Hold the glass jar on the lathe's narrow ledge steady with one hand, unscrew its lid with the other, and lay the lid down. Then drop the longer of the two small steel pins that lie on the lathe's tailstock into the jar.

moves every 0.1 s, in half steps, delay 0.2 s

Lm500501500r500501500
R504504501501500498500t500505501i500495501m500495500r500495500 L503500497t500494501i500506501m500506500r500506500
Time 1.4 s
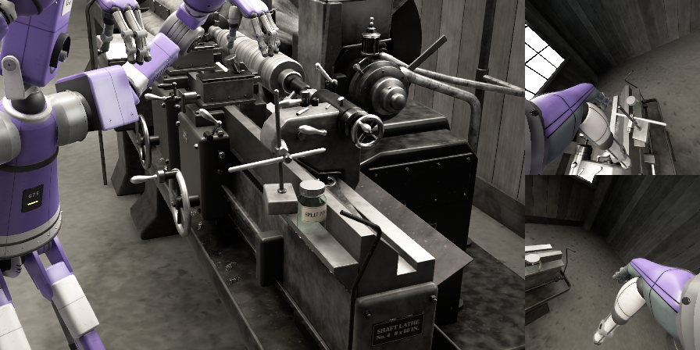C523 R438571549500600500573500432096t515488623i521606624m504606625r487607622e371568531 L491588633500600500427500568096t515512623i521394624m504394625r487393622e446592694

R509512503503500495500 L508500491t500489501i500511501m500512500r500512500
R520526504508502491500t500504501i500494501m500495500r500495500 L516502478500498500500t500492501i500512501m500512500r500512500
R531540505513502488500t500504500i500496500m500495500r500495500 L526502467501498502500t500494500i500505500m500505500r500505500
R546558507518504482500t500508502i500496501m500498500 L532504455501496502500t500498500i500499500r500503500
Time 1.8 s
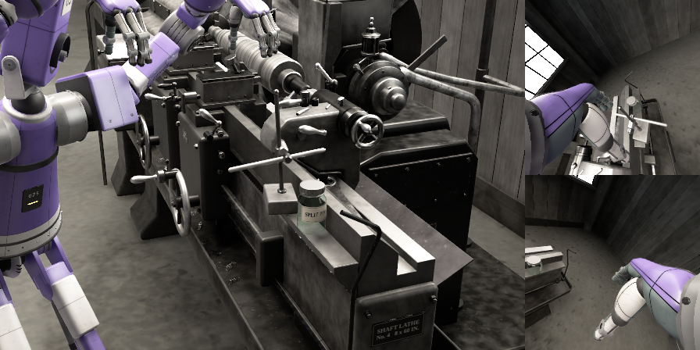C523 R440573550503600502573499431093t515493624i521600625m504601625r488601622e372570529 L493588631500600500427500568082t515503624i521405626m504405625r488405622e446591692

R555572511520504475500t500524502i500489502m500494501r500498500 L539506442499494502500t500485501i500506501m500503500
R565584516523504472500t500506501i500497500m500498500 L543510433499492502500t500498500i500502500m500502500
R568584517527504471500t500513500i500492500m500495500e515562454 L544514430499492504500t500487500i500507500m500504500
R568586519527504471500t500487498i500507499m500502500 L544520430501490504500t500505499i500498499m500501500
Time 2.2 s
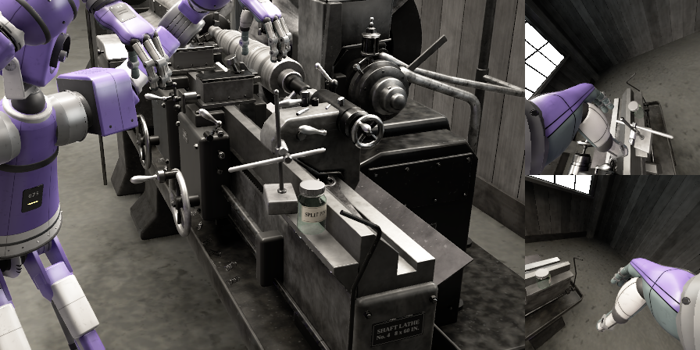C523 R451587553519597515571497429069t515509626i521591627m504596626r488598622e375580520 L500590620498600500424498565069t515493625i521410626m504408625r488407622e448584685

R566586520526504469500i500507499m500502500 L544524432501490502500m500499500
R567588522524504470500 L543532435499488502500m500499500
R569588521525506472500 L542538439499488504500i500499500
R570590523527506471500 L544546445499486504500
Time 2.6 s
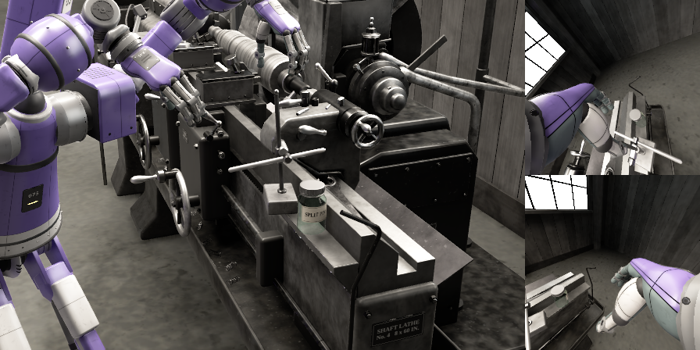C523 R466604558539587531568496427084t515498625i521597626m504597626r488598622e379594513 L509594606495600501420496559074t515497624i521408625m504408625r488407622e451577674

R570590523526506469500e525582486 L543550449501484502500
R570590525524504470500 L541556456501484502500
R569590527524504470500 L539562461501482502500
R571590527525504472500 L536570468500482500500
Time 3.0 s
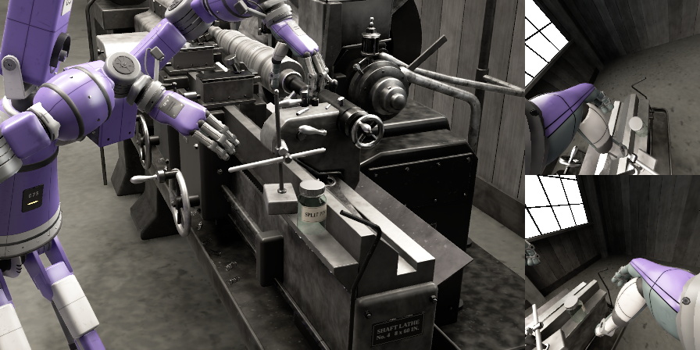C523 R479620562555572543565496424086t515497625i521597625m504597626r488598622e384606510 L517603596493600501415493552075t515498624i521408625m504408625r488407622e455576666

R569588527525506472500e534602523 L533572471501480498500
R569590527524506470500e530606531 L527576477501480498500
R569590529524506470500e527614542 L520580482501478496500
R569588529524506470500e525614555 L512578486500478494500
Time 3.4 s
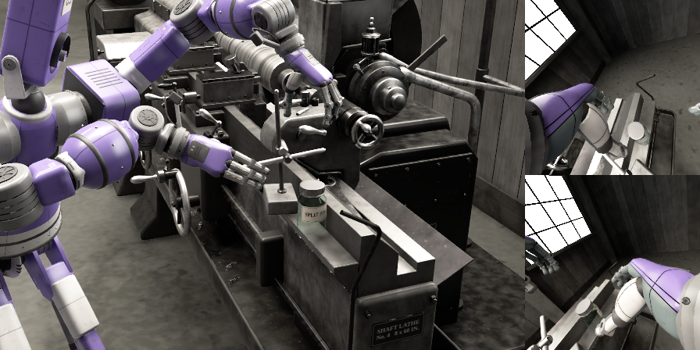C523 R495639569570548553561497421086t515496625i521597625m504597626r488598622e392632514 L525619589492600501408493538075t515498624i521408625m504408625r488407622e460578657

R569588529525506472500 L507580489500476494500e514514492
R559576524522506475500 L504570493500480494500e514514492
R552566520517504480500 L500560494500482494500e513514494
R539550513512504484500 L496544495500486494500e509512495
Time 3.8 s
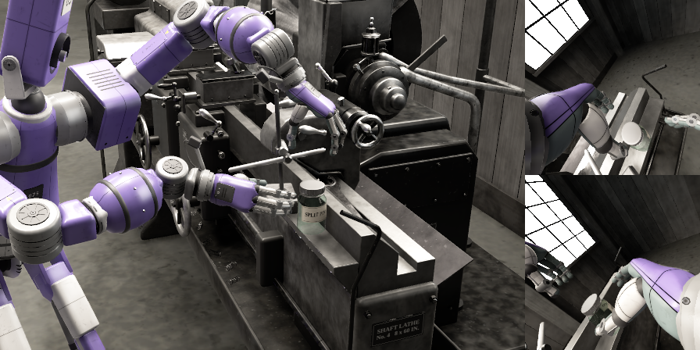C523 R509655576578525557559499419086t515496625i521597625m504597626r488598622e396653527 L527635587496600500403496523075t515498624i521408625m504408625r488407622e462580655

R528534508509504489500 L497530497501490496500e508512500
R516518504 L498518501e506508500
R506504500501502498500 L500506500499498498500e502502501
R501502498 Le501502502
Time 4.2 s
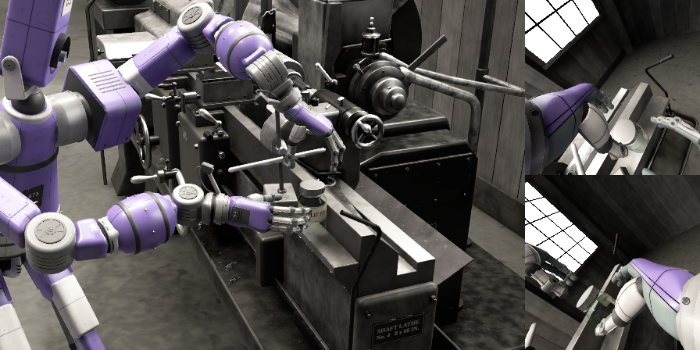C523 R515663579581514557558500418086t515496625i521597625m504597626r488598622e398662536 L527642586499600500401499516075t515498624i521408625m504408625r488407622e464582654

hold
Lt500498500
R504500501t500504500i500495500m500496500r500495500 L500502500r500505500
R507502504 L500508500500498500500t500485501i500508501m500504500
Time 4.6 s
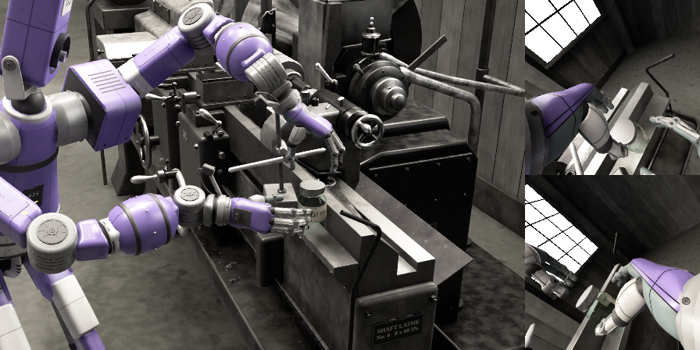C523 R515663578581514557557500418086t515496625i521597625m504597626r488598622e398662536 L527642586500600500401500516075t515498624i521408625m504408625r488407622e464582654

R518504511t500504500i500496500m500496500r500496500 L499520498500494500500t500497500i500503500m500503500r500502500
R527506519t500506501i500497501 L497532497500490500500t500490500i500505500m500503500r500501500
R534508523t500520500i500489500m500494499 L497540497500490500500t501477496i500513499m500508499
R536508523t500504500i500497500m500499500r500497500 L499540498500490500500t500501500i500499500m500501500e515520493
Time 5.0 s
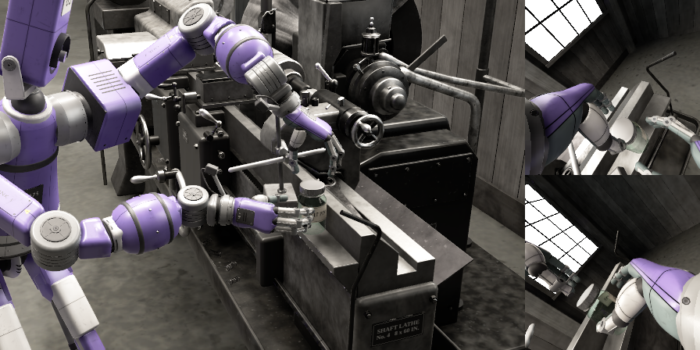C523 R519664580581514557557500418076t515502625i521592626m504593626r488593622e400662540 L526646586500600500401500512062t515490625i521413626m504411625r488412622e464582653

R530508518t501513499i500492500m500495500r500493500 L499534498500492500500t500504500i500501500m500504500r500505500e516524497
R521506515t500493499i500500499m500495500r500495500 L500526500500494500500t499503501i500504500m500505501
R513504509i500502499r500495500 L498520501502496501500t500502500i500504499m500505500r500505500
Rm500495500r500495500 Li500500499m499500500r500506500
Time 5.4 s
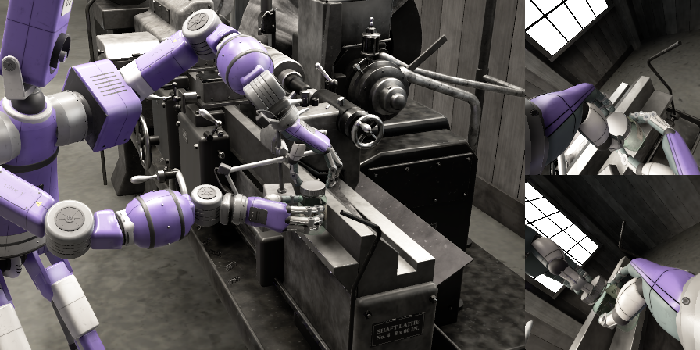C523 R525665584581514557557500418061t516510625i521585626m504587625r488587622e404660548 L526652585500600500400500506051t515484624i521417626m504417625r488416622e467586652

Rm500495500r500495500 Lt502481497i500508499m500503499
Rt500502500i500498500m500499500r500495500 Lt504463490i499518498m500509498
Rt501522499i500487500m500495499 Lt505455484i499525496m501513497
Rt502539493i499478498m500490498 Lt505458484i499526495m501514497r500501500
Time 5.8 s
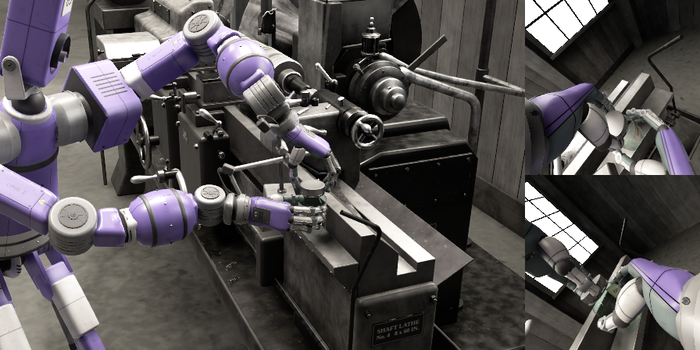C523 R526665585581514556557500418065t515506624i521587625m504583625r488582622e404660550 L526653585500600501400500505048t515482624i521419625m504419625r488421622e467586651

Rt503547487i499474496m500486497r500492499 Lt505457483i499529494m501517496r500503500
Lt505458483
Rt504547485i500471494m500482496
L502500499500494500500
Rr501492499 L502500499500488500500
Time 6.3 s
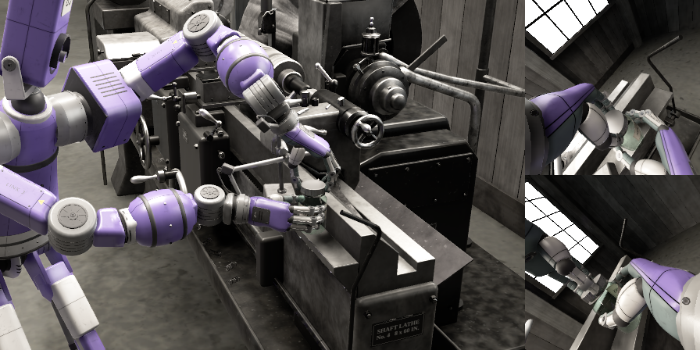C523 R525665585581514557557500418058t515511625i520584625m504583625r487581622e404660550 L526653585500600500400500506046t515480624i521418625m504418625r488424622e467586651

Rr501492499 L502500499499476498500e504502484
L501502502499466498500e511512482
L502500501500452500500e517522472
L502500501500438500500e521528458
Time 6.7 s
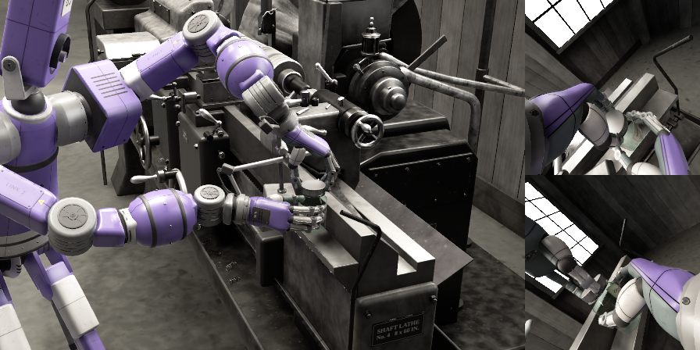C523 R525665585581514557557500418057t516511625i521583625m503582625r488581622e404660550 L526653585500600500400500491046t515479624i521418625m504418625r488424622e468586648

L502500499502418499500e523538439
L502500499502402499500e519538417
Rt503548485i499473495m501485497 L500502500502402499500
L498502501502416499500
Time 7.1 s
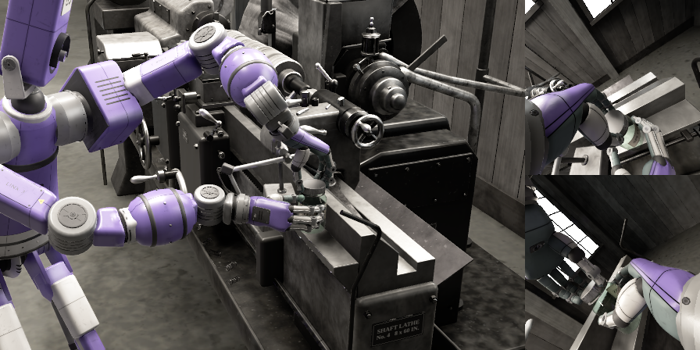C523 R525665585581514557557500418057t516510625i521582625m504582625r488580622e404660550 L526653585500600500420500440046t516480624i521418625m504419625r488424622e472593637

L498500501500436500500e506532442
L498500501500456500500e511540467
L501502502500474500500
hold
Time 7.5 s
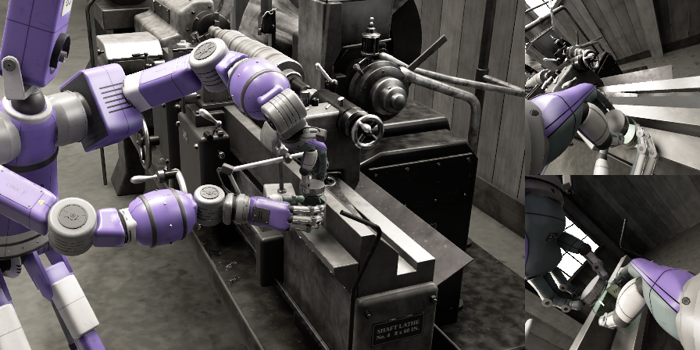C523 R525665585581514557557499418058t515510625i520582625m504582625r488580622e404660550 L526653585500600500454500411046t517479624i521418625m504419625r488424622e472597625

hold
hold
Lt501460484i499528494m500515496
Lt500479495i500514499m500508499
Lt501500500i500500501m501500500
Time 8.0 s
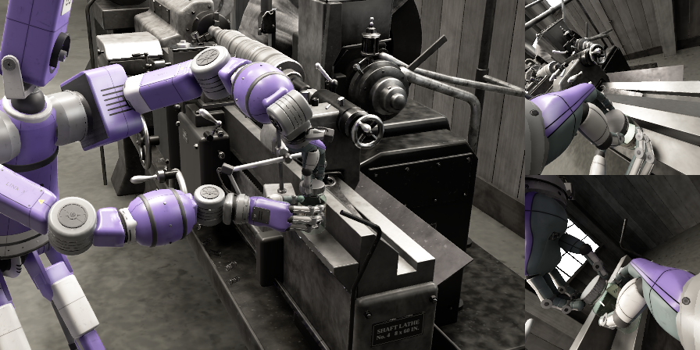C523 R525665585581514557557499418058t514509624i520582625m504582625r488580622e404660550 L526653585500600500462500408046t517480624i521418625m503419625r488424622e473601623

Lt500501500i500499500m500499500r500499500
Lt500501500i500499500m500498500r500498500
Lt499501500i500498500m500498500r500497500
Lt499502500i500497500m500497500r500496500
Lt498512500i500492500m500492500r500491500
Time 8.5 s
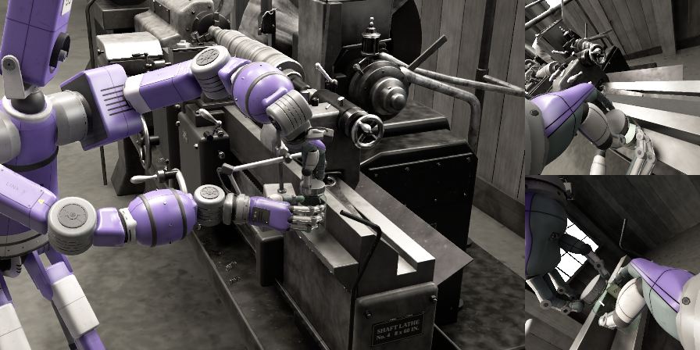C523 R525665585581514556557499418058t515510625i520582625m504582625r488580622e404660550 L526653585500600500461500408052t518483624i522415626m504416625r488423622e473601623

Lt498514500r500490500
Lt499509500i499497500m500496500r500493500
Lt499502500i499501500m500501500
Li500503500m500503500
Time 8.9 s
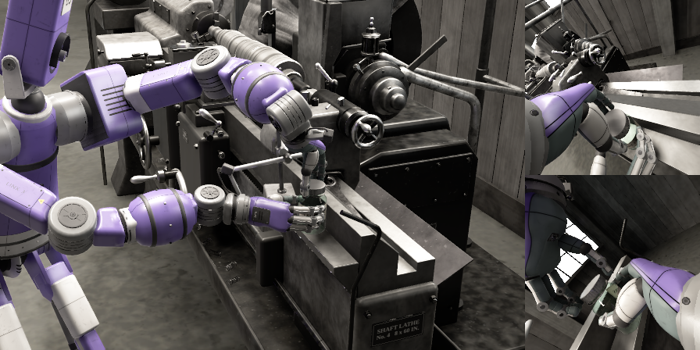C523 R525665585581514556557500418058t515510625i520582625m504582625r488580622e404660550 L526653585500600500461500408071t515495625i521409626m504409625r488412622e473600623

Li500504500
L500500500500506500500
L500500500500514500500
L500500500500528500500e505498530
L501498502500546500500
L501500502500564500500
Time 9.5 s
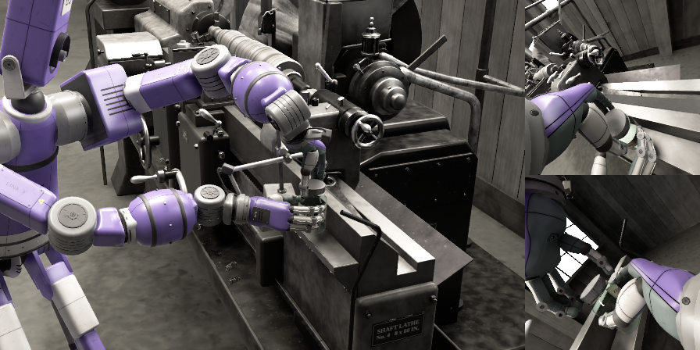C523 R525665585581514556557500418058t515510625i520582625m504582625r488580622e404660550 L526653585500600500457500410067t515495625i521412626m504412625r488412622e474600624

L501500502500580500500t500501500i500499500
L500500500500582500500t500496500i500503500m500505500r500505500
L500498500498574501500
L500500500498556501500m500505500r500505500
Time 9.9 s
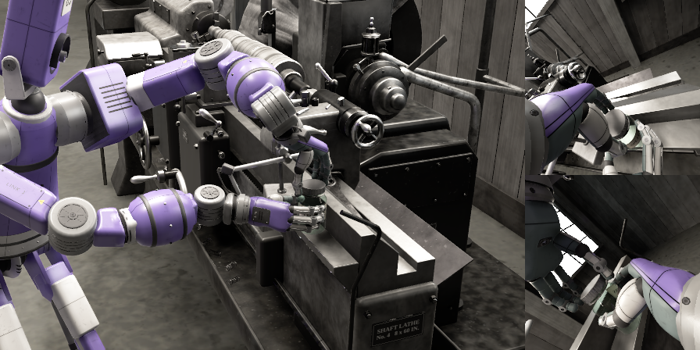C523 R525665585581514556557500418058t515510625i520582625m504582625r488580622e404660550 L526653585500600501419501442068t515495625i521412626m504412626r488412622e474598641

L500500500500538500500t500496500i500503500m500505500r500505500
L500502500500520500500i500503500m500505500r500505500
Lt500496500i500504500m500500499r500505500
L500500500500494500500t500496500i500504500m500499500r500505500
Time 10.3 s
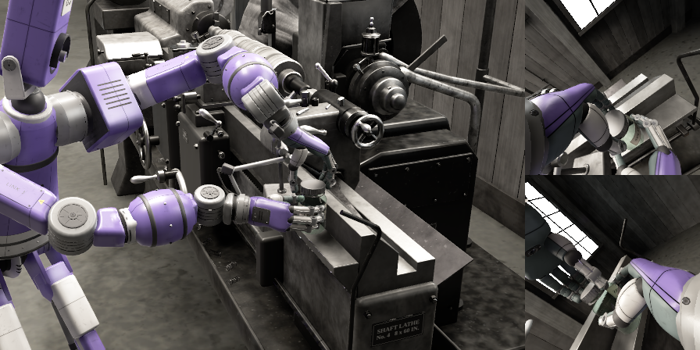C523 R525665585581514556557500418058t515510625i520582625m504582625r488580622e404660550 L526653585500600501403501474057t515490625i521416626m504418626r488419622e474599649

L500500500501480502500t500496500i500499500m500499500r500505500
L499500498501464502500t500496500r500505500
L500500500500448500500t500496500r500505500e504500451
L500500500500434500500t500496500i500499500r500505500
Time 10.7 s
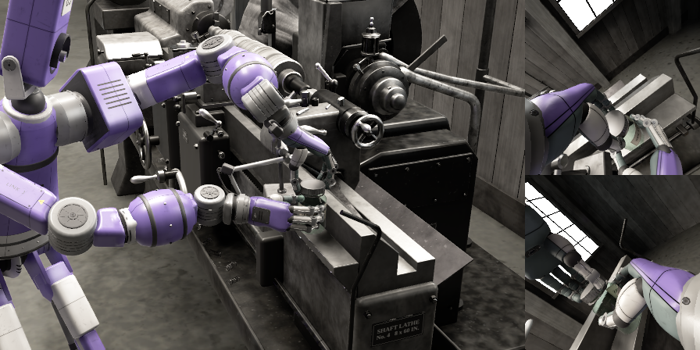C523 R525665585581514556557500418058t515510625i520582625m504582625r488580622e404660550 L526653585500600500406500467053t515485625i521417626m504418625r488425622e474598646

L500502500500422500500t500496500r500505500
L499500498502420499500t500490498i500505499m500503499r500492500
L499500498502432499500t501475493i500514498m500508498r500493500
L502500499502450499500t501480495i500512499m500506499r500492500
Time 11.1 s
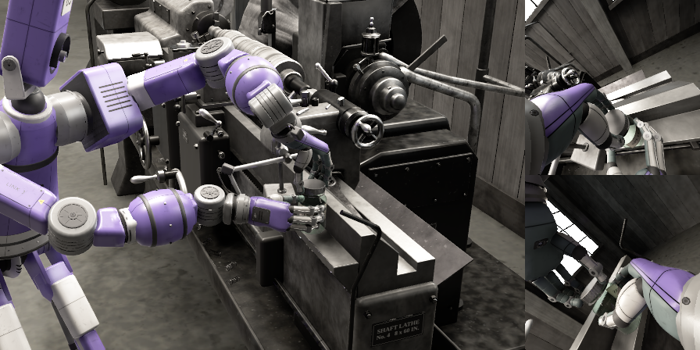C523 R525665585581514556557500418058t515510625i520582625m504582625r488580622e404660550 L526653585500600500432499427050t516482625i521416626m504417625r488430622e474599632

L501500502500464500500t500495499i500505500m500501500r500492500
L501500502500482500500t499510500i500498500m500496500r500490500
Lt499514500i499496500m500494500r500491500
L500500500500506500500t499514500i499495500
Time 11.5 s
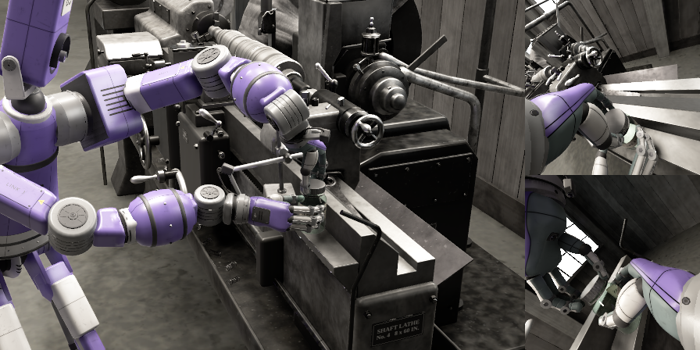C523 R525665585581514557557500418058t515510625i520582625m504582625r488580622e404660550 L526653585500600500460500408049t516481624i522417625m504418625r488419622e474601623

L500500500500514500500t500507500i500497500
L500500500500528500500
L501500502500544500500
L501498502500564500500
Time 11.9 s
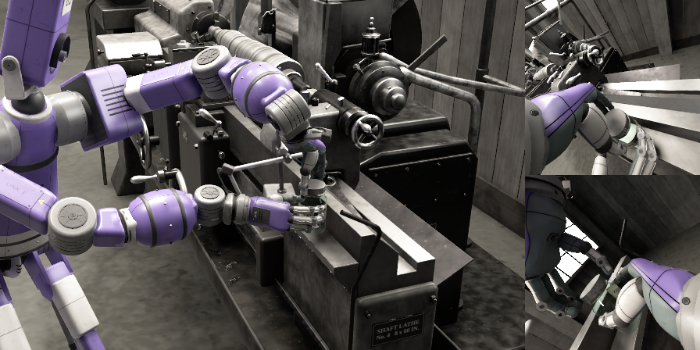C523 R525665585581514556557500418058t515510625i520582625m504582625r488580622e404660550 L526653585500600500455500411068t515495624i521412625m504412625r488412622e474600626

L502498501500582500500t500498500i500501500m500501500e504496584
L500500500498584501500t500493500i500505500m500505500r500504500
L500502500498572501500i500505500
L500500500498554501500t500494500i500505500m500505500r500504500
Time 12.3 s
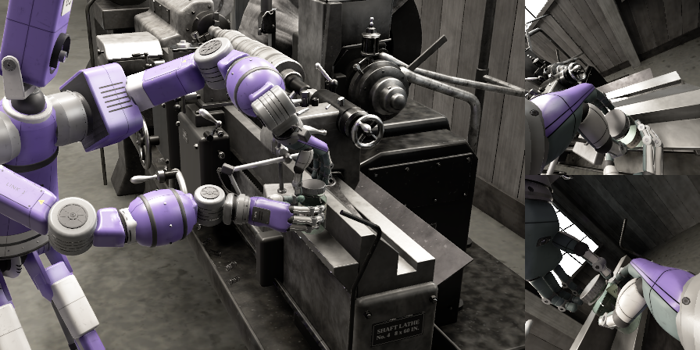C523 R525665585581514556557500418058t515510625i520582625m504582625r488580622e404660550 L526653585500600501419500442066t515494624i521413625m504413625r488412622e474599641

L500500500500538500500t500495500i500505500m500505500r500505500
L500500500500522500500t500496500i500501500m500505500r500505500
Lt500496500m501500500r500505500
L499500498500494500500t500496500i500499500r500505500
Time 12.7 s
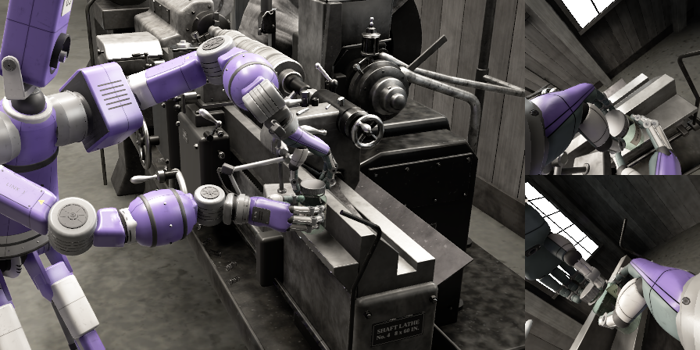C523 R525665585581514556557500418058t515510625i520582625m504582625r488580622e404660550 L526653585500600500404500472054t515487624i521417625m504418625r488417622e474599649

L499500498500480500500t500501500i500501500m500501500
L499500498500464500500t501484497i499512499m500508499
L502500499500448500500t503466491i499522497m500513498
L500500500500434500500t504456484i499527494m500515496
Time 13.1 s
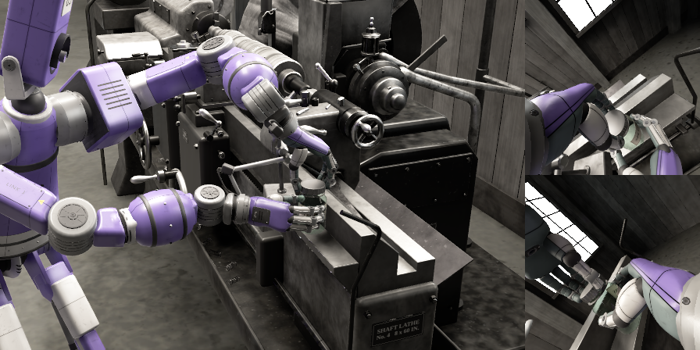C523 R525665585581514556557500418058t515510625i520582625m504582625r488580622e404660550 L526653585500600500406500467051t515484624i521417625m504418625r488423622e474599646

L500500500500422500500t504458484
L500500500502420499500t504457483i499529493m501518495r500503500
L500500500502432499500
L498500501500448500500m501518496
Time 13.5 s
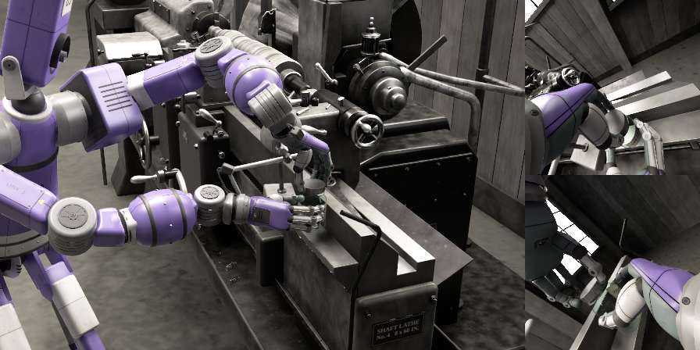C523 R525665585581514557557500418058t515510625i520582625m504582625r488580622e404660550 L526653585500600500432500427046t516480624i521419625m503419625r488424622e474598631

L498500501500464500500
L498500501500480500500
L500500500
hold
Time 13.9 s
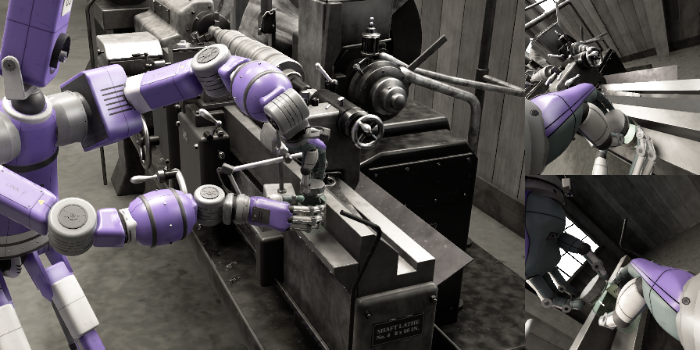C523 R525665585581514557557499418058t515509624i520582625m504582625r488580622e404660550 L526653585500600500458500409046t517480624i521419625m504419625r488427622e473600624

L501500502501502502500
hold
L498500501t502457483
hold
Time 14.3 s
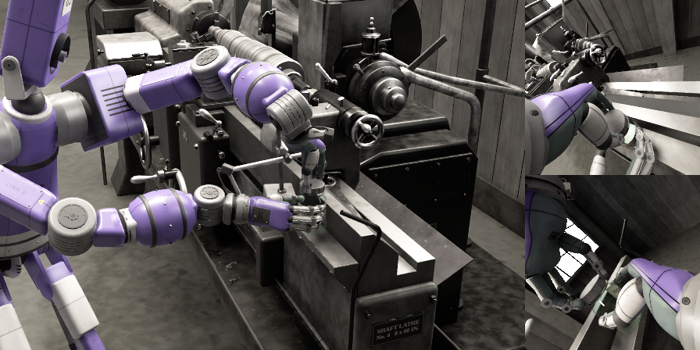C523 R525665585581514557557499418058t515509625i520582625m504582625r488580622e404660550 L526653585500600500462500408046t517480624i521419625m504419626r488427622e473601623

Lt501459485i499528494m501517496
Rt505549485i500474495r499493499 Lt500479495i500514498m501508498
Lt501500500i500499500m500500501
Lt500501500m500499500r500499500
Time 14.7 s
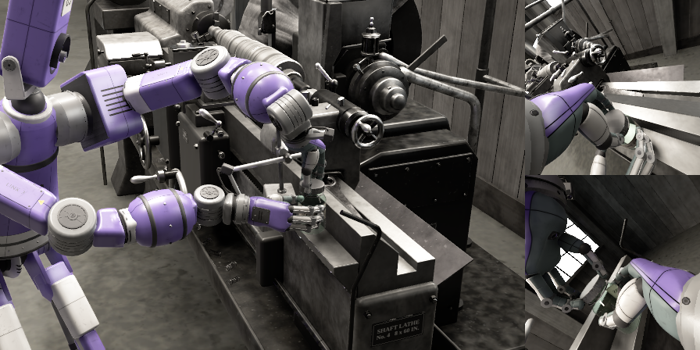C523 R525665585581514557557499418058t515509624i520582625m504582625r488580622e404660550 L526653585500600500462500408046t516480624i521419625m504419626r488427622e473600623

Lt500501500i499499500m500499500r500498500
Lt499501500i500499500m500498500r500497500
Lt499502500i500497500m500497500r500496500
Lt498512499i500491500m500492499r500488500
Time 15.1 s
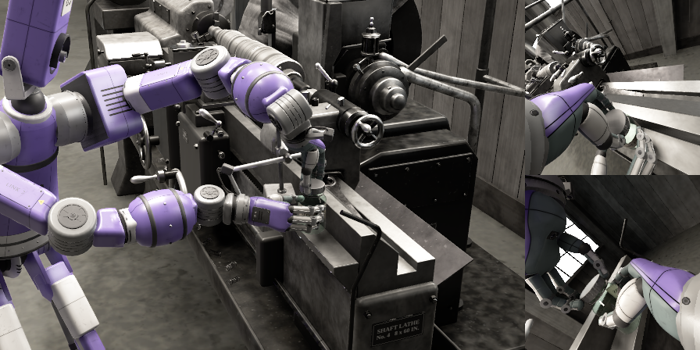C523 R525665585581514557557499418058t515510625i521582625m504582625r487580622e404660550 L526653585500600500461500408051t517483625i521416625m504418626r488426622e473600623

Lt498512499i500491500m500492499r500488500
Lt499508500i500496500m500496500
Li500501500m500501500
Li500504500m500503500
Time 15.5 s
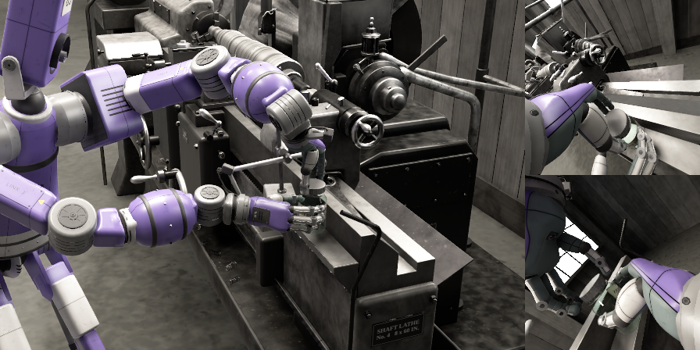C523 R525665585581514556557500418057t516510625i521582625m504582625r487580622e404660550 L526653585500600500461500408068t516493624i521408626m504410625r488415622e473600623

Lt500499500i500504500
L502500499500506500500
L502500499500514500500e503502518
L500500500500528500500
L500502500500546500500
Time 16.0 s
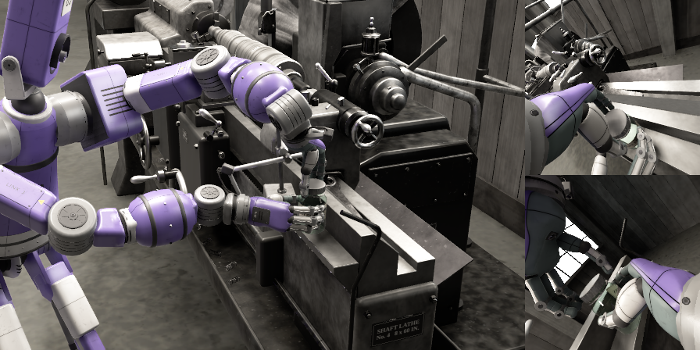C523 R525665585581514556557500418057t516510625i521582625m504582625r487580622e404660550 L526653585500600500459500409067t515494624i521412625m504412625r488412622e474600624

Rt502549485r501493499 L500500500500566500500
L501500502498582501500t500499500
L501500502498582501500t500495500i500505500m500505500r500504500
L501500502498572501500
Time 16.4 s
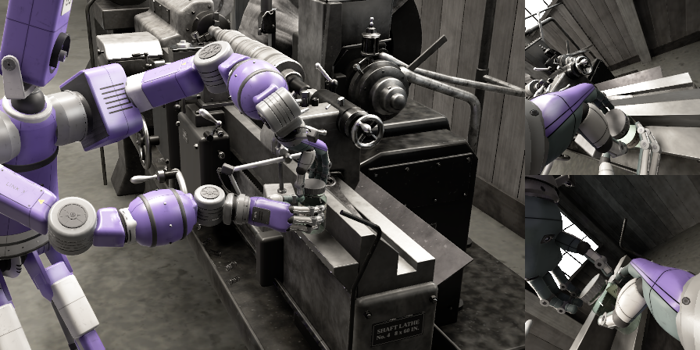C523 R525665585581514556557500418057t516510625i521582625m504582625r487580622e404660550 L526653585500600501429500430067t515494624i521412625m504412625r488412622e474598637

L500500500500554500500t500495500i500505500m500505500r500504500
L502500499500538500500t500495500i500505500m500505500r500505500
L500500500500522500500i500501500m500505500r500505500
L500500500t499496500i500499500m501500500r500505500
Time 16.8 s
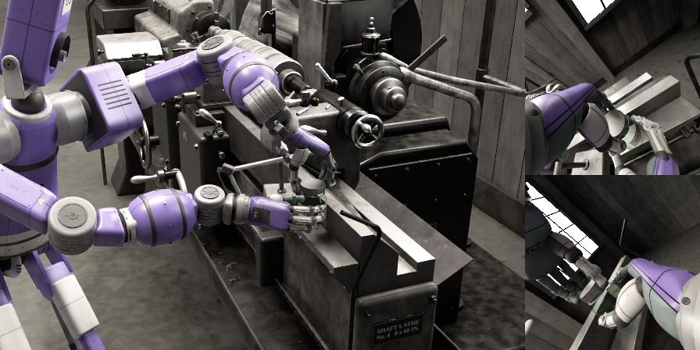C523 R525665585581514556557500418057t516510625i521582625m504582625r487580622e404660550 L526653585500600500406500466058t515489624i521416625m504417625r488416622e474599647

L499500498498494501500t499496500m500499500r500505500
L499500498500480500500t500496500r500505500
L500500500500464500500t500496500r500506499
L500500500500448500500t500496500r500506499e503498449
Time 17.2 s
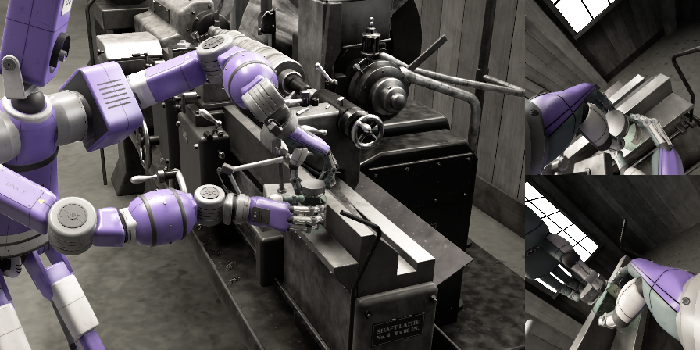C523 R525665585581514556557500418057t516510625i521582625m504582625r487580622e404660550 L526653585500600500403500474052t515484624i521417626m504418625r488422622e474599649

L500500500500434500500t501491499i500506500m500503500r500497500
L500500500502420499500t502474493i499516498m500509498
L500500500502422499500t504460485i499525495m500514496
L500500500502432499500t504459484i499525495m500514496
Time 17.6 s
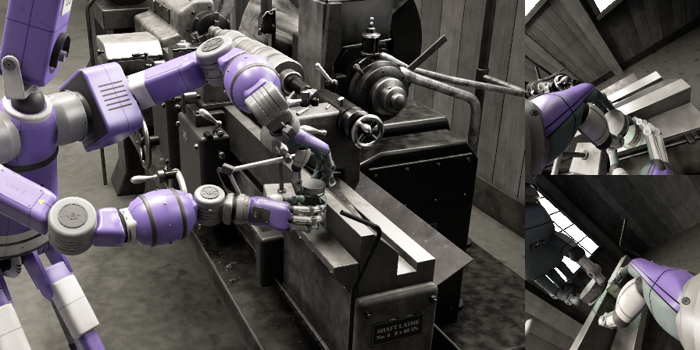C523 R525665585581514557557500418057t515510625i521582625m504582625r487580622e404660550 L526653585500600500422500438049t515481624i521417626m504417626r488425622e474598636

L501500502500450500500t501480495i500512499m501507499
L501500502500464500500t499502500i500500501m501500500r500501500
L500500500500480500500t499503500i500499500m500499500r500501500
L500500500t499502500i500498500m500498500r500499500
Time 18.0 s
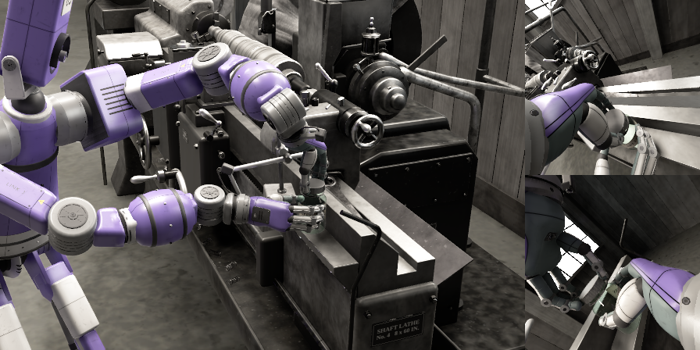C523 R525665585581514557557499418058t515509625i521582625m504582625r487580622e404660550 L526653585500600500453500412047t517479624i521417625m504418625r488423622e474600626

L500500500500506500500t499502500i500498500m500497500r500497500
L500500500500514500500t499503500i500497500m500496500r500496500
L500500500500530500500t499511500i499494500m500494500r500490500
L500500500500546500500i499496500m500497500r500491500
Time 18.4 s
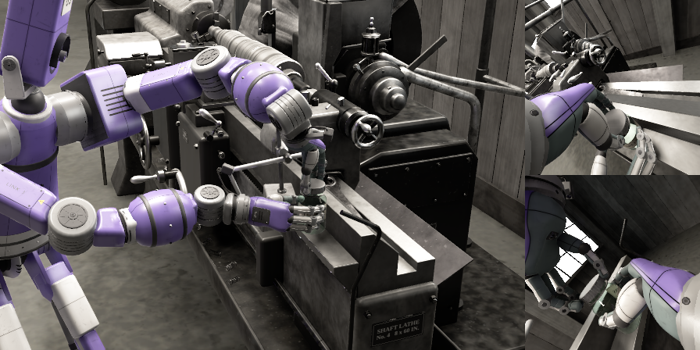C523 R525665585581514556557500418057t515510625i521582625m504582625r487580622e404660550 L526653585500600500459500409054t516484624i522414626m504415625r488421622e474600624

L501500502500564500500i500499500m500500501e507494565
L501500502500580500500t500498500i500499500m500501500r500500499
L501500502498584501500t500494500i500503500m500505500r500505500
L500498500498574501500
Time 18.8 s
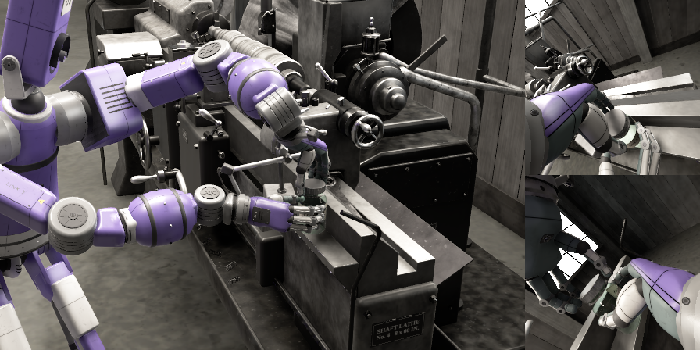C523 R525665585581514556557500418057t515510625i521582625m504582625r487580622e404660550 L526653585500600501429500429068t515494624i521410626m504411626r488412622e474599637

L500500500500554500500t500495500i500503500m500505500r500505500
L502500499500536500500t500496500i500503500m500505500r500505500
L502500499500522500500t500496500i500503500m500505500r500505500
Lt500497500i500504500m500500499r500505500
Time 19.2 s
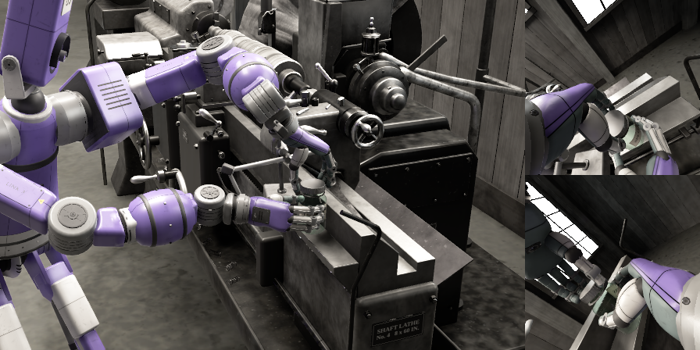C523 R525665585581514556557500418057t515510625i521582625m504582625r487580622e404660550 L526652585500600500406500466058t515488624i521413626m504416626r488417622e474599647

L499500498500494500500t500497500i500504500m500499500r500505500
L499500498500480500500t500497500i500504500r500505500
L500500500500464500500t500496500i500500499r500505500
L500500500500448500500t501492499i500505499m500503499r500497500
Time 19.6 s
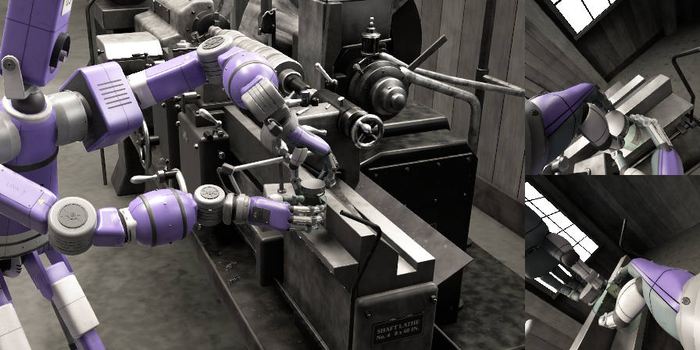C523 R525665585581514556557500418057t515510625i521582625m504582625r487580622e404660550 L526652585500600500404500472051t515484624i521417626m504417625r488425622e474599648

L500500500500432500500t502475494i499515498m500508498
L500500500500422500500t504460486i499525496m500513497e502506422
L500500500500422500500t504458484i499527495m501514497
L500500500500432500500t504458483i499530494m501517497r500501500
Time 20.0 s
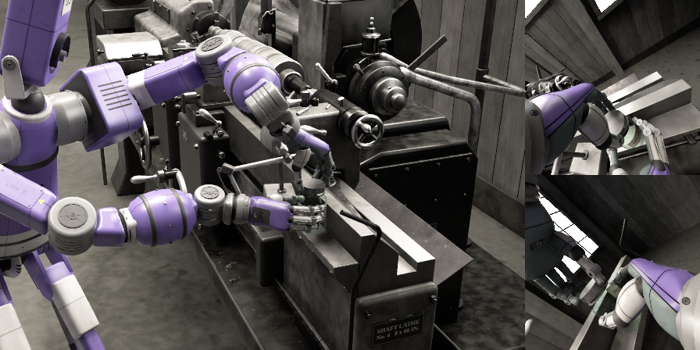C523 R525665585581514557557500418057t515509625i521582625m504582625r487580622e404660550 L526652585500600500422500437047t516480624i521418625m504418625r488423622e474598635

L500500500502450499500r500502500
L499500502502466501500
Rt505549485m500486498 L498500501501482502500m501517496
L499500502500492500500
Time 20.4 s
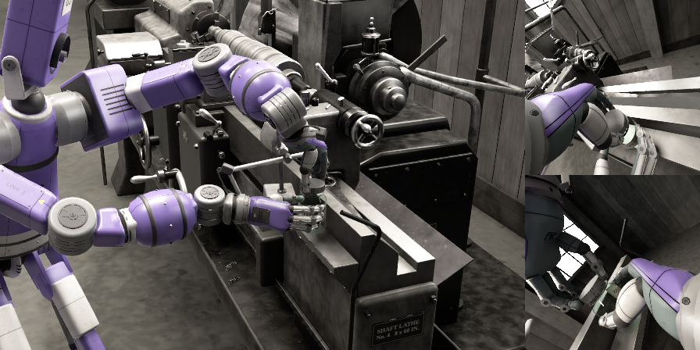C523 R525665585581514557557499418058t514509625i521582625m504582625r487580622e404660550 L526652585500600500456500410046t516479624i522418625m504418625r488424622e474601624

hold
hold
L500500500500500500500
hold
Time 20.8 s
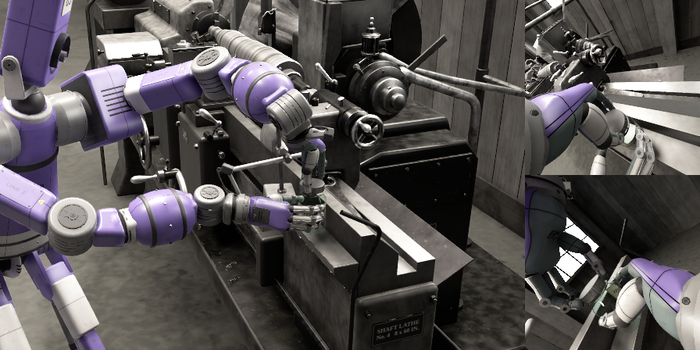C523 R525665585581514557557499418058t514509625i521582625m504582626r487580622e404660550 L526652585500600500462501408046t517479624i522418625m504418625r488425622e473601623

Lt502458482
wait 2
Lt500475493i499517498m501509498
Lt500498500i500502500m500501500
Lt500501500i500499500m500499500r500499500
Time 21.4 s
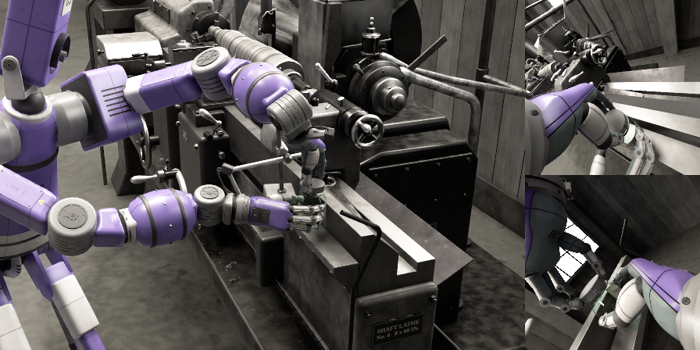C523 R525665585581514557557499418058t515509625i521582625m504582626r487580622e404660550 L526652585501600500463501407046t517479624i522418625m504418625r488425622e473601623

Lt500501500i500499500m500499500r500498500
Lt499501500i500498500m500498500r500497500
Lt499501500i500498500m500497500r500497500
Lt499510500i499492500m500493500r500491500
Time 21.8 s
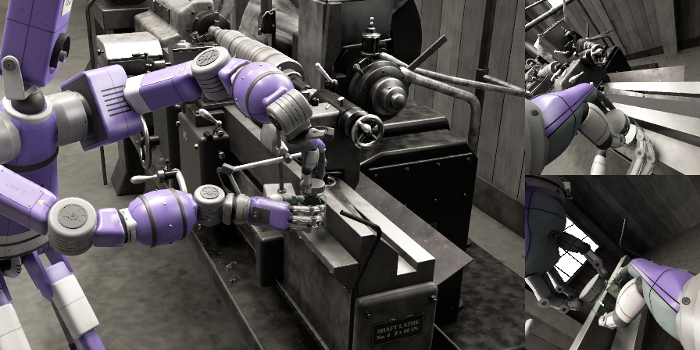C523 R525665585581514557557499418057t515509625i521582625m504582626r487580622e404660550 L526652585500600500462501407051t517482624i523415625m504416626r488423622e473601623

Lt498516499i499492500m500492500r500490500
Lt498511500i499496500m500496500
Lt499504500i499501500m500501500
Lt500499500i499503500m500503500
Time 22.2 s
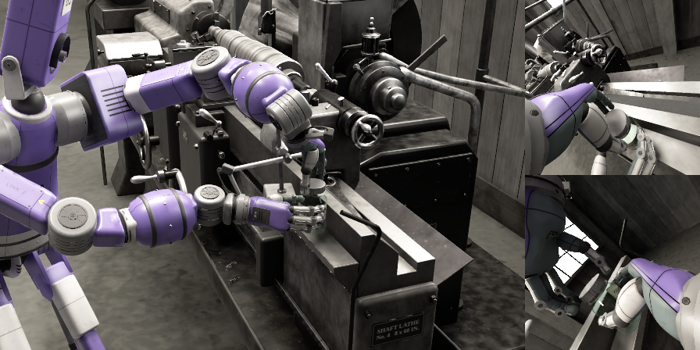C523 R525665585581514556557500418057t516510625i521582625m504582626r487580622e404660550 L526652585500600500462501407071t516494624i522408626m504409626r488413622e473601623

L500500500500502500500i500504500m500503500
L500500500501508502500t500499500i500503500
L500500500499514502500
L502500501498524501500
L501500502500542500500
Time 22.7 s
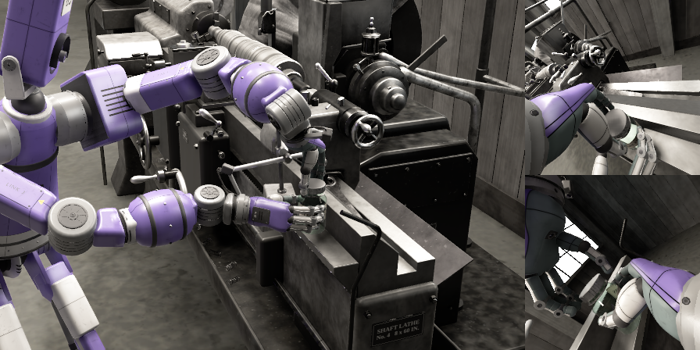C523 R525665585581514556557500418057t516510625i521582625m504582626r487580622e404660550 L526652585500600501459501409068t515494624i521412626m504412626r488412622e474601623

L501500502500560500500
L500500500500578500500
L500500500498582501500t500495500i500504500m500505500r500505500
L500500500498576501500
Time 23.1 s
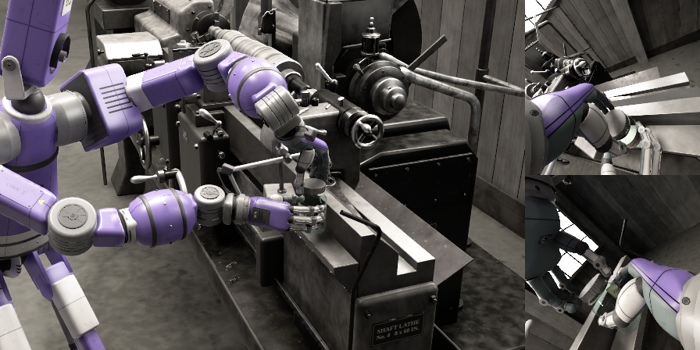C523 R525665585581514556557500418057t516510625i521582625m504582626r487580622e404660550 L526652585500600501426500433067t515494624i521412626m504412626r488412622e474598636

L500500500498560501500t500495500i500504500m500505500r500505500
L500500500500540500500t500495500i500505500m500505500r500505500
L502500499500524500500m500505500r500505500
L500500500t500496500i500499500m500500499r500505500
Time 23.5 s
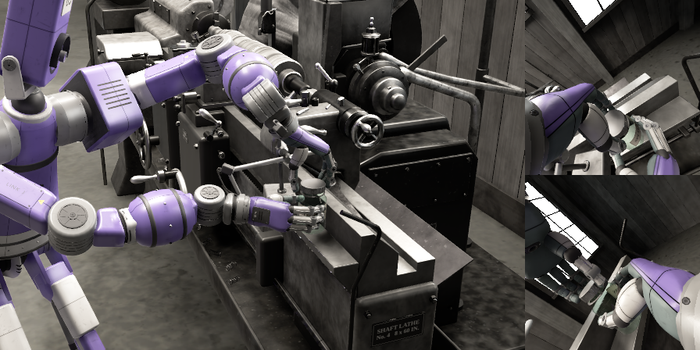C523 R525665585581514556557500418057t516510625i521582625m504582626r487580622e404660550 L526652585500600500404500471056t515488624i521417626m504418626r488418622e474598648

L500500500498498501500t500496500r500505500
L500500500500484500500t500496500m500499500r500505500
L500500500500468500500t500496500r500505500e503500470
L500502500500450500500t500496500r500505500
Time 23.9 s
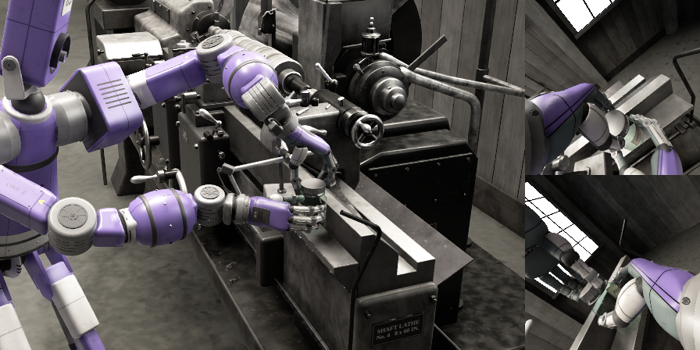C523 R525665585581514556557500418057t516510625i521582625m504582626r487580622e404660550 L526652585500600500404500471052t515484624i521416626m504417625r488425622e474598648

L500502500500436500500t500494499i500504500m500502499r500495500
L502500499502422499500t501477495i500514499m500508499
L502500499502422499500t503462487i499524496m501513497
L500500500502428499500t504457483i499526495m501515497
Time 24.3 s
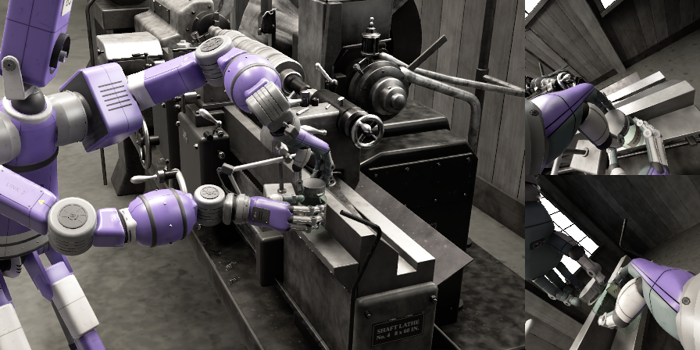C523 R525665585581514557557500418057t516509625i521582625m504581626r487580622e404660550 L526652585500600500424500434048t516481624i521417626m504418625r488423622e474598637

L500500500500446500500t504457482i499528494m501517496
L501500502500462500500i499529494r500503500
L501500502500478500500e501512481
L501498502
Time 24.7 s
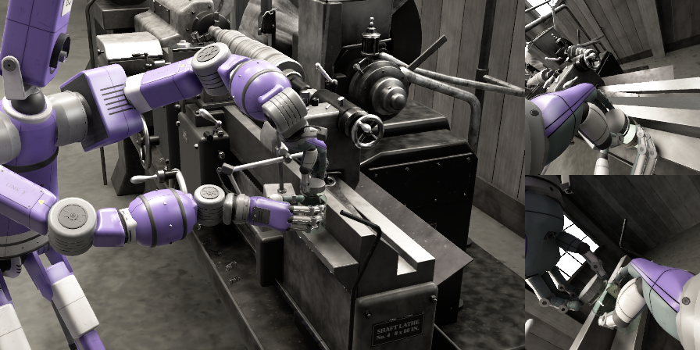C523 R525665585581514557557500418057t515509625i521582625m504581626r487580622e404660550 L526652585500600500457500410046t516479624i521417625m504418625r488422622e473600624

L500494500
L500496500500500500500
hold
hold
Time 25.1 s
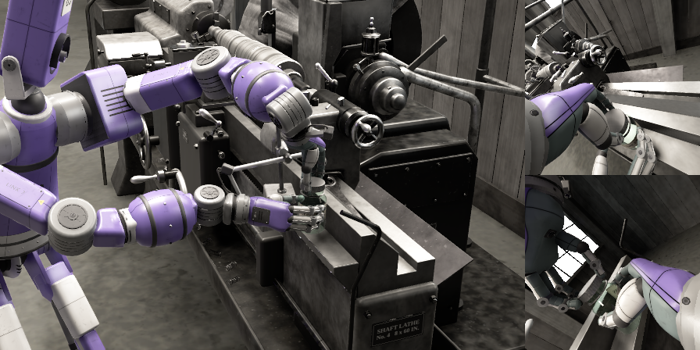C523 R525665585581514557557499418057t515509625i521582625m504581626r487580622e404660550 L526651585500600500461500408046t516479624i521417625m504418625r488424622e473601623

L501494502
L500488500
L498478501499504498500
Rt503549485m500486497r501493500 L494470500499510498500
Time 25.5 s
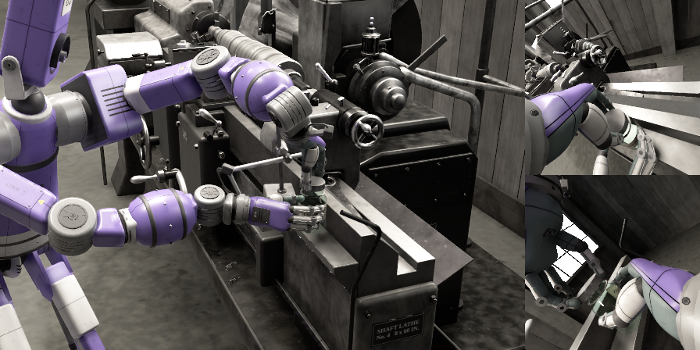C523 R525665585581514557557499418057t515509625i521582625m504581626r487580622e404660550 L526650585500600500461500408046t516479624i521417625m504418625r488424622e473600623

L487462500496518495500e500482534
L482462497496524493500
L479464494496530493500
L482466489496534493500
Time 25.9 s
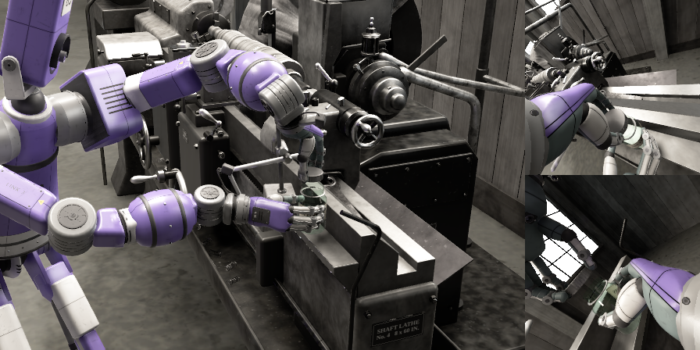C523 R525665584581514556557500418057t516510625i521582625m504581626r488580622e404660550 L524644585503600498453500412046t516479624i521417625m504418625r488424622e473598626

L490476480498536494500
L500488473499536496500
L516504462501538498500
L529514456502538499500
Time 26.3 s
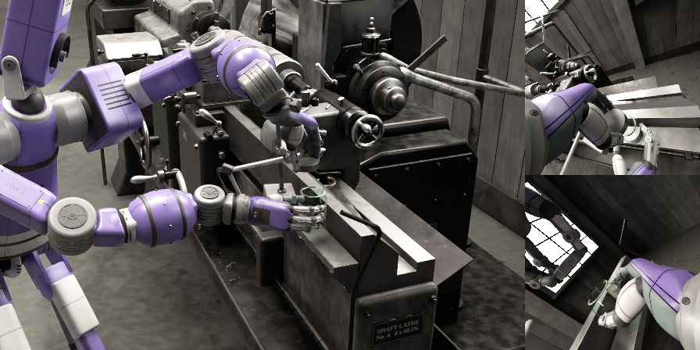C523 R525665585581514556557500418057t516510625i521582625m503581626r488580622e404660550 L522638581507600495431501427046t516479624i521417625m504418625r488424622e472593634

L541526454504538501500
L550534452505536503500
L559544453505534503500
R502500499502500499500 L564550456504532505500e511550453
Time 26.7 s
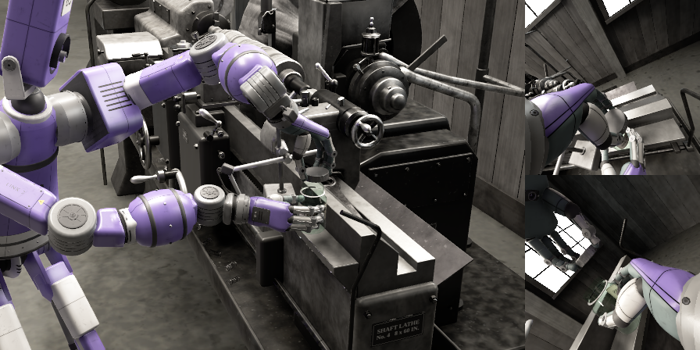C523 R525665585581514556557500418057t516510625i521582625m503581626r488580622e404660550 L528642573505600496416502445046t516479624i521417625m504418625r488424622e472595631

L566556470504528505500e514566462
L561560486504524505500e519580471
R501500502 L549556502503516503500e515568487
L535550512502508501500
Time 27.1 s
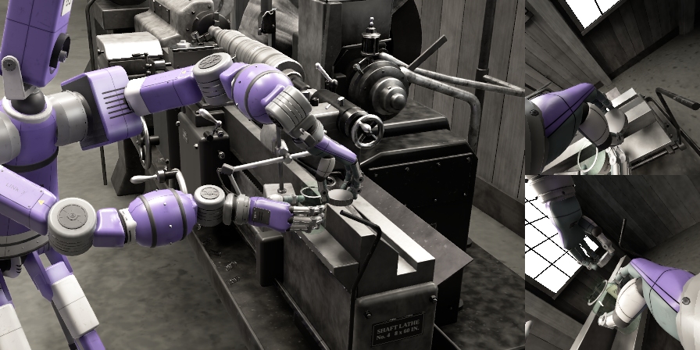C523 R525665584581514557557500418057t516510625i521582625m503581626r488580622e404660550 L540652566501600499406500465046t516479624i521417625m504418625r488424622e474604622

Rt502548485m501486497r500492499 L520532511500504500500
L508520506
L501514504
L501508502499500498500
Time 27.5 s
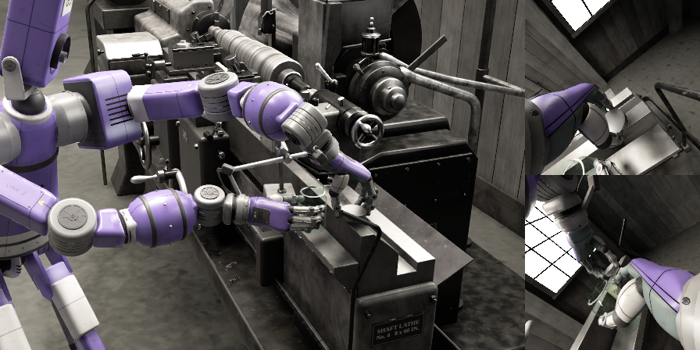C523 R525665585581514557557500418057t515510625i521582625m504581626r487580622e404661550 L546660567499600501404499471046t516479624i521417625m504418625r488424622e476614620

hold
L500502500
L500502500
hold
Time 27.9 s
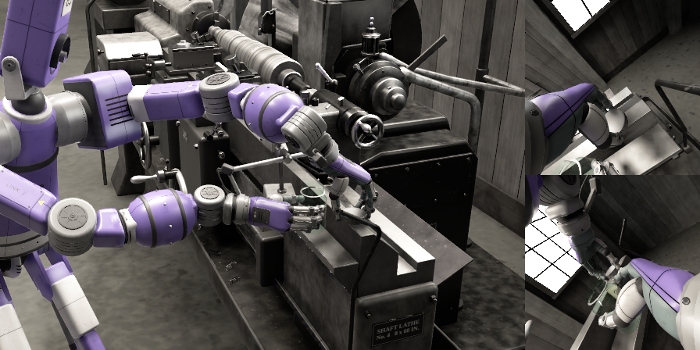C523 R525665585581514557557500418057t515510625i521582625m504582626r487580622e404661550 L546661567500600500404500471046t516479624i521417625m504418625r488424622e477614621

Lt502467489i499522497m500513498
Lt500488498i500508500m500504500
Lt500501500i500499500m500499500r500499500
Lt500501500i500499500r500498500
Lt500501500i500498500m500498500r500497500
Lt500501500i500498500m500498500r500497500
Lt500506500i500495500m500495500r500493500
Lt500513500i500493500m500493500r500492500
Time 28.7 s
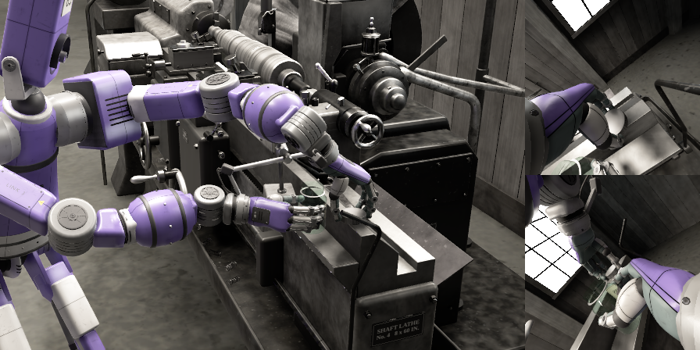C523 R525665585581514557557500418057t515510625i521582625m504582626r487580622e404661550 L546662567500600500404500471052t516482624i521414626m503416626r488422622e477615621

Lt500510500i500496500m500496500
Li499500500m501500500
L500498500t499503500i500501500m501501500r500497500
L500490500i500502500m500502500
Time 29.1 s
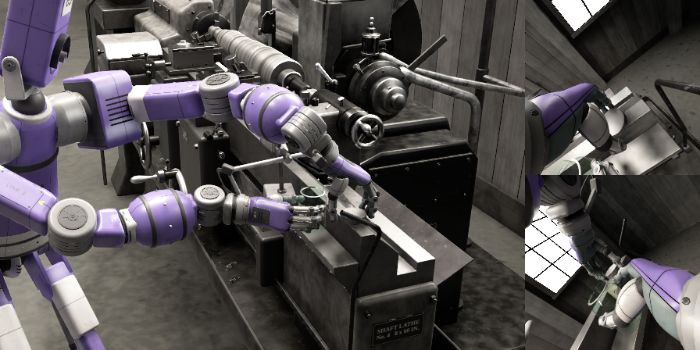C523 R525665585581514557557500418057t515510625i521582625m504582626r487580622e404661550 L546662567500600500404500471068t516492624i521408626m503410626r488414622e477615621

L500478500t500505500i500498500m500498500r500495500
L500462500t500506500m500496500r500494500
Re501498502 L500450500e497494490
Re501498502 L499454498t500502500e500512492
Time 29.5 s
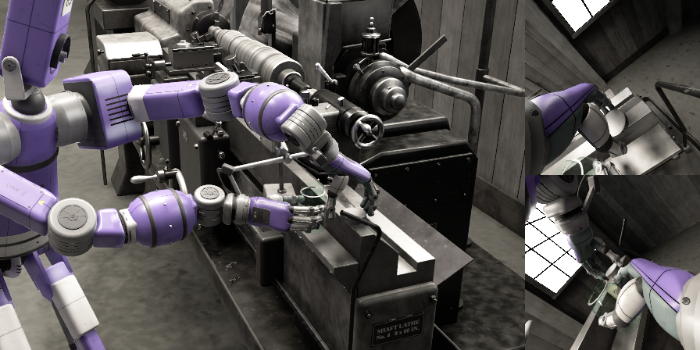C523 R525665585581514557557500418057t515510625i521582625m504582626r487580622e404661550 L546660567500600500404500471070t515495625i521409626m504411626r488411622e476614621

L501470502e502522493
L501488504e503520497
hold
hold
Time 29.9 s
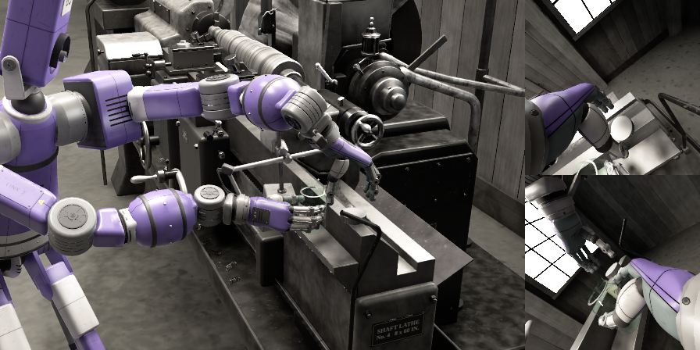C523 R525665585581514557557500418057t515510625i521582625m504582626r487580622e404660550 L546651567500600500404500471077t515500625i521407626m504407626r488406622e476615620

hold
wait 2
Li500499500m500501500
Lt500503500i498496500m500513497r500507499
Lt500507500i496491500m500536482r500527492
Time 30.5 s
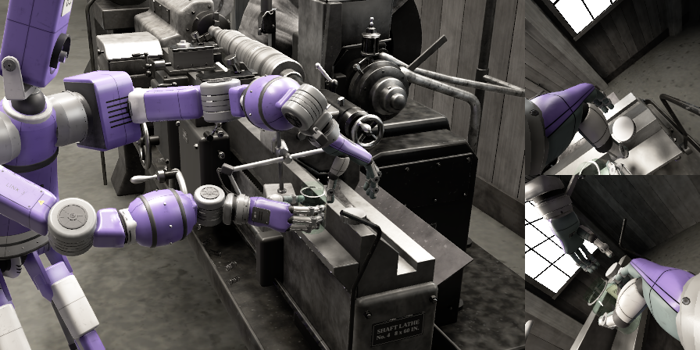C523 R525665585581514557557500418057t515510625i521582625m504582626r487580622e404660550 L546651568500600500404500471077t515500625i521407626m504407626r488406622e476616620

Lt500510499i495490498m501542463r502550467
Lt500509498i496492498m502532459r502542451
Li498496499m502513473r502520458
hold
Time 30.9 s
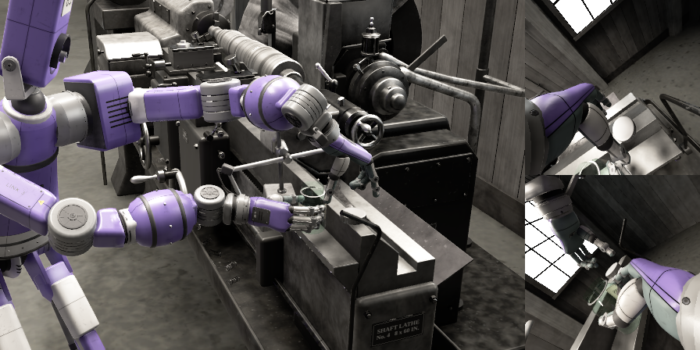C523 R525665585581514557557500418057t515510625i521582625m504582626r487580622e404660550 L546651568500600500404500471070t515510624i516396624m505453589r489457589e476616620

Lt500501500m500501494r500500493
Lm500500495
Lr500500498
L500498500t500491502i500503501
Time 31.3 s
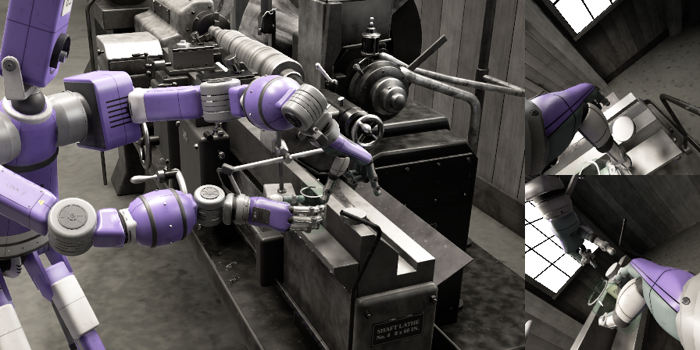C523 R525665585581514557557500418057t515510625i521582625m504582626r487580622e404660550 L546651568500600500404500471072t515513623i515394624m506457577r490460567e476616620

L498488499t500488502i500508502
L493476498500502500500t500489501i500511502
L487458500500506500500t500491499i500513499
L482440503501508502500t500491493i500511494
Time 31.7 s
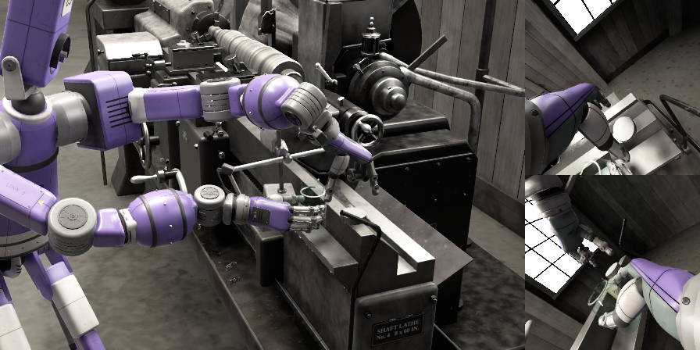C523 R525665585581514557557500418057t515510625i521582625m504582626r487580622e404660550 L545648567500600500404500471056t515501625i515403626m506457574r490460566e476615620

L474420510501510502500t500489486i500510488
L466410520500512500500t501490484i501511484
L463412536500514500500t501491488i501510488
L462420553501514502500t501489494i501510494
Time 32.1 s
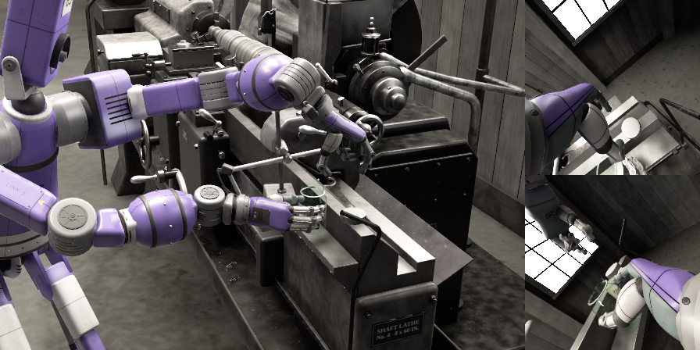C523 R525665584581514557557500418057t515510625i521582625m504582626r487580622e404660550 L540633569500600501402500478034t516487612i516420613m506457574r490460566e476608624

L467436572501514502500t501490498i501509499
L474454589499516502500t500496500i500505500
L482472606499516502500i500503500
L490488612499516502500t500501500
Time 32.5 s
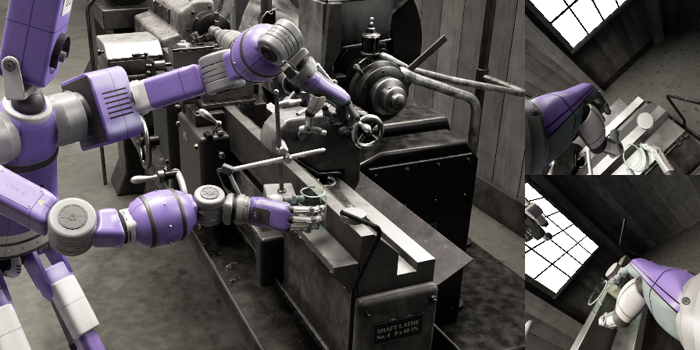C523 R525665584581514557557500418057t515510625i521582625m504582626r487580622e404660550 L533620583500600500401500488017t517476606i517431608m506457574r490460566e476603641

L498500613496516501500t500499500i500501500
L505508613496518501500t500498499i500503499
L510514616497518503500t501491497i502509497m500500498r500500498
L512520616497518503500t500498500i500502500m500499500r501500500
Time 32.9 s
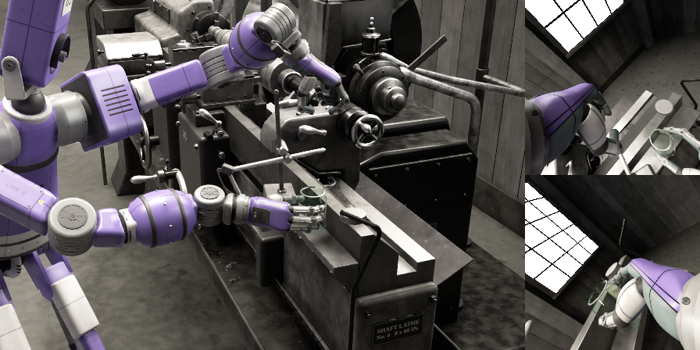C523 R525665585581514557557500418057t515510625i521582625m504582626r487580622e404660550 L532619603499600499400499499017t517476607i517432608m506457574r490460566e475606658

L514524617494518502500t500500501i499497501m500500501
L512524616494520502500r500500501
Rt501548485r501492499 L511524614494520502500
L509524614494520502500
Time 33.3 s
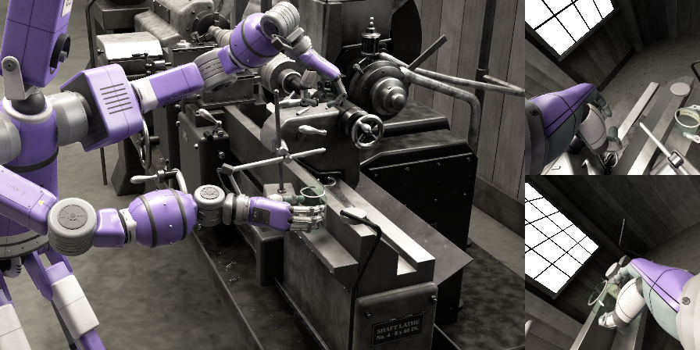C523 R525665585581514557557500418057t515510625i521582625m504582626r487580622e404660550 L534623629497600495401498514013t517473606i517433607m506457574r490460566e467615680

L502524618492520502500
L493522615490522503500
L483518610490522501500
L473516600492522500500
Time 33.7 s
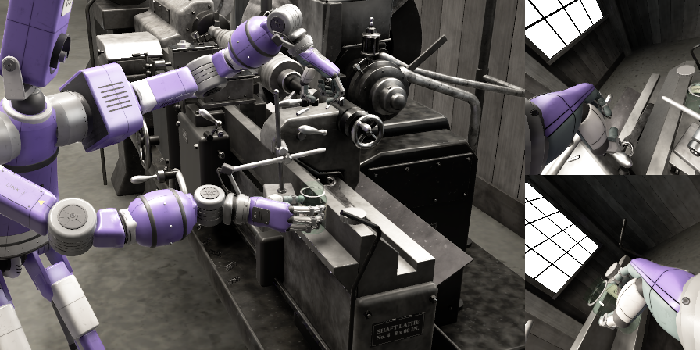C523 R525665585581514557557500418057t514510624i521582625m504582626r488580622e404660550 L534628652495599490404498528013t517473607i517433607m506457574r490460566e459622692

L468512583494518500500e468520533
Re498496507 L469508565494516502500e472512525
L475502543496512501500
Rt504548485 L483504526
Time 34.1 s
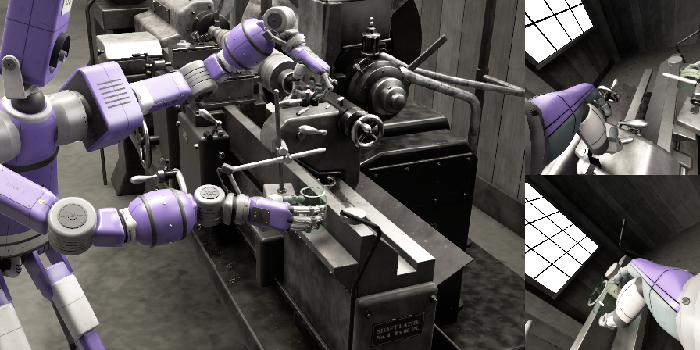C523 R525665584581514556557500418057t514510624i521582625m504582626r488580622e404660550 L529630670494599485409500541013t517473607i517433607m506457574r490460566e452627698

L492500509498502501500
L497500503
L500500500
hold
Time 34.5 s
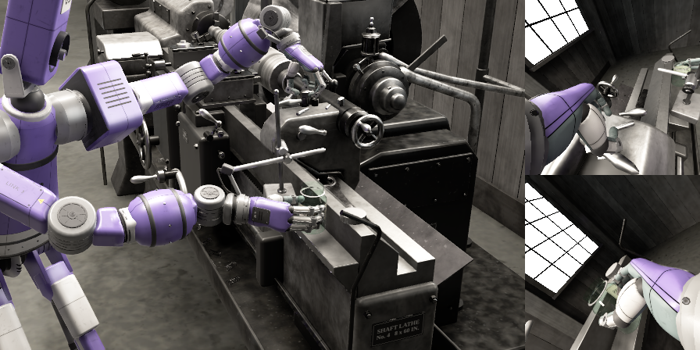C523 R525665585581514557557500418057t514510624i521582625m504582626r488580622e404660550 L526631673493598484410500544014t517473607i517433607m506457574r490460566e451628700

hold
L501506498
L501510496
L498512494
L498510494
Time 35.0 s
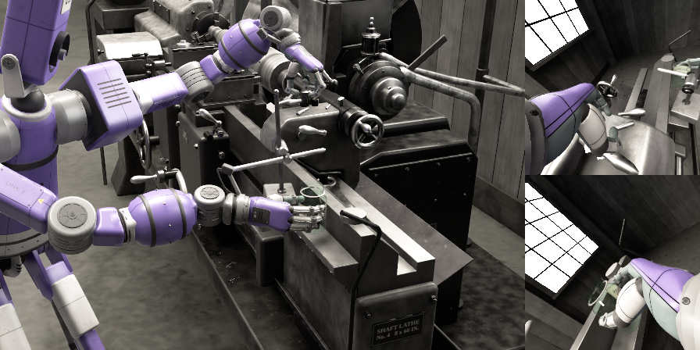C523 R525665585581514557557500418057t514510624i521582625m504582626r488580622e404660550 L526632673492598484410500544014t517473607i517433607m506457574r490460566e451628700

L500510494
L501512496
L501512496
L501512498
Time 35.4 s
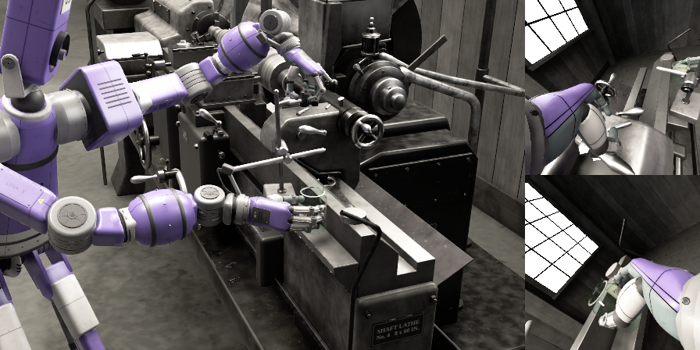C523 R525665585581514557557500418057t514510624i521582625m504582626r488580622e404660550 L526633671492598484410500544014t517473607i517433607m506457574r490460566e450629700

L501512496
Rt505548485 L499512496
L499510498
L501512498
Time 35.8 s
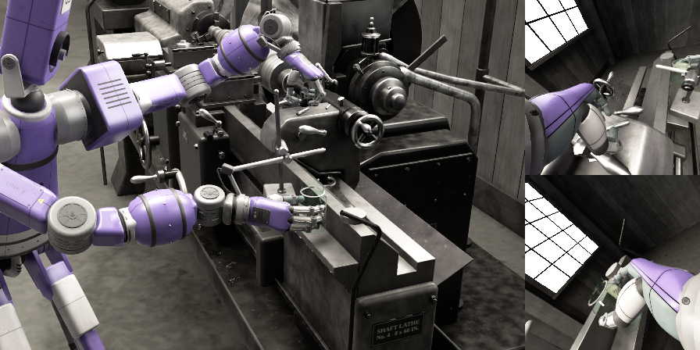C523 R525665585581514557557500418057t515510625i521582625m504582626r488580622e404660550 L526636671492598484410500544014t517473607i517433607m506457574r490460566e449630701

L501512498
L500512500
L501512502
L500512500
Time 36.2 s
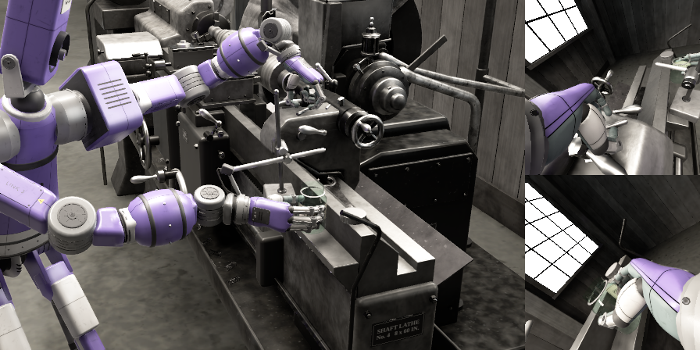C523 R525665584581514557557500418057t516510625i521582625m504582626r488580622e404660550 L526639670492598484410500544014t517473607i517433607m506457574r490460566e448631702

L500512500
L500512500
L500514500
L500512500
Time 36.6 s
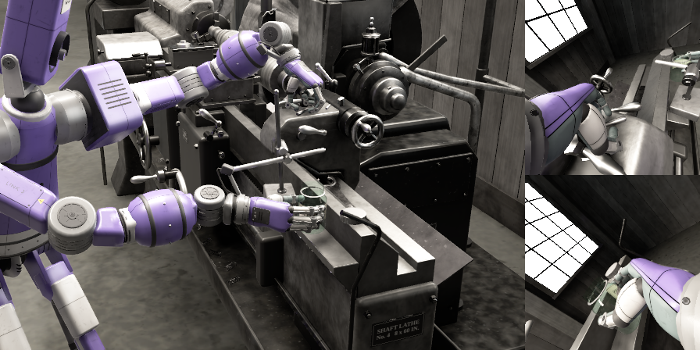C523 R525665584581514557557500418057t516510625i521582625m504582626r488580622e404660550 L526641670492598484410500544014t517473607i517433607m506457574r490460566e447632702

R500500500 L500500500
Lt501501501
Li500500501
hold
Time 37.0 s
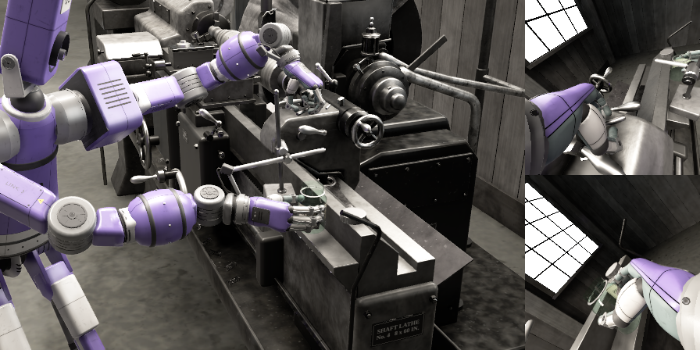C523 R525665585581514557557500418057t516510625i521582625m504582626r488580622e404660550 L526641670492598484410500544013t517473606i517433607m506457574r490460566e447632702

hold
Rt502548485
Lt500496500i500504501
Lt500495499i500505500
Lt500495500i501505500
Li501505500
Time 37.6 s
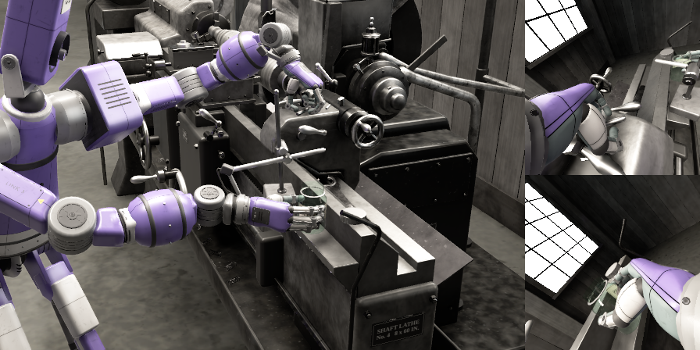C523 R525665585581514557557500418057t516510625i521582625m504582626r488580622e404660550 L526641670493598484410500544013t518473607i517434608m506457574r490460566e447632702

Li501505500
Lt500498500i500505500
Lt500497500i500505500
Lt500497500i500505500
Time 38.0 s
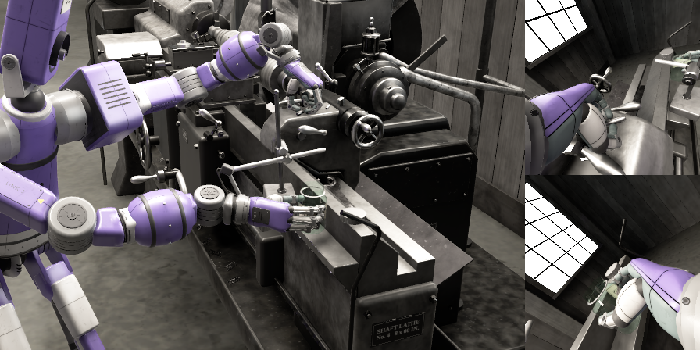C523 R525665585581514557557500418057t516510625i521582625m504582626r488580622e404660550 L526641670492598484410500544004t518468607i519441608m506457574r490460566e447632702

Lt500501500i500501500
Lt501498498i501503498m500500499r500500499
Lt501494496i502506496m500500497r500500497
Lt501491495i502508495
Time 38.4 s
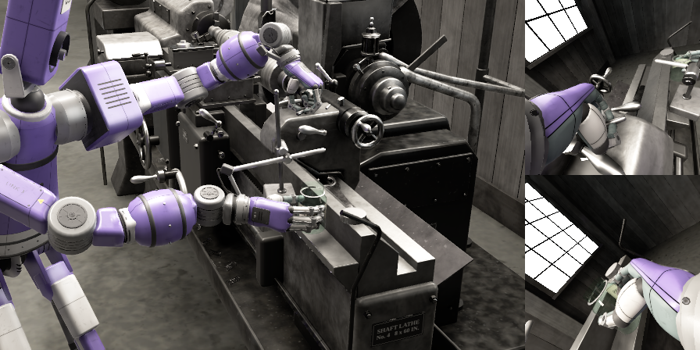C523 R525665584581514557557500418057t516510625i521582625m504582626r488580622e404660550 L526641670492598484410500544001t518467607i519444608m506457574r490460566e447632702

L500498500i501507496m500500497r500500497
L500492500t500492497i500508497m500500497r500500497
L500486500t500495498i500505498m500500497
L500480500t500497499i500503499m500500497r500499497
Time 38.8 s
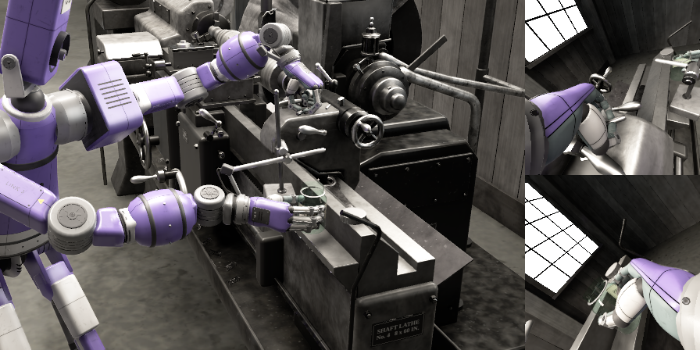C523 R525665585581514557557500418057t516510625i521582625m504582626r488580622e404660550 L526641670492598484410500544000t518465605i520445607m506457571r490459562e447632702

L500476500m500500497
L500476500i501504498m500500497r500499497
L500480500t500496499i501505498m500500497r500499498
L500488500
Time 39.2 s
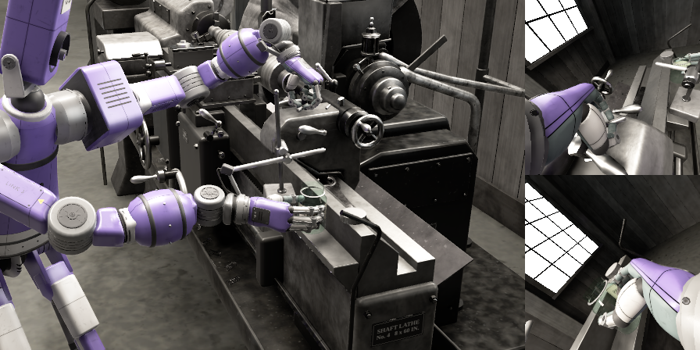C523 R525665584581514557557500418057t516510625i521582625m504582626r488580622e404660550 L526637670492598484410500544000t518465606i519445608m507457567r490459559e449631701

Lm500499499r500499499
hold
hold
L508500493504502499500
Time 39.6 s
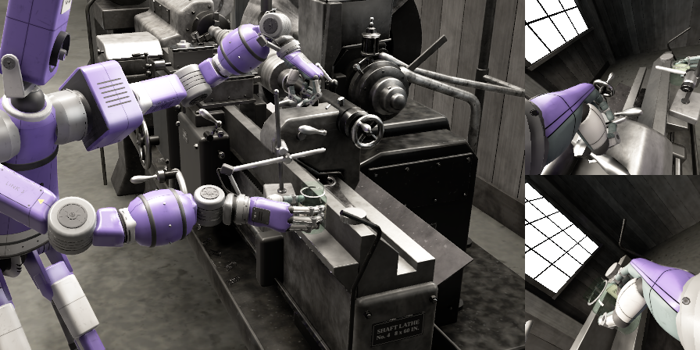C523 R525665584581514557557500418057t516510625i521582625m504582626r488580622e404660550 L526635670492598484410500544000t518465607i519445609m507456564r490457557e449630701

L516498483508502498500
Rt501548485r501492498 L523496466513500496500
L527492450517500495500
L527486429523502493500
L527480410528504489500
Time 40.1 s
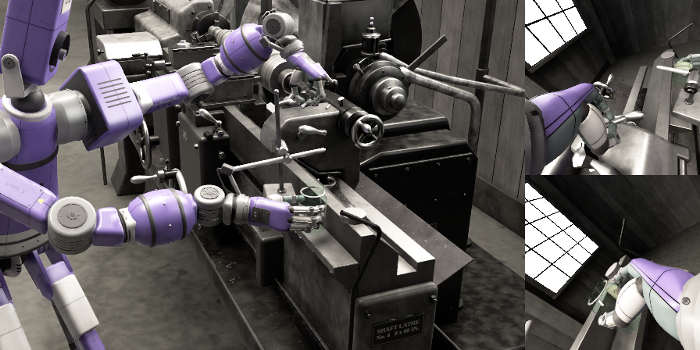C523 R525665585581514557557500418057t515510625i521582625m504582626r488580622e404660550 L529634666494599491410499544000t518465607i519445609m507456564r490457556e453627698

L519476396532504488500
L508474393532502488500
L498472390532502488500
L493470385532502488500
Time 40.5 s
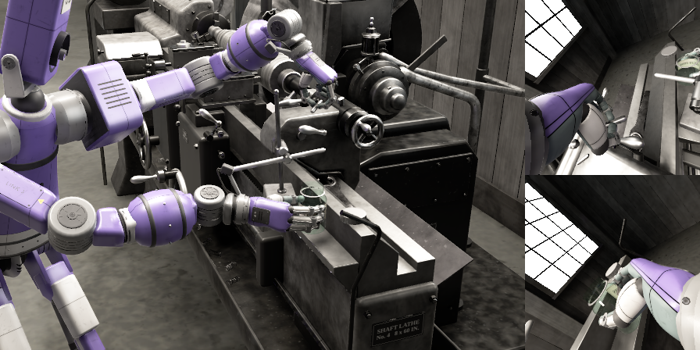C523 R525665585581513557557500418057t515510624i521582625m504582626r488580622e404660550 L534631649501599511411496545000t518465607i519445609m507456564r490457556e462619689

L489474386532502488500e542460423
L486476385532504488500
L485482386532504488500
L485484388534502488500
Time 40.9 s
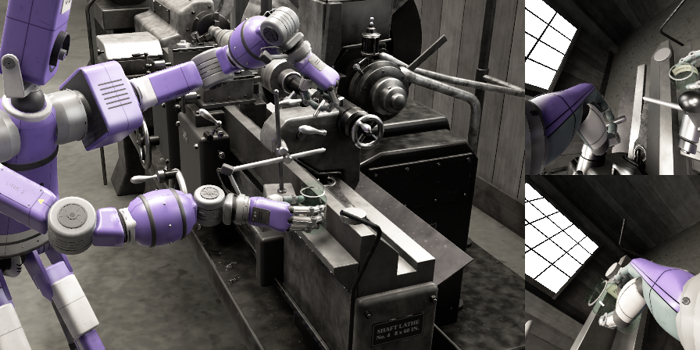C523 R525665584581513556557500418057t515510624i521582625m504582626r488580622e404660550 L533625627509594533411493545000t518465607i519445609m507456564r490457556e470610673

L486494389534502488500
L488506389534504488500
L489528401534504488500e513492398
Rt504548485r500493499 L489546416533502490500
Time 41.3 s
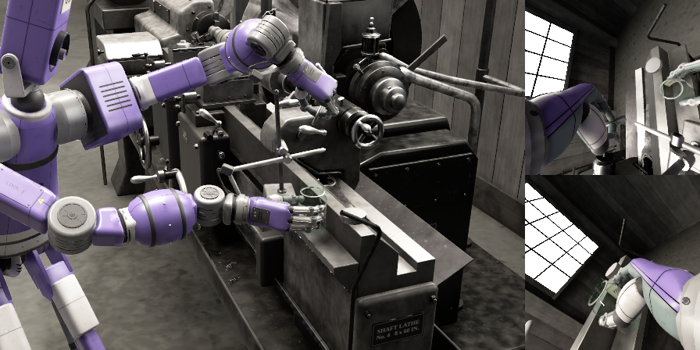C523 R525665585581513557557500418057t515510624i521582625m504582626r488580622e404660550 L531622607516584551411490545000t518465607i519445609m507456564r490457556e474604658

L491568436533502490500
L493578456532504488500
L493580477526504490500
L495568491521502492500
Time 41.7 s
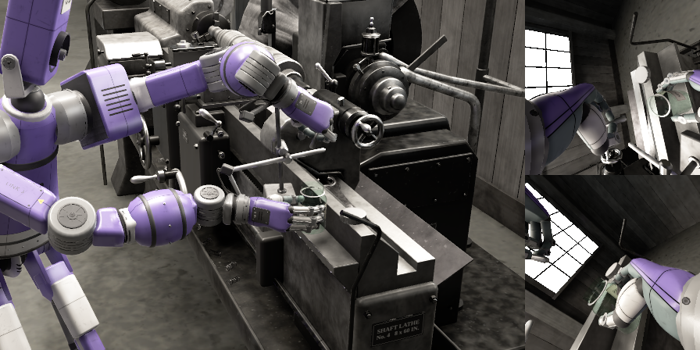C523 R525665584581514557557500418057t515510624i521582625m504582626r488580622e404660550 L529632589524566571411485543000t518465607i519445609m507456564r490457556e476605636

L498550501515502495500t501495498i501505496
L497534503510502497500m500499499
L499516502504500499500
Lt500496498i501505497
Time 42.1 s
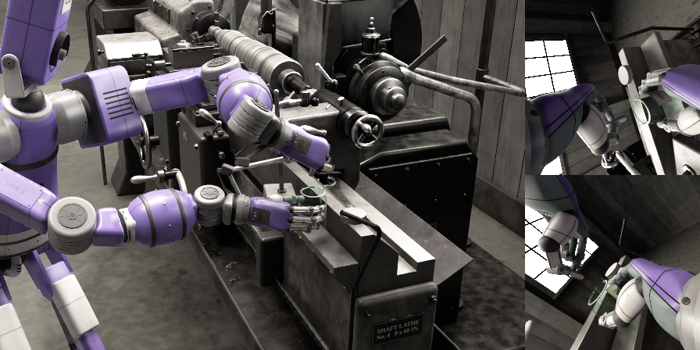C523 R525665584581514557557500418057t515510625i521582625m504582626r488580622e404660550 L529643588528555579411484542000t518465607i519445608m507456564r490457556e477608632

L500500500
hold
L500500500
L500506500
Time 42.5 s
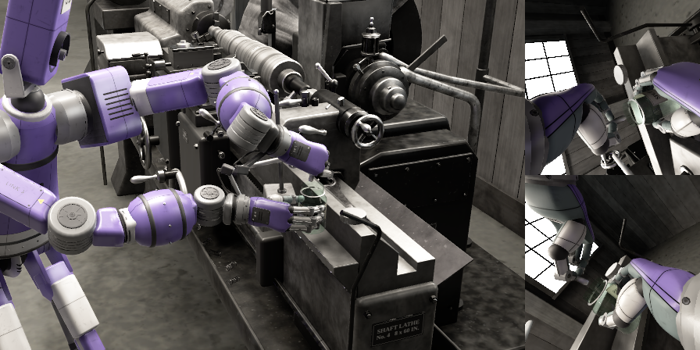C523 R525665584581514557557500418057t515510625i521582625m504582626r488580622e404660550 L528645588528553580411484542000t518465607i519445608m507455563r490457556e477609632

L500512500
L500522500
L502526501
L501524502
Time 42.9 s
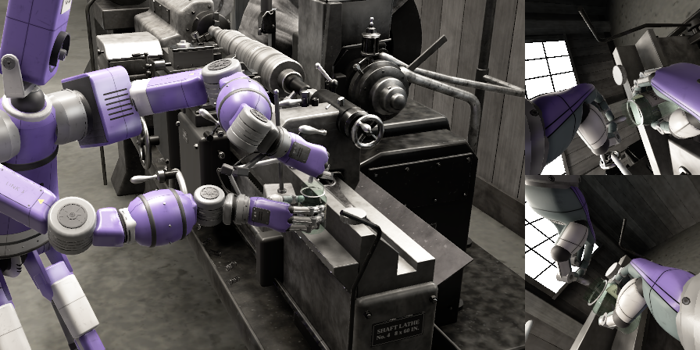C523 R525665585581514557557500418057t515510625i521582625m504582626r488580622e404660550 L528647588528553580411484542000t518465606i519445608m507455563r490457556e477610632

L500518500t500497499i501504498e499496496
L500510500t500499499i500501499
Lt500501500i500499500
Lt500501500
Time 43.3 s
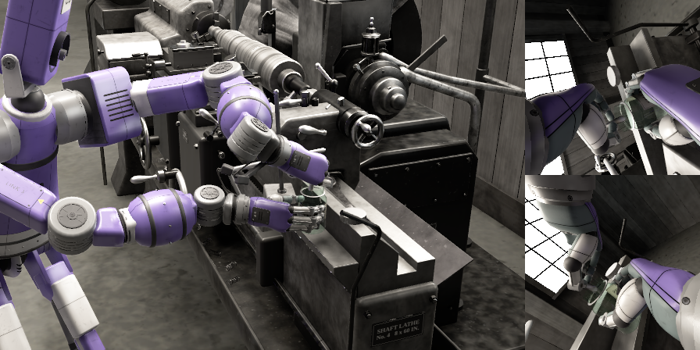C523 R525665584581514557557500418057t515510625i521582625m504582626r488580622e404660550 L529651588528553580411484542000t518465607i519445608m507455563r490457556e477610632

Lt500502500i500498500
Lt500504501i499494500m500501502r500501502
Lt500504500i499492500m500501505r500501505
Lt499502500m500500506r500501505
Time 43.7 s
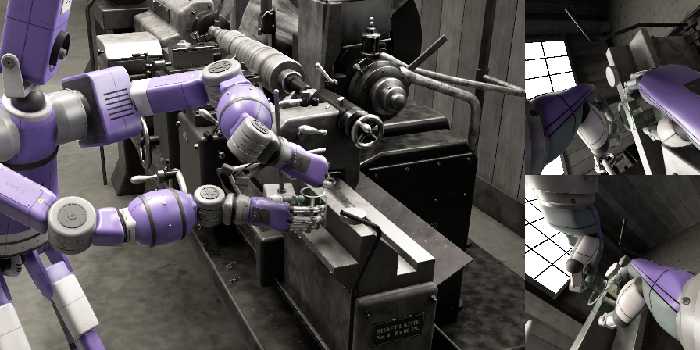C523 R525665585581514557557500418057t515510625i521582625m504582626r488580622e404660550 L529651588528553580411484542003t518467607i519443608m507455563r490457556e477610632

Lm500500506r500501505
Lm500500505r500501504
Lm500501504r500501504
hold
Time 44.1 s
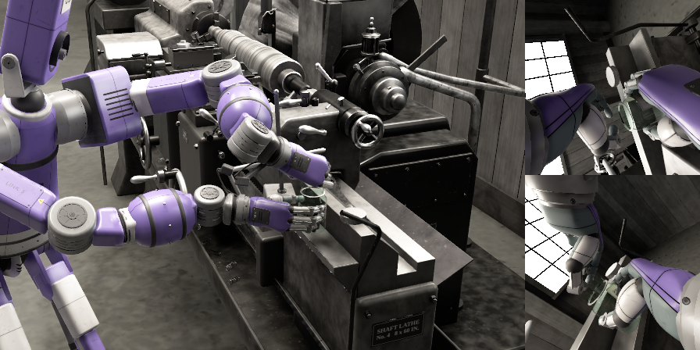C523 R525665585581514557557500418057t515510625i521582625m504582626r488580622e404660550 L529651588528553580411484542009t518470607i518436608m507456570r490459562e477610632

hold
Rt501526496i500486499m500492499r500496500 L500494500m500500501
Rt501500500i500499500m500499500r500499500 L499486498
Rt500499500i500501500m500501500r500501500 L501470496
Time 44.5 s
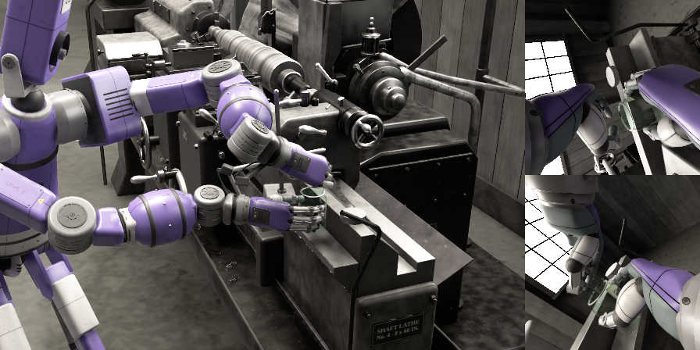C523 R525665585581514557557500418057t515510625i521582625m504582626r488580622e404660550 L529651588528553580411484542009t517470607i518436608m507457574r490460566e477610632

Rt500499500i500502500m500502500r500502500 L501456496
Rt500500499i500502500m500503500r500503500 L502442493
Rt500499500i500503500m500503500r500503500 L503432491
Rt500493500i500508500m500507500r500508500 L503432491
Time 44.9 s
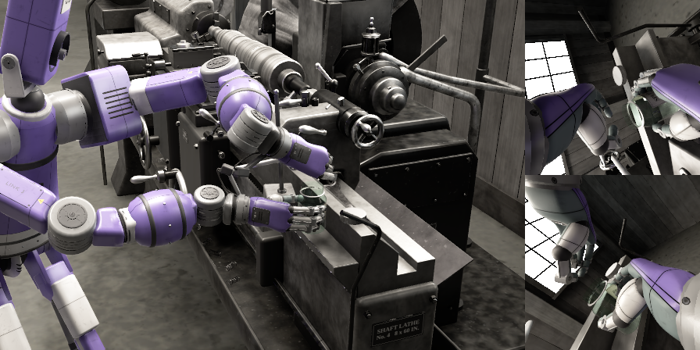C523 R525665584581514557557500418063t515506624i521584625m504584626r487582622e404660550 L529645587528553580411484542009t517470607i518436608m507457574r490460566e477607632

R497500497t500490500i500512500m500512499r500512500 L503438491
R489498493t500489500i500514500m500515499r500515499 L503456495
R478498484t500494500i500509500m500509500r500509499 L501470496
R463494474i500502500m500502500e478502440 L501484498
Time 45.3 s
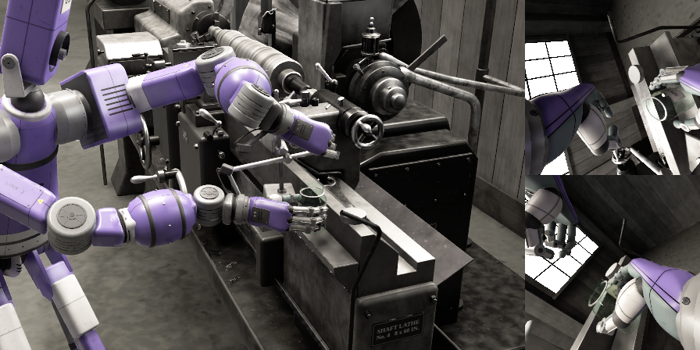C523 R524665584581513557557500418087t515496624i521598626m504597625r487595622e403660549 L530631586528553580411484542009t517470607i518436608m507457574r490460566e474600629

R452492466i500497500e471496425
R444490460t500501500e464500423
R447492464e462506434
R458494473e469506453
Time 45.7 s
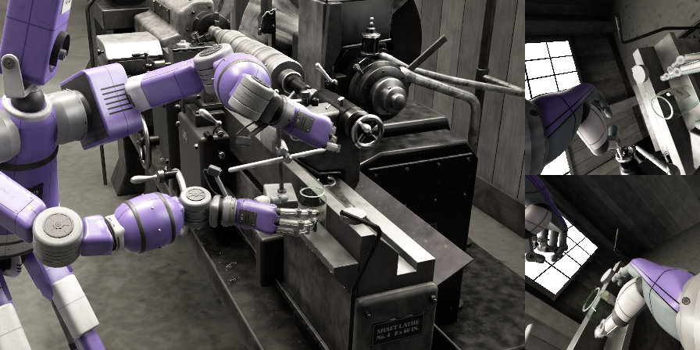C523 R515664578582514556557500418090t515494624i521599626m504599625r487599621e397661536 L530629585528553580411484542009t517470607i518436608m507457574r490460566e474600628

R473494481
R487496491
hold
R500500500
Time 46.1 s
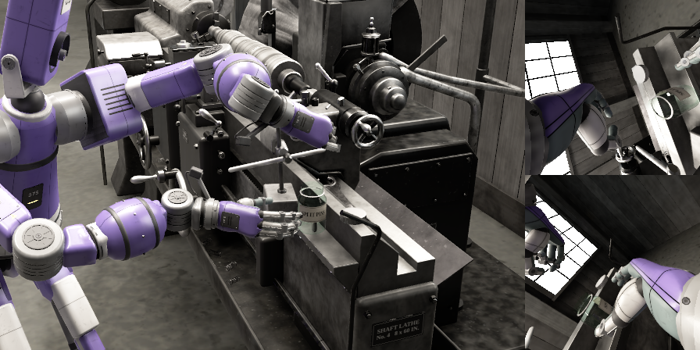C523 R509663573581514556557500418089t515495624i521599626m504599625r487599621e393662529 L530629585528553580411484542009t517470607i518436608m507457574r490460566e474600628

hold
hold
hold
hold
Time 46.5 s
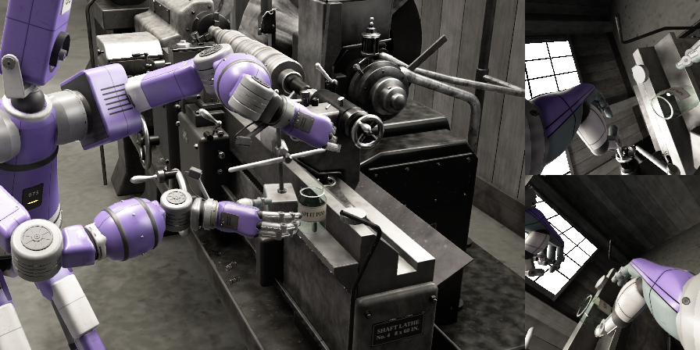C523 R509663573581514557557500418089t515495624i521599626m504599625r487599621e393662529 L530629585528553580411484542009t517470607i518436608m507457574r490460566e474600628

hold
hold
hold
hold
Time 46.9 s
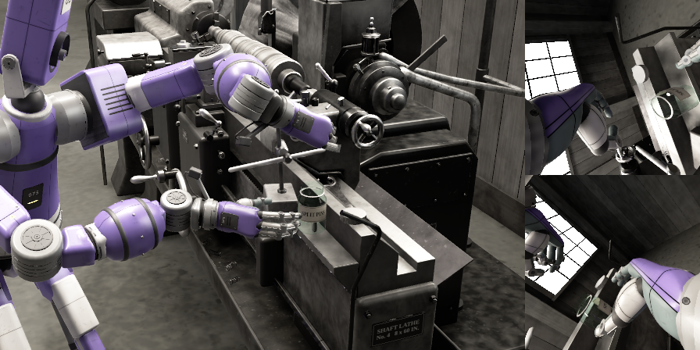C523 R509663573581514557557500418089t515495624i521599626m504599625r487599621e393662529 L530629585528553580411484542009t517470607i518436608m507457574r490460566e474600628

done
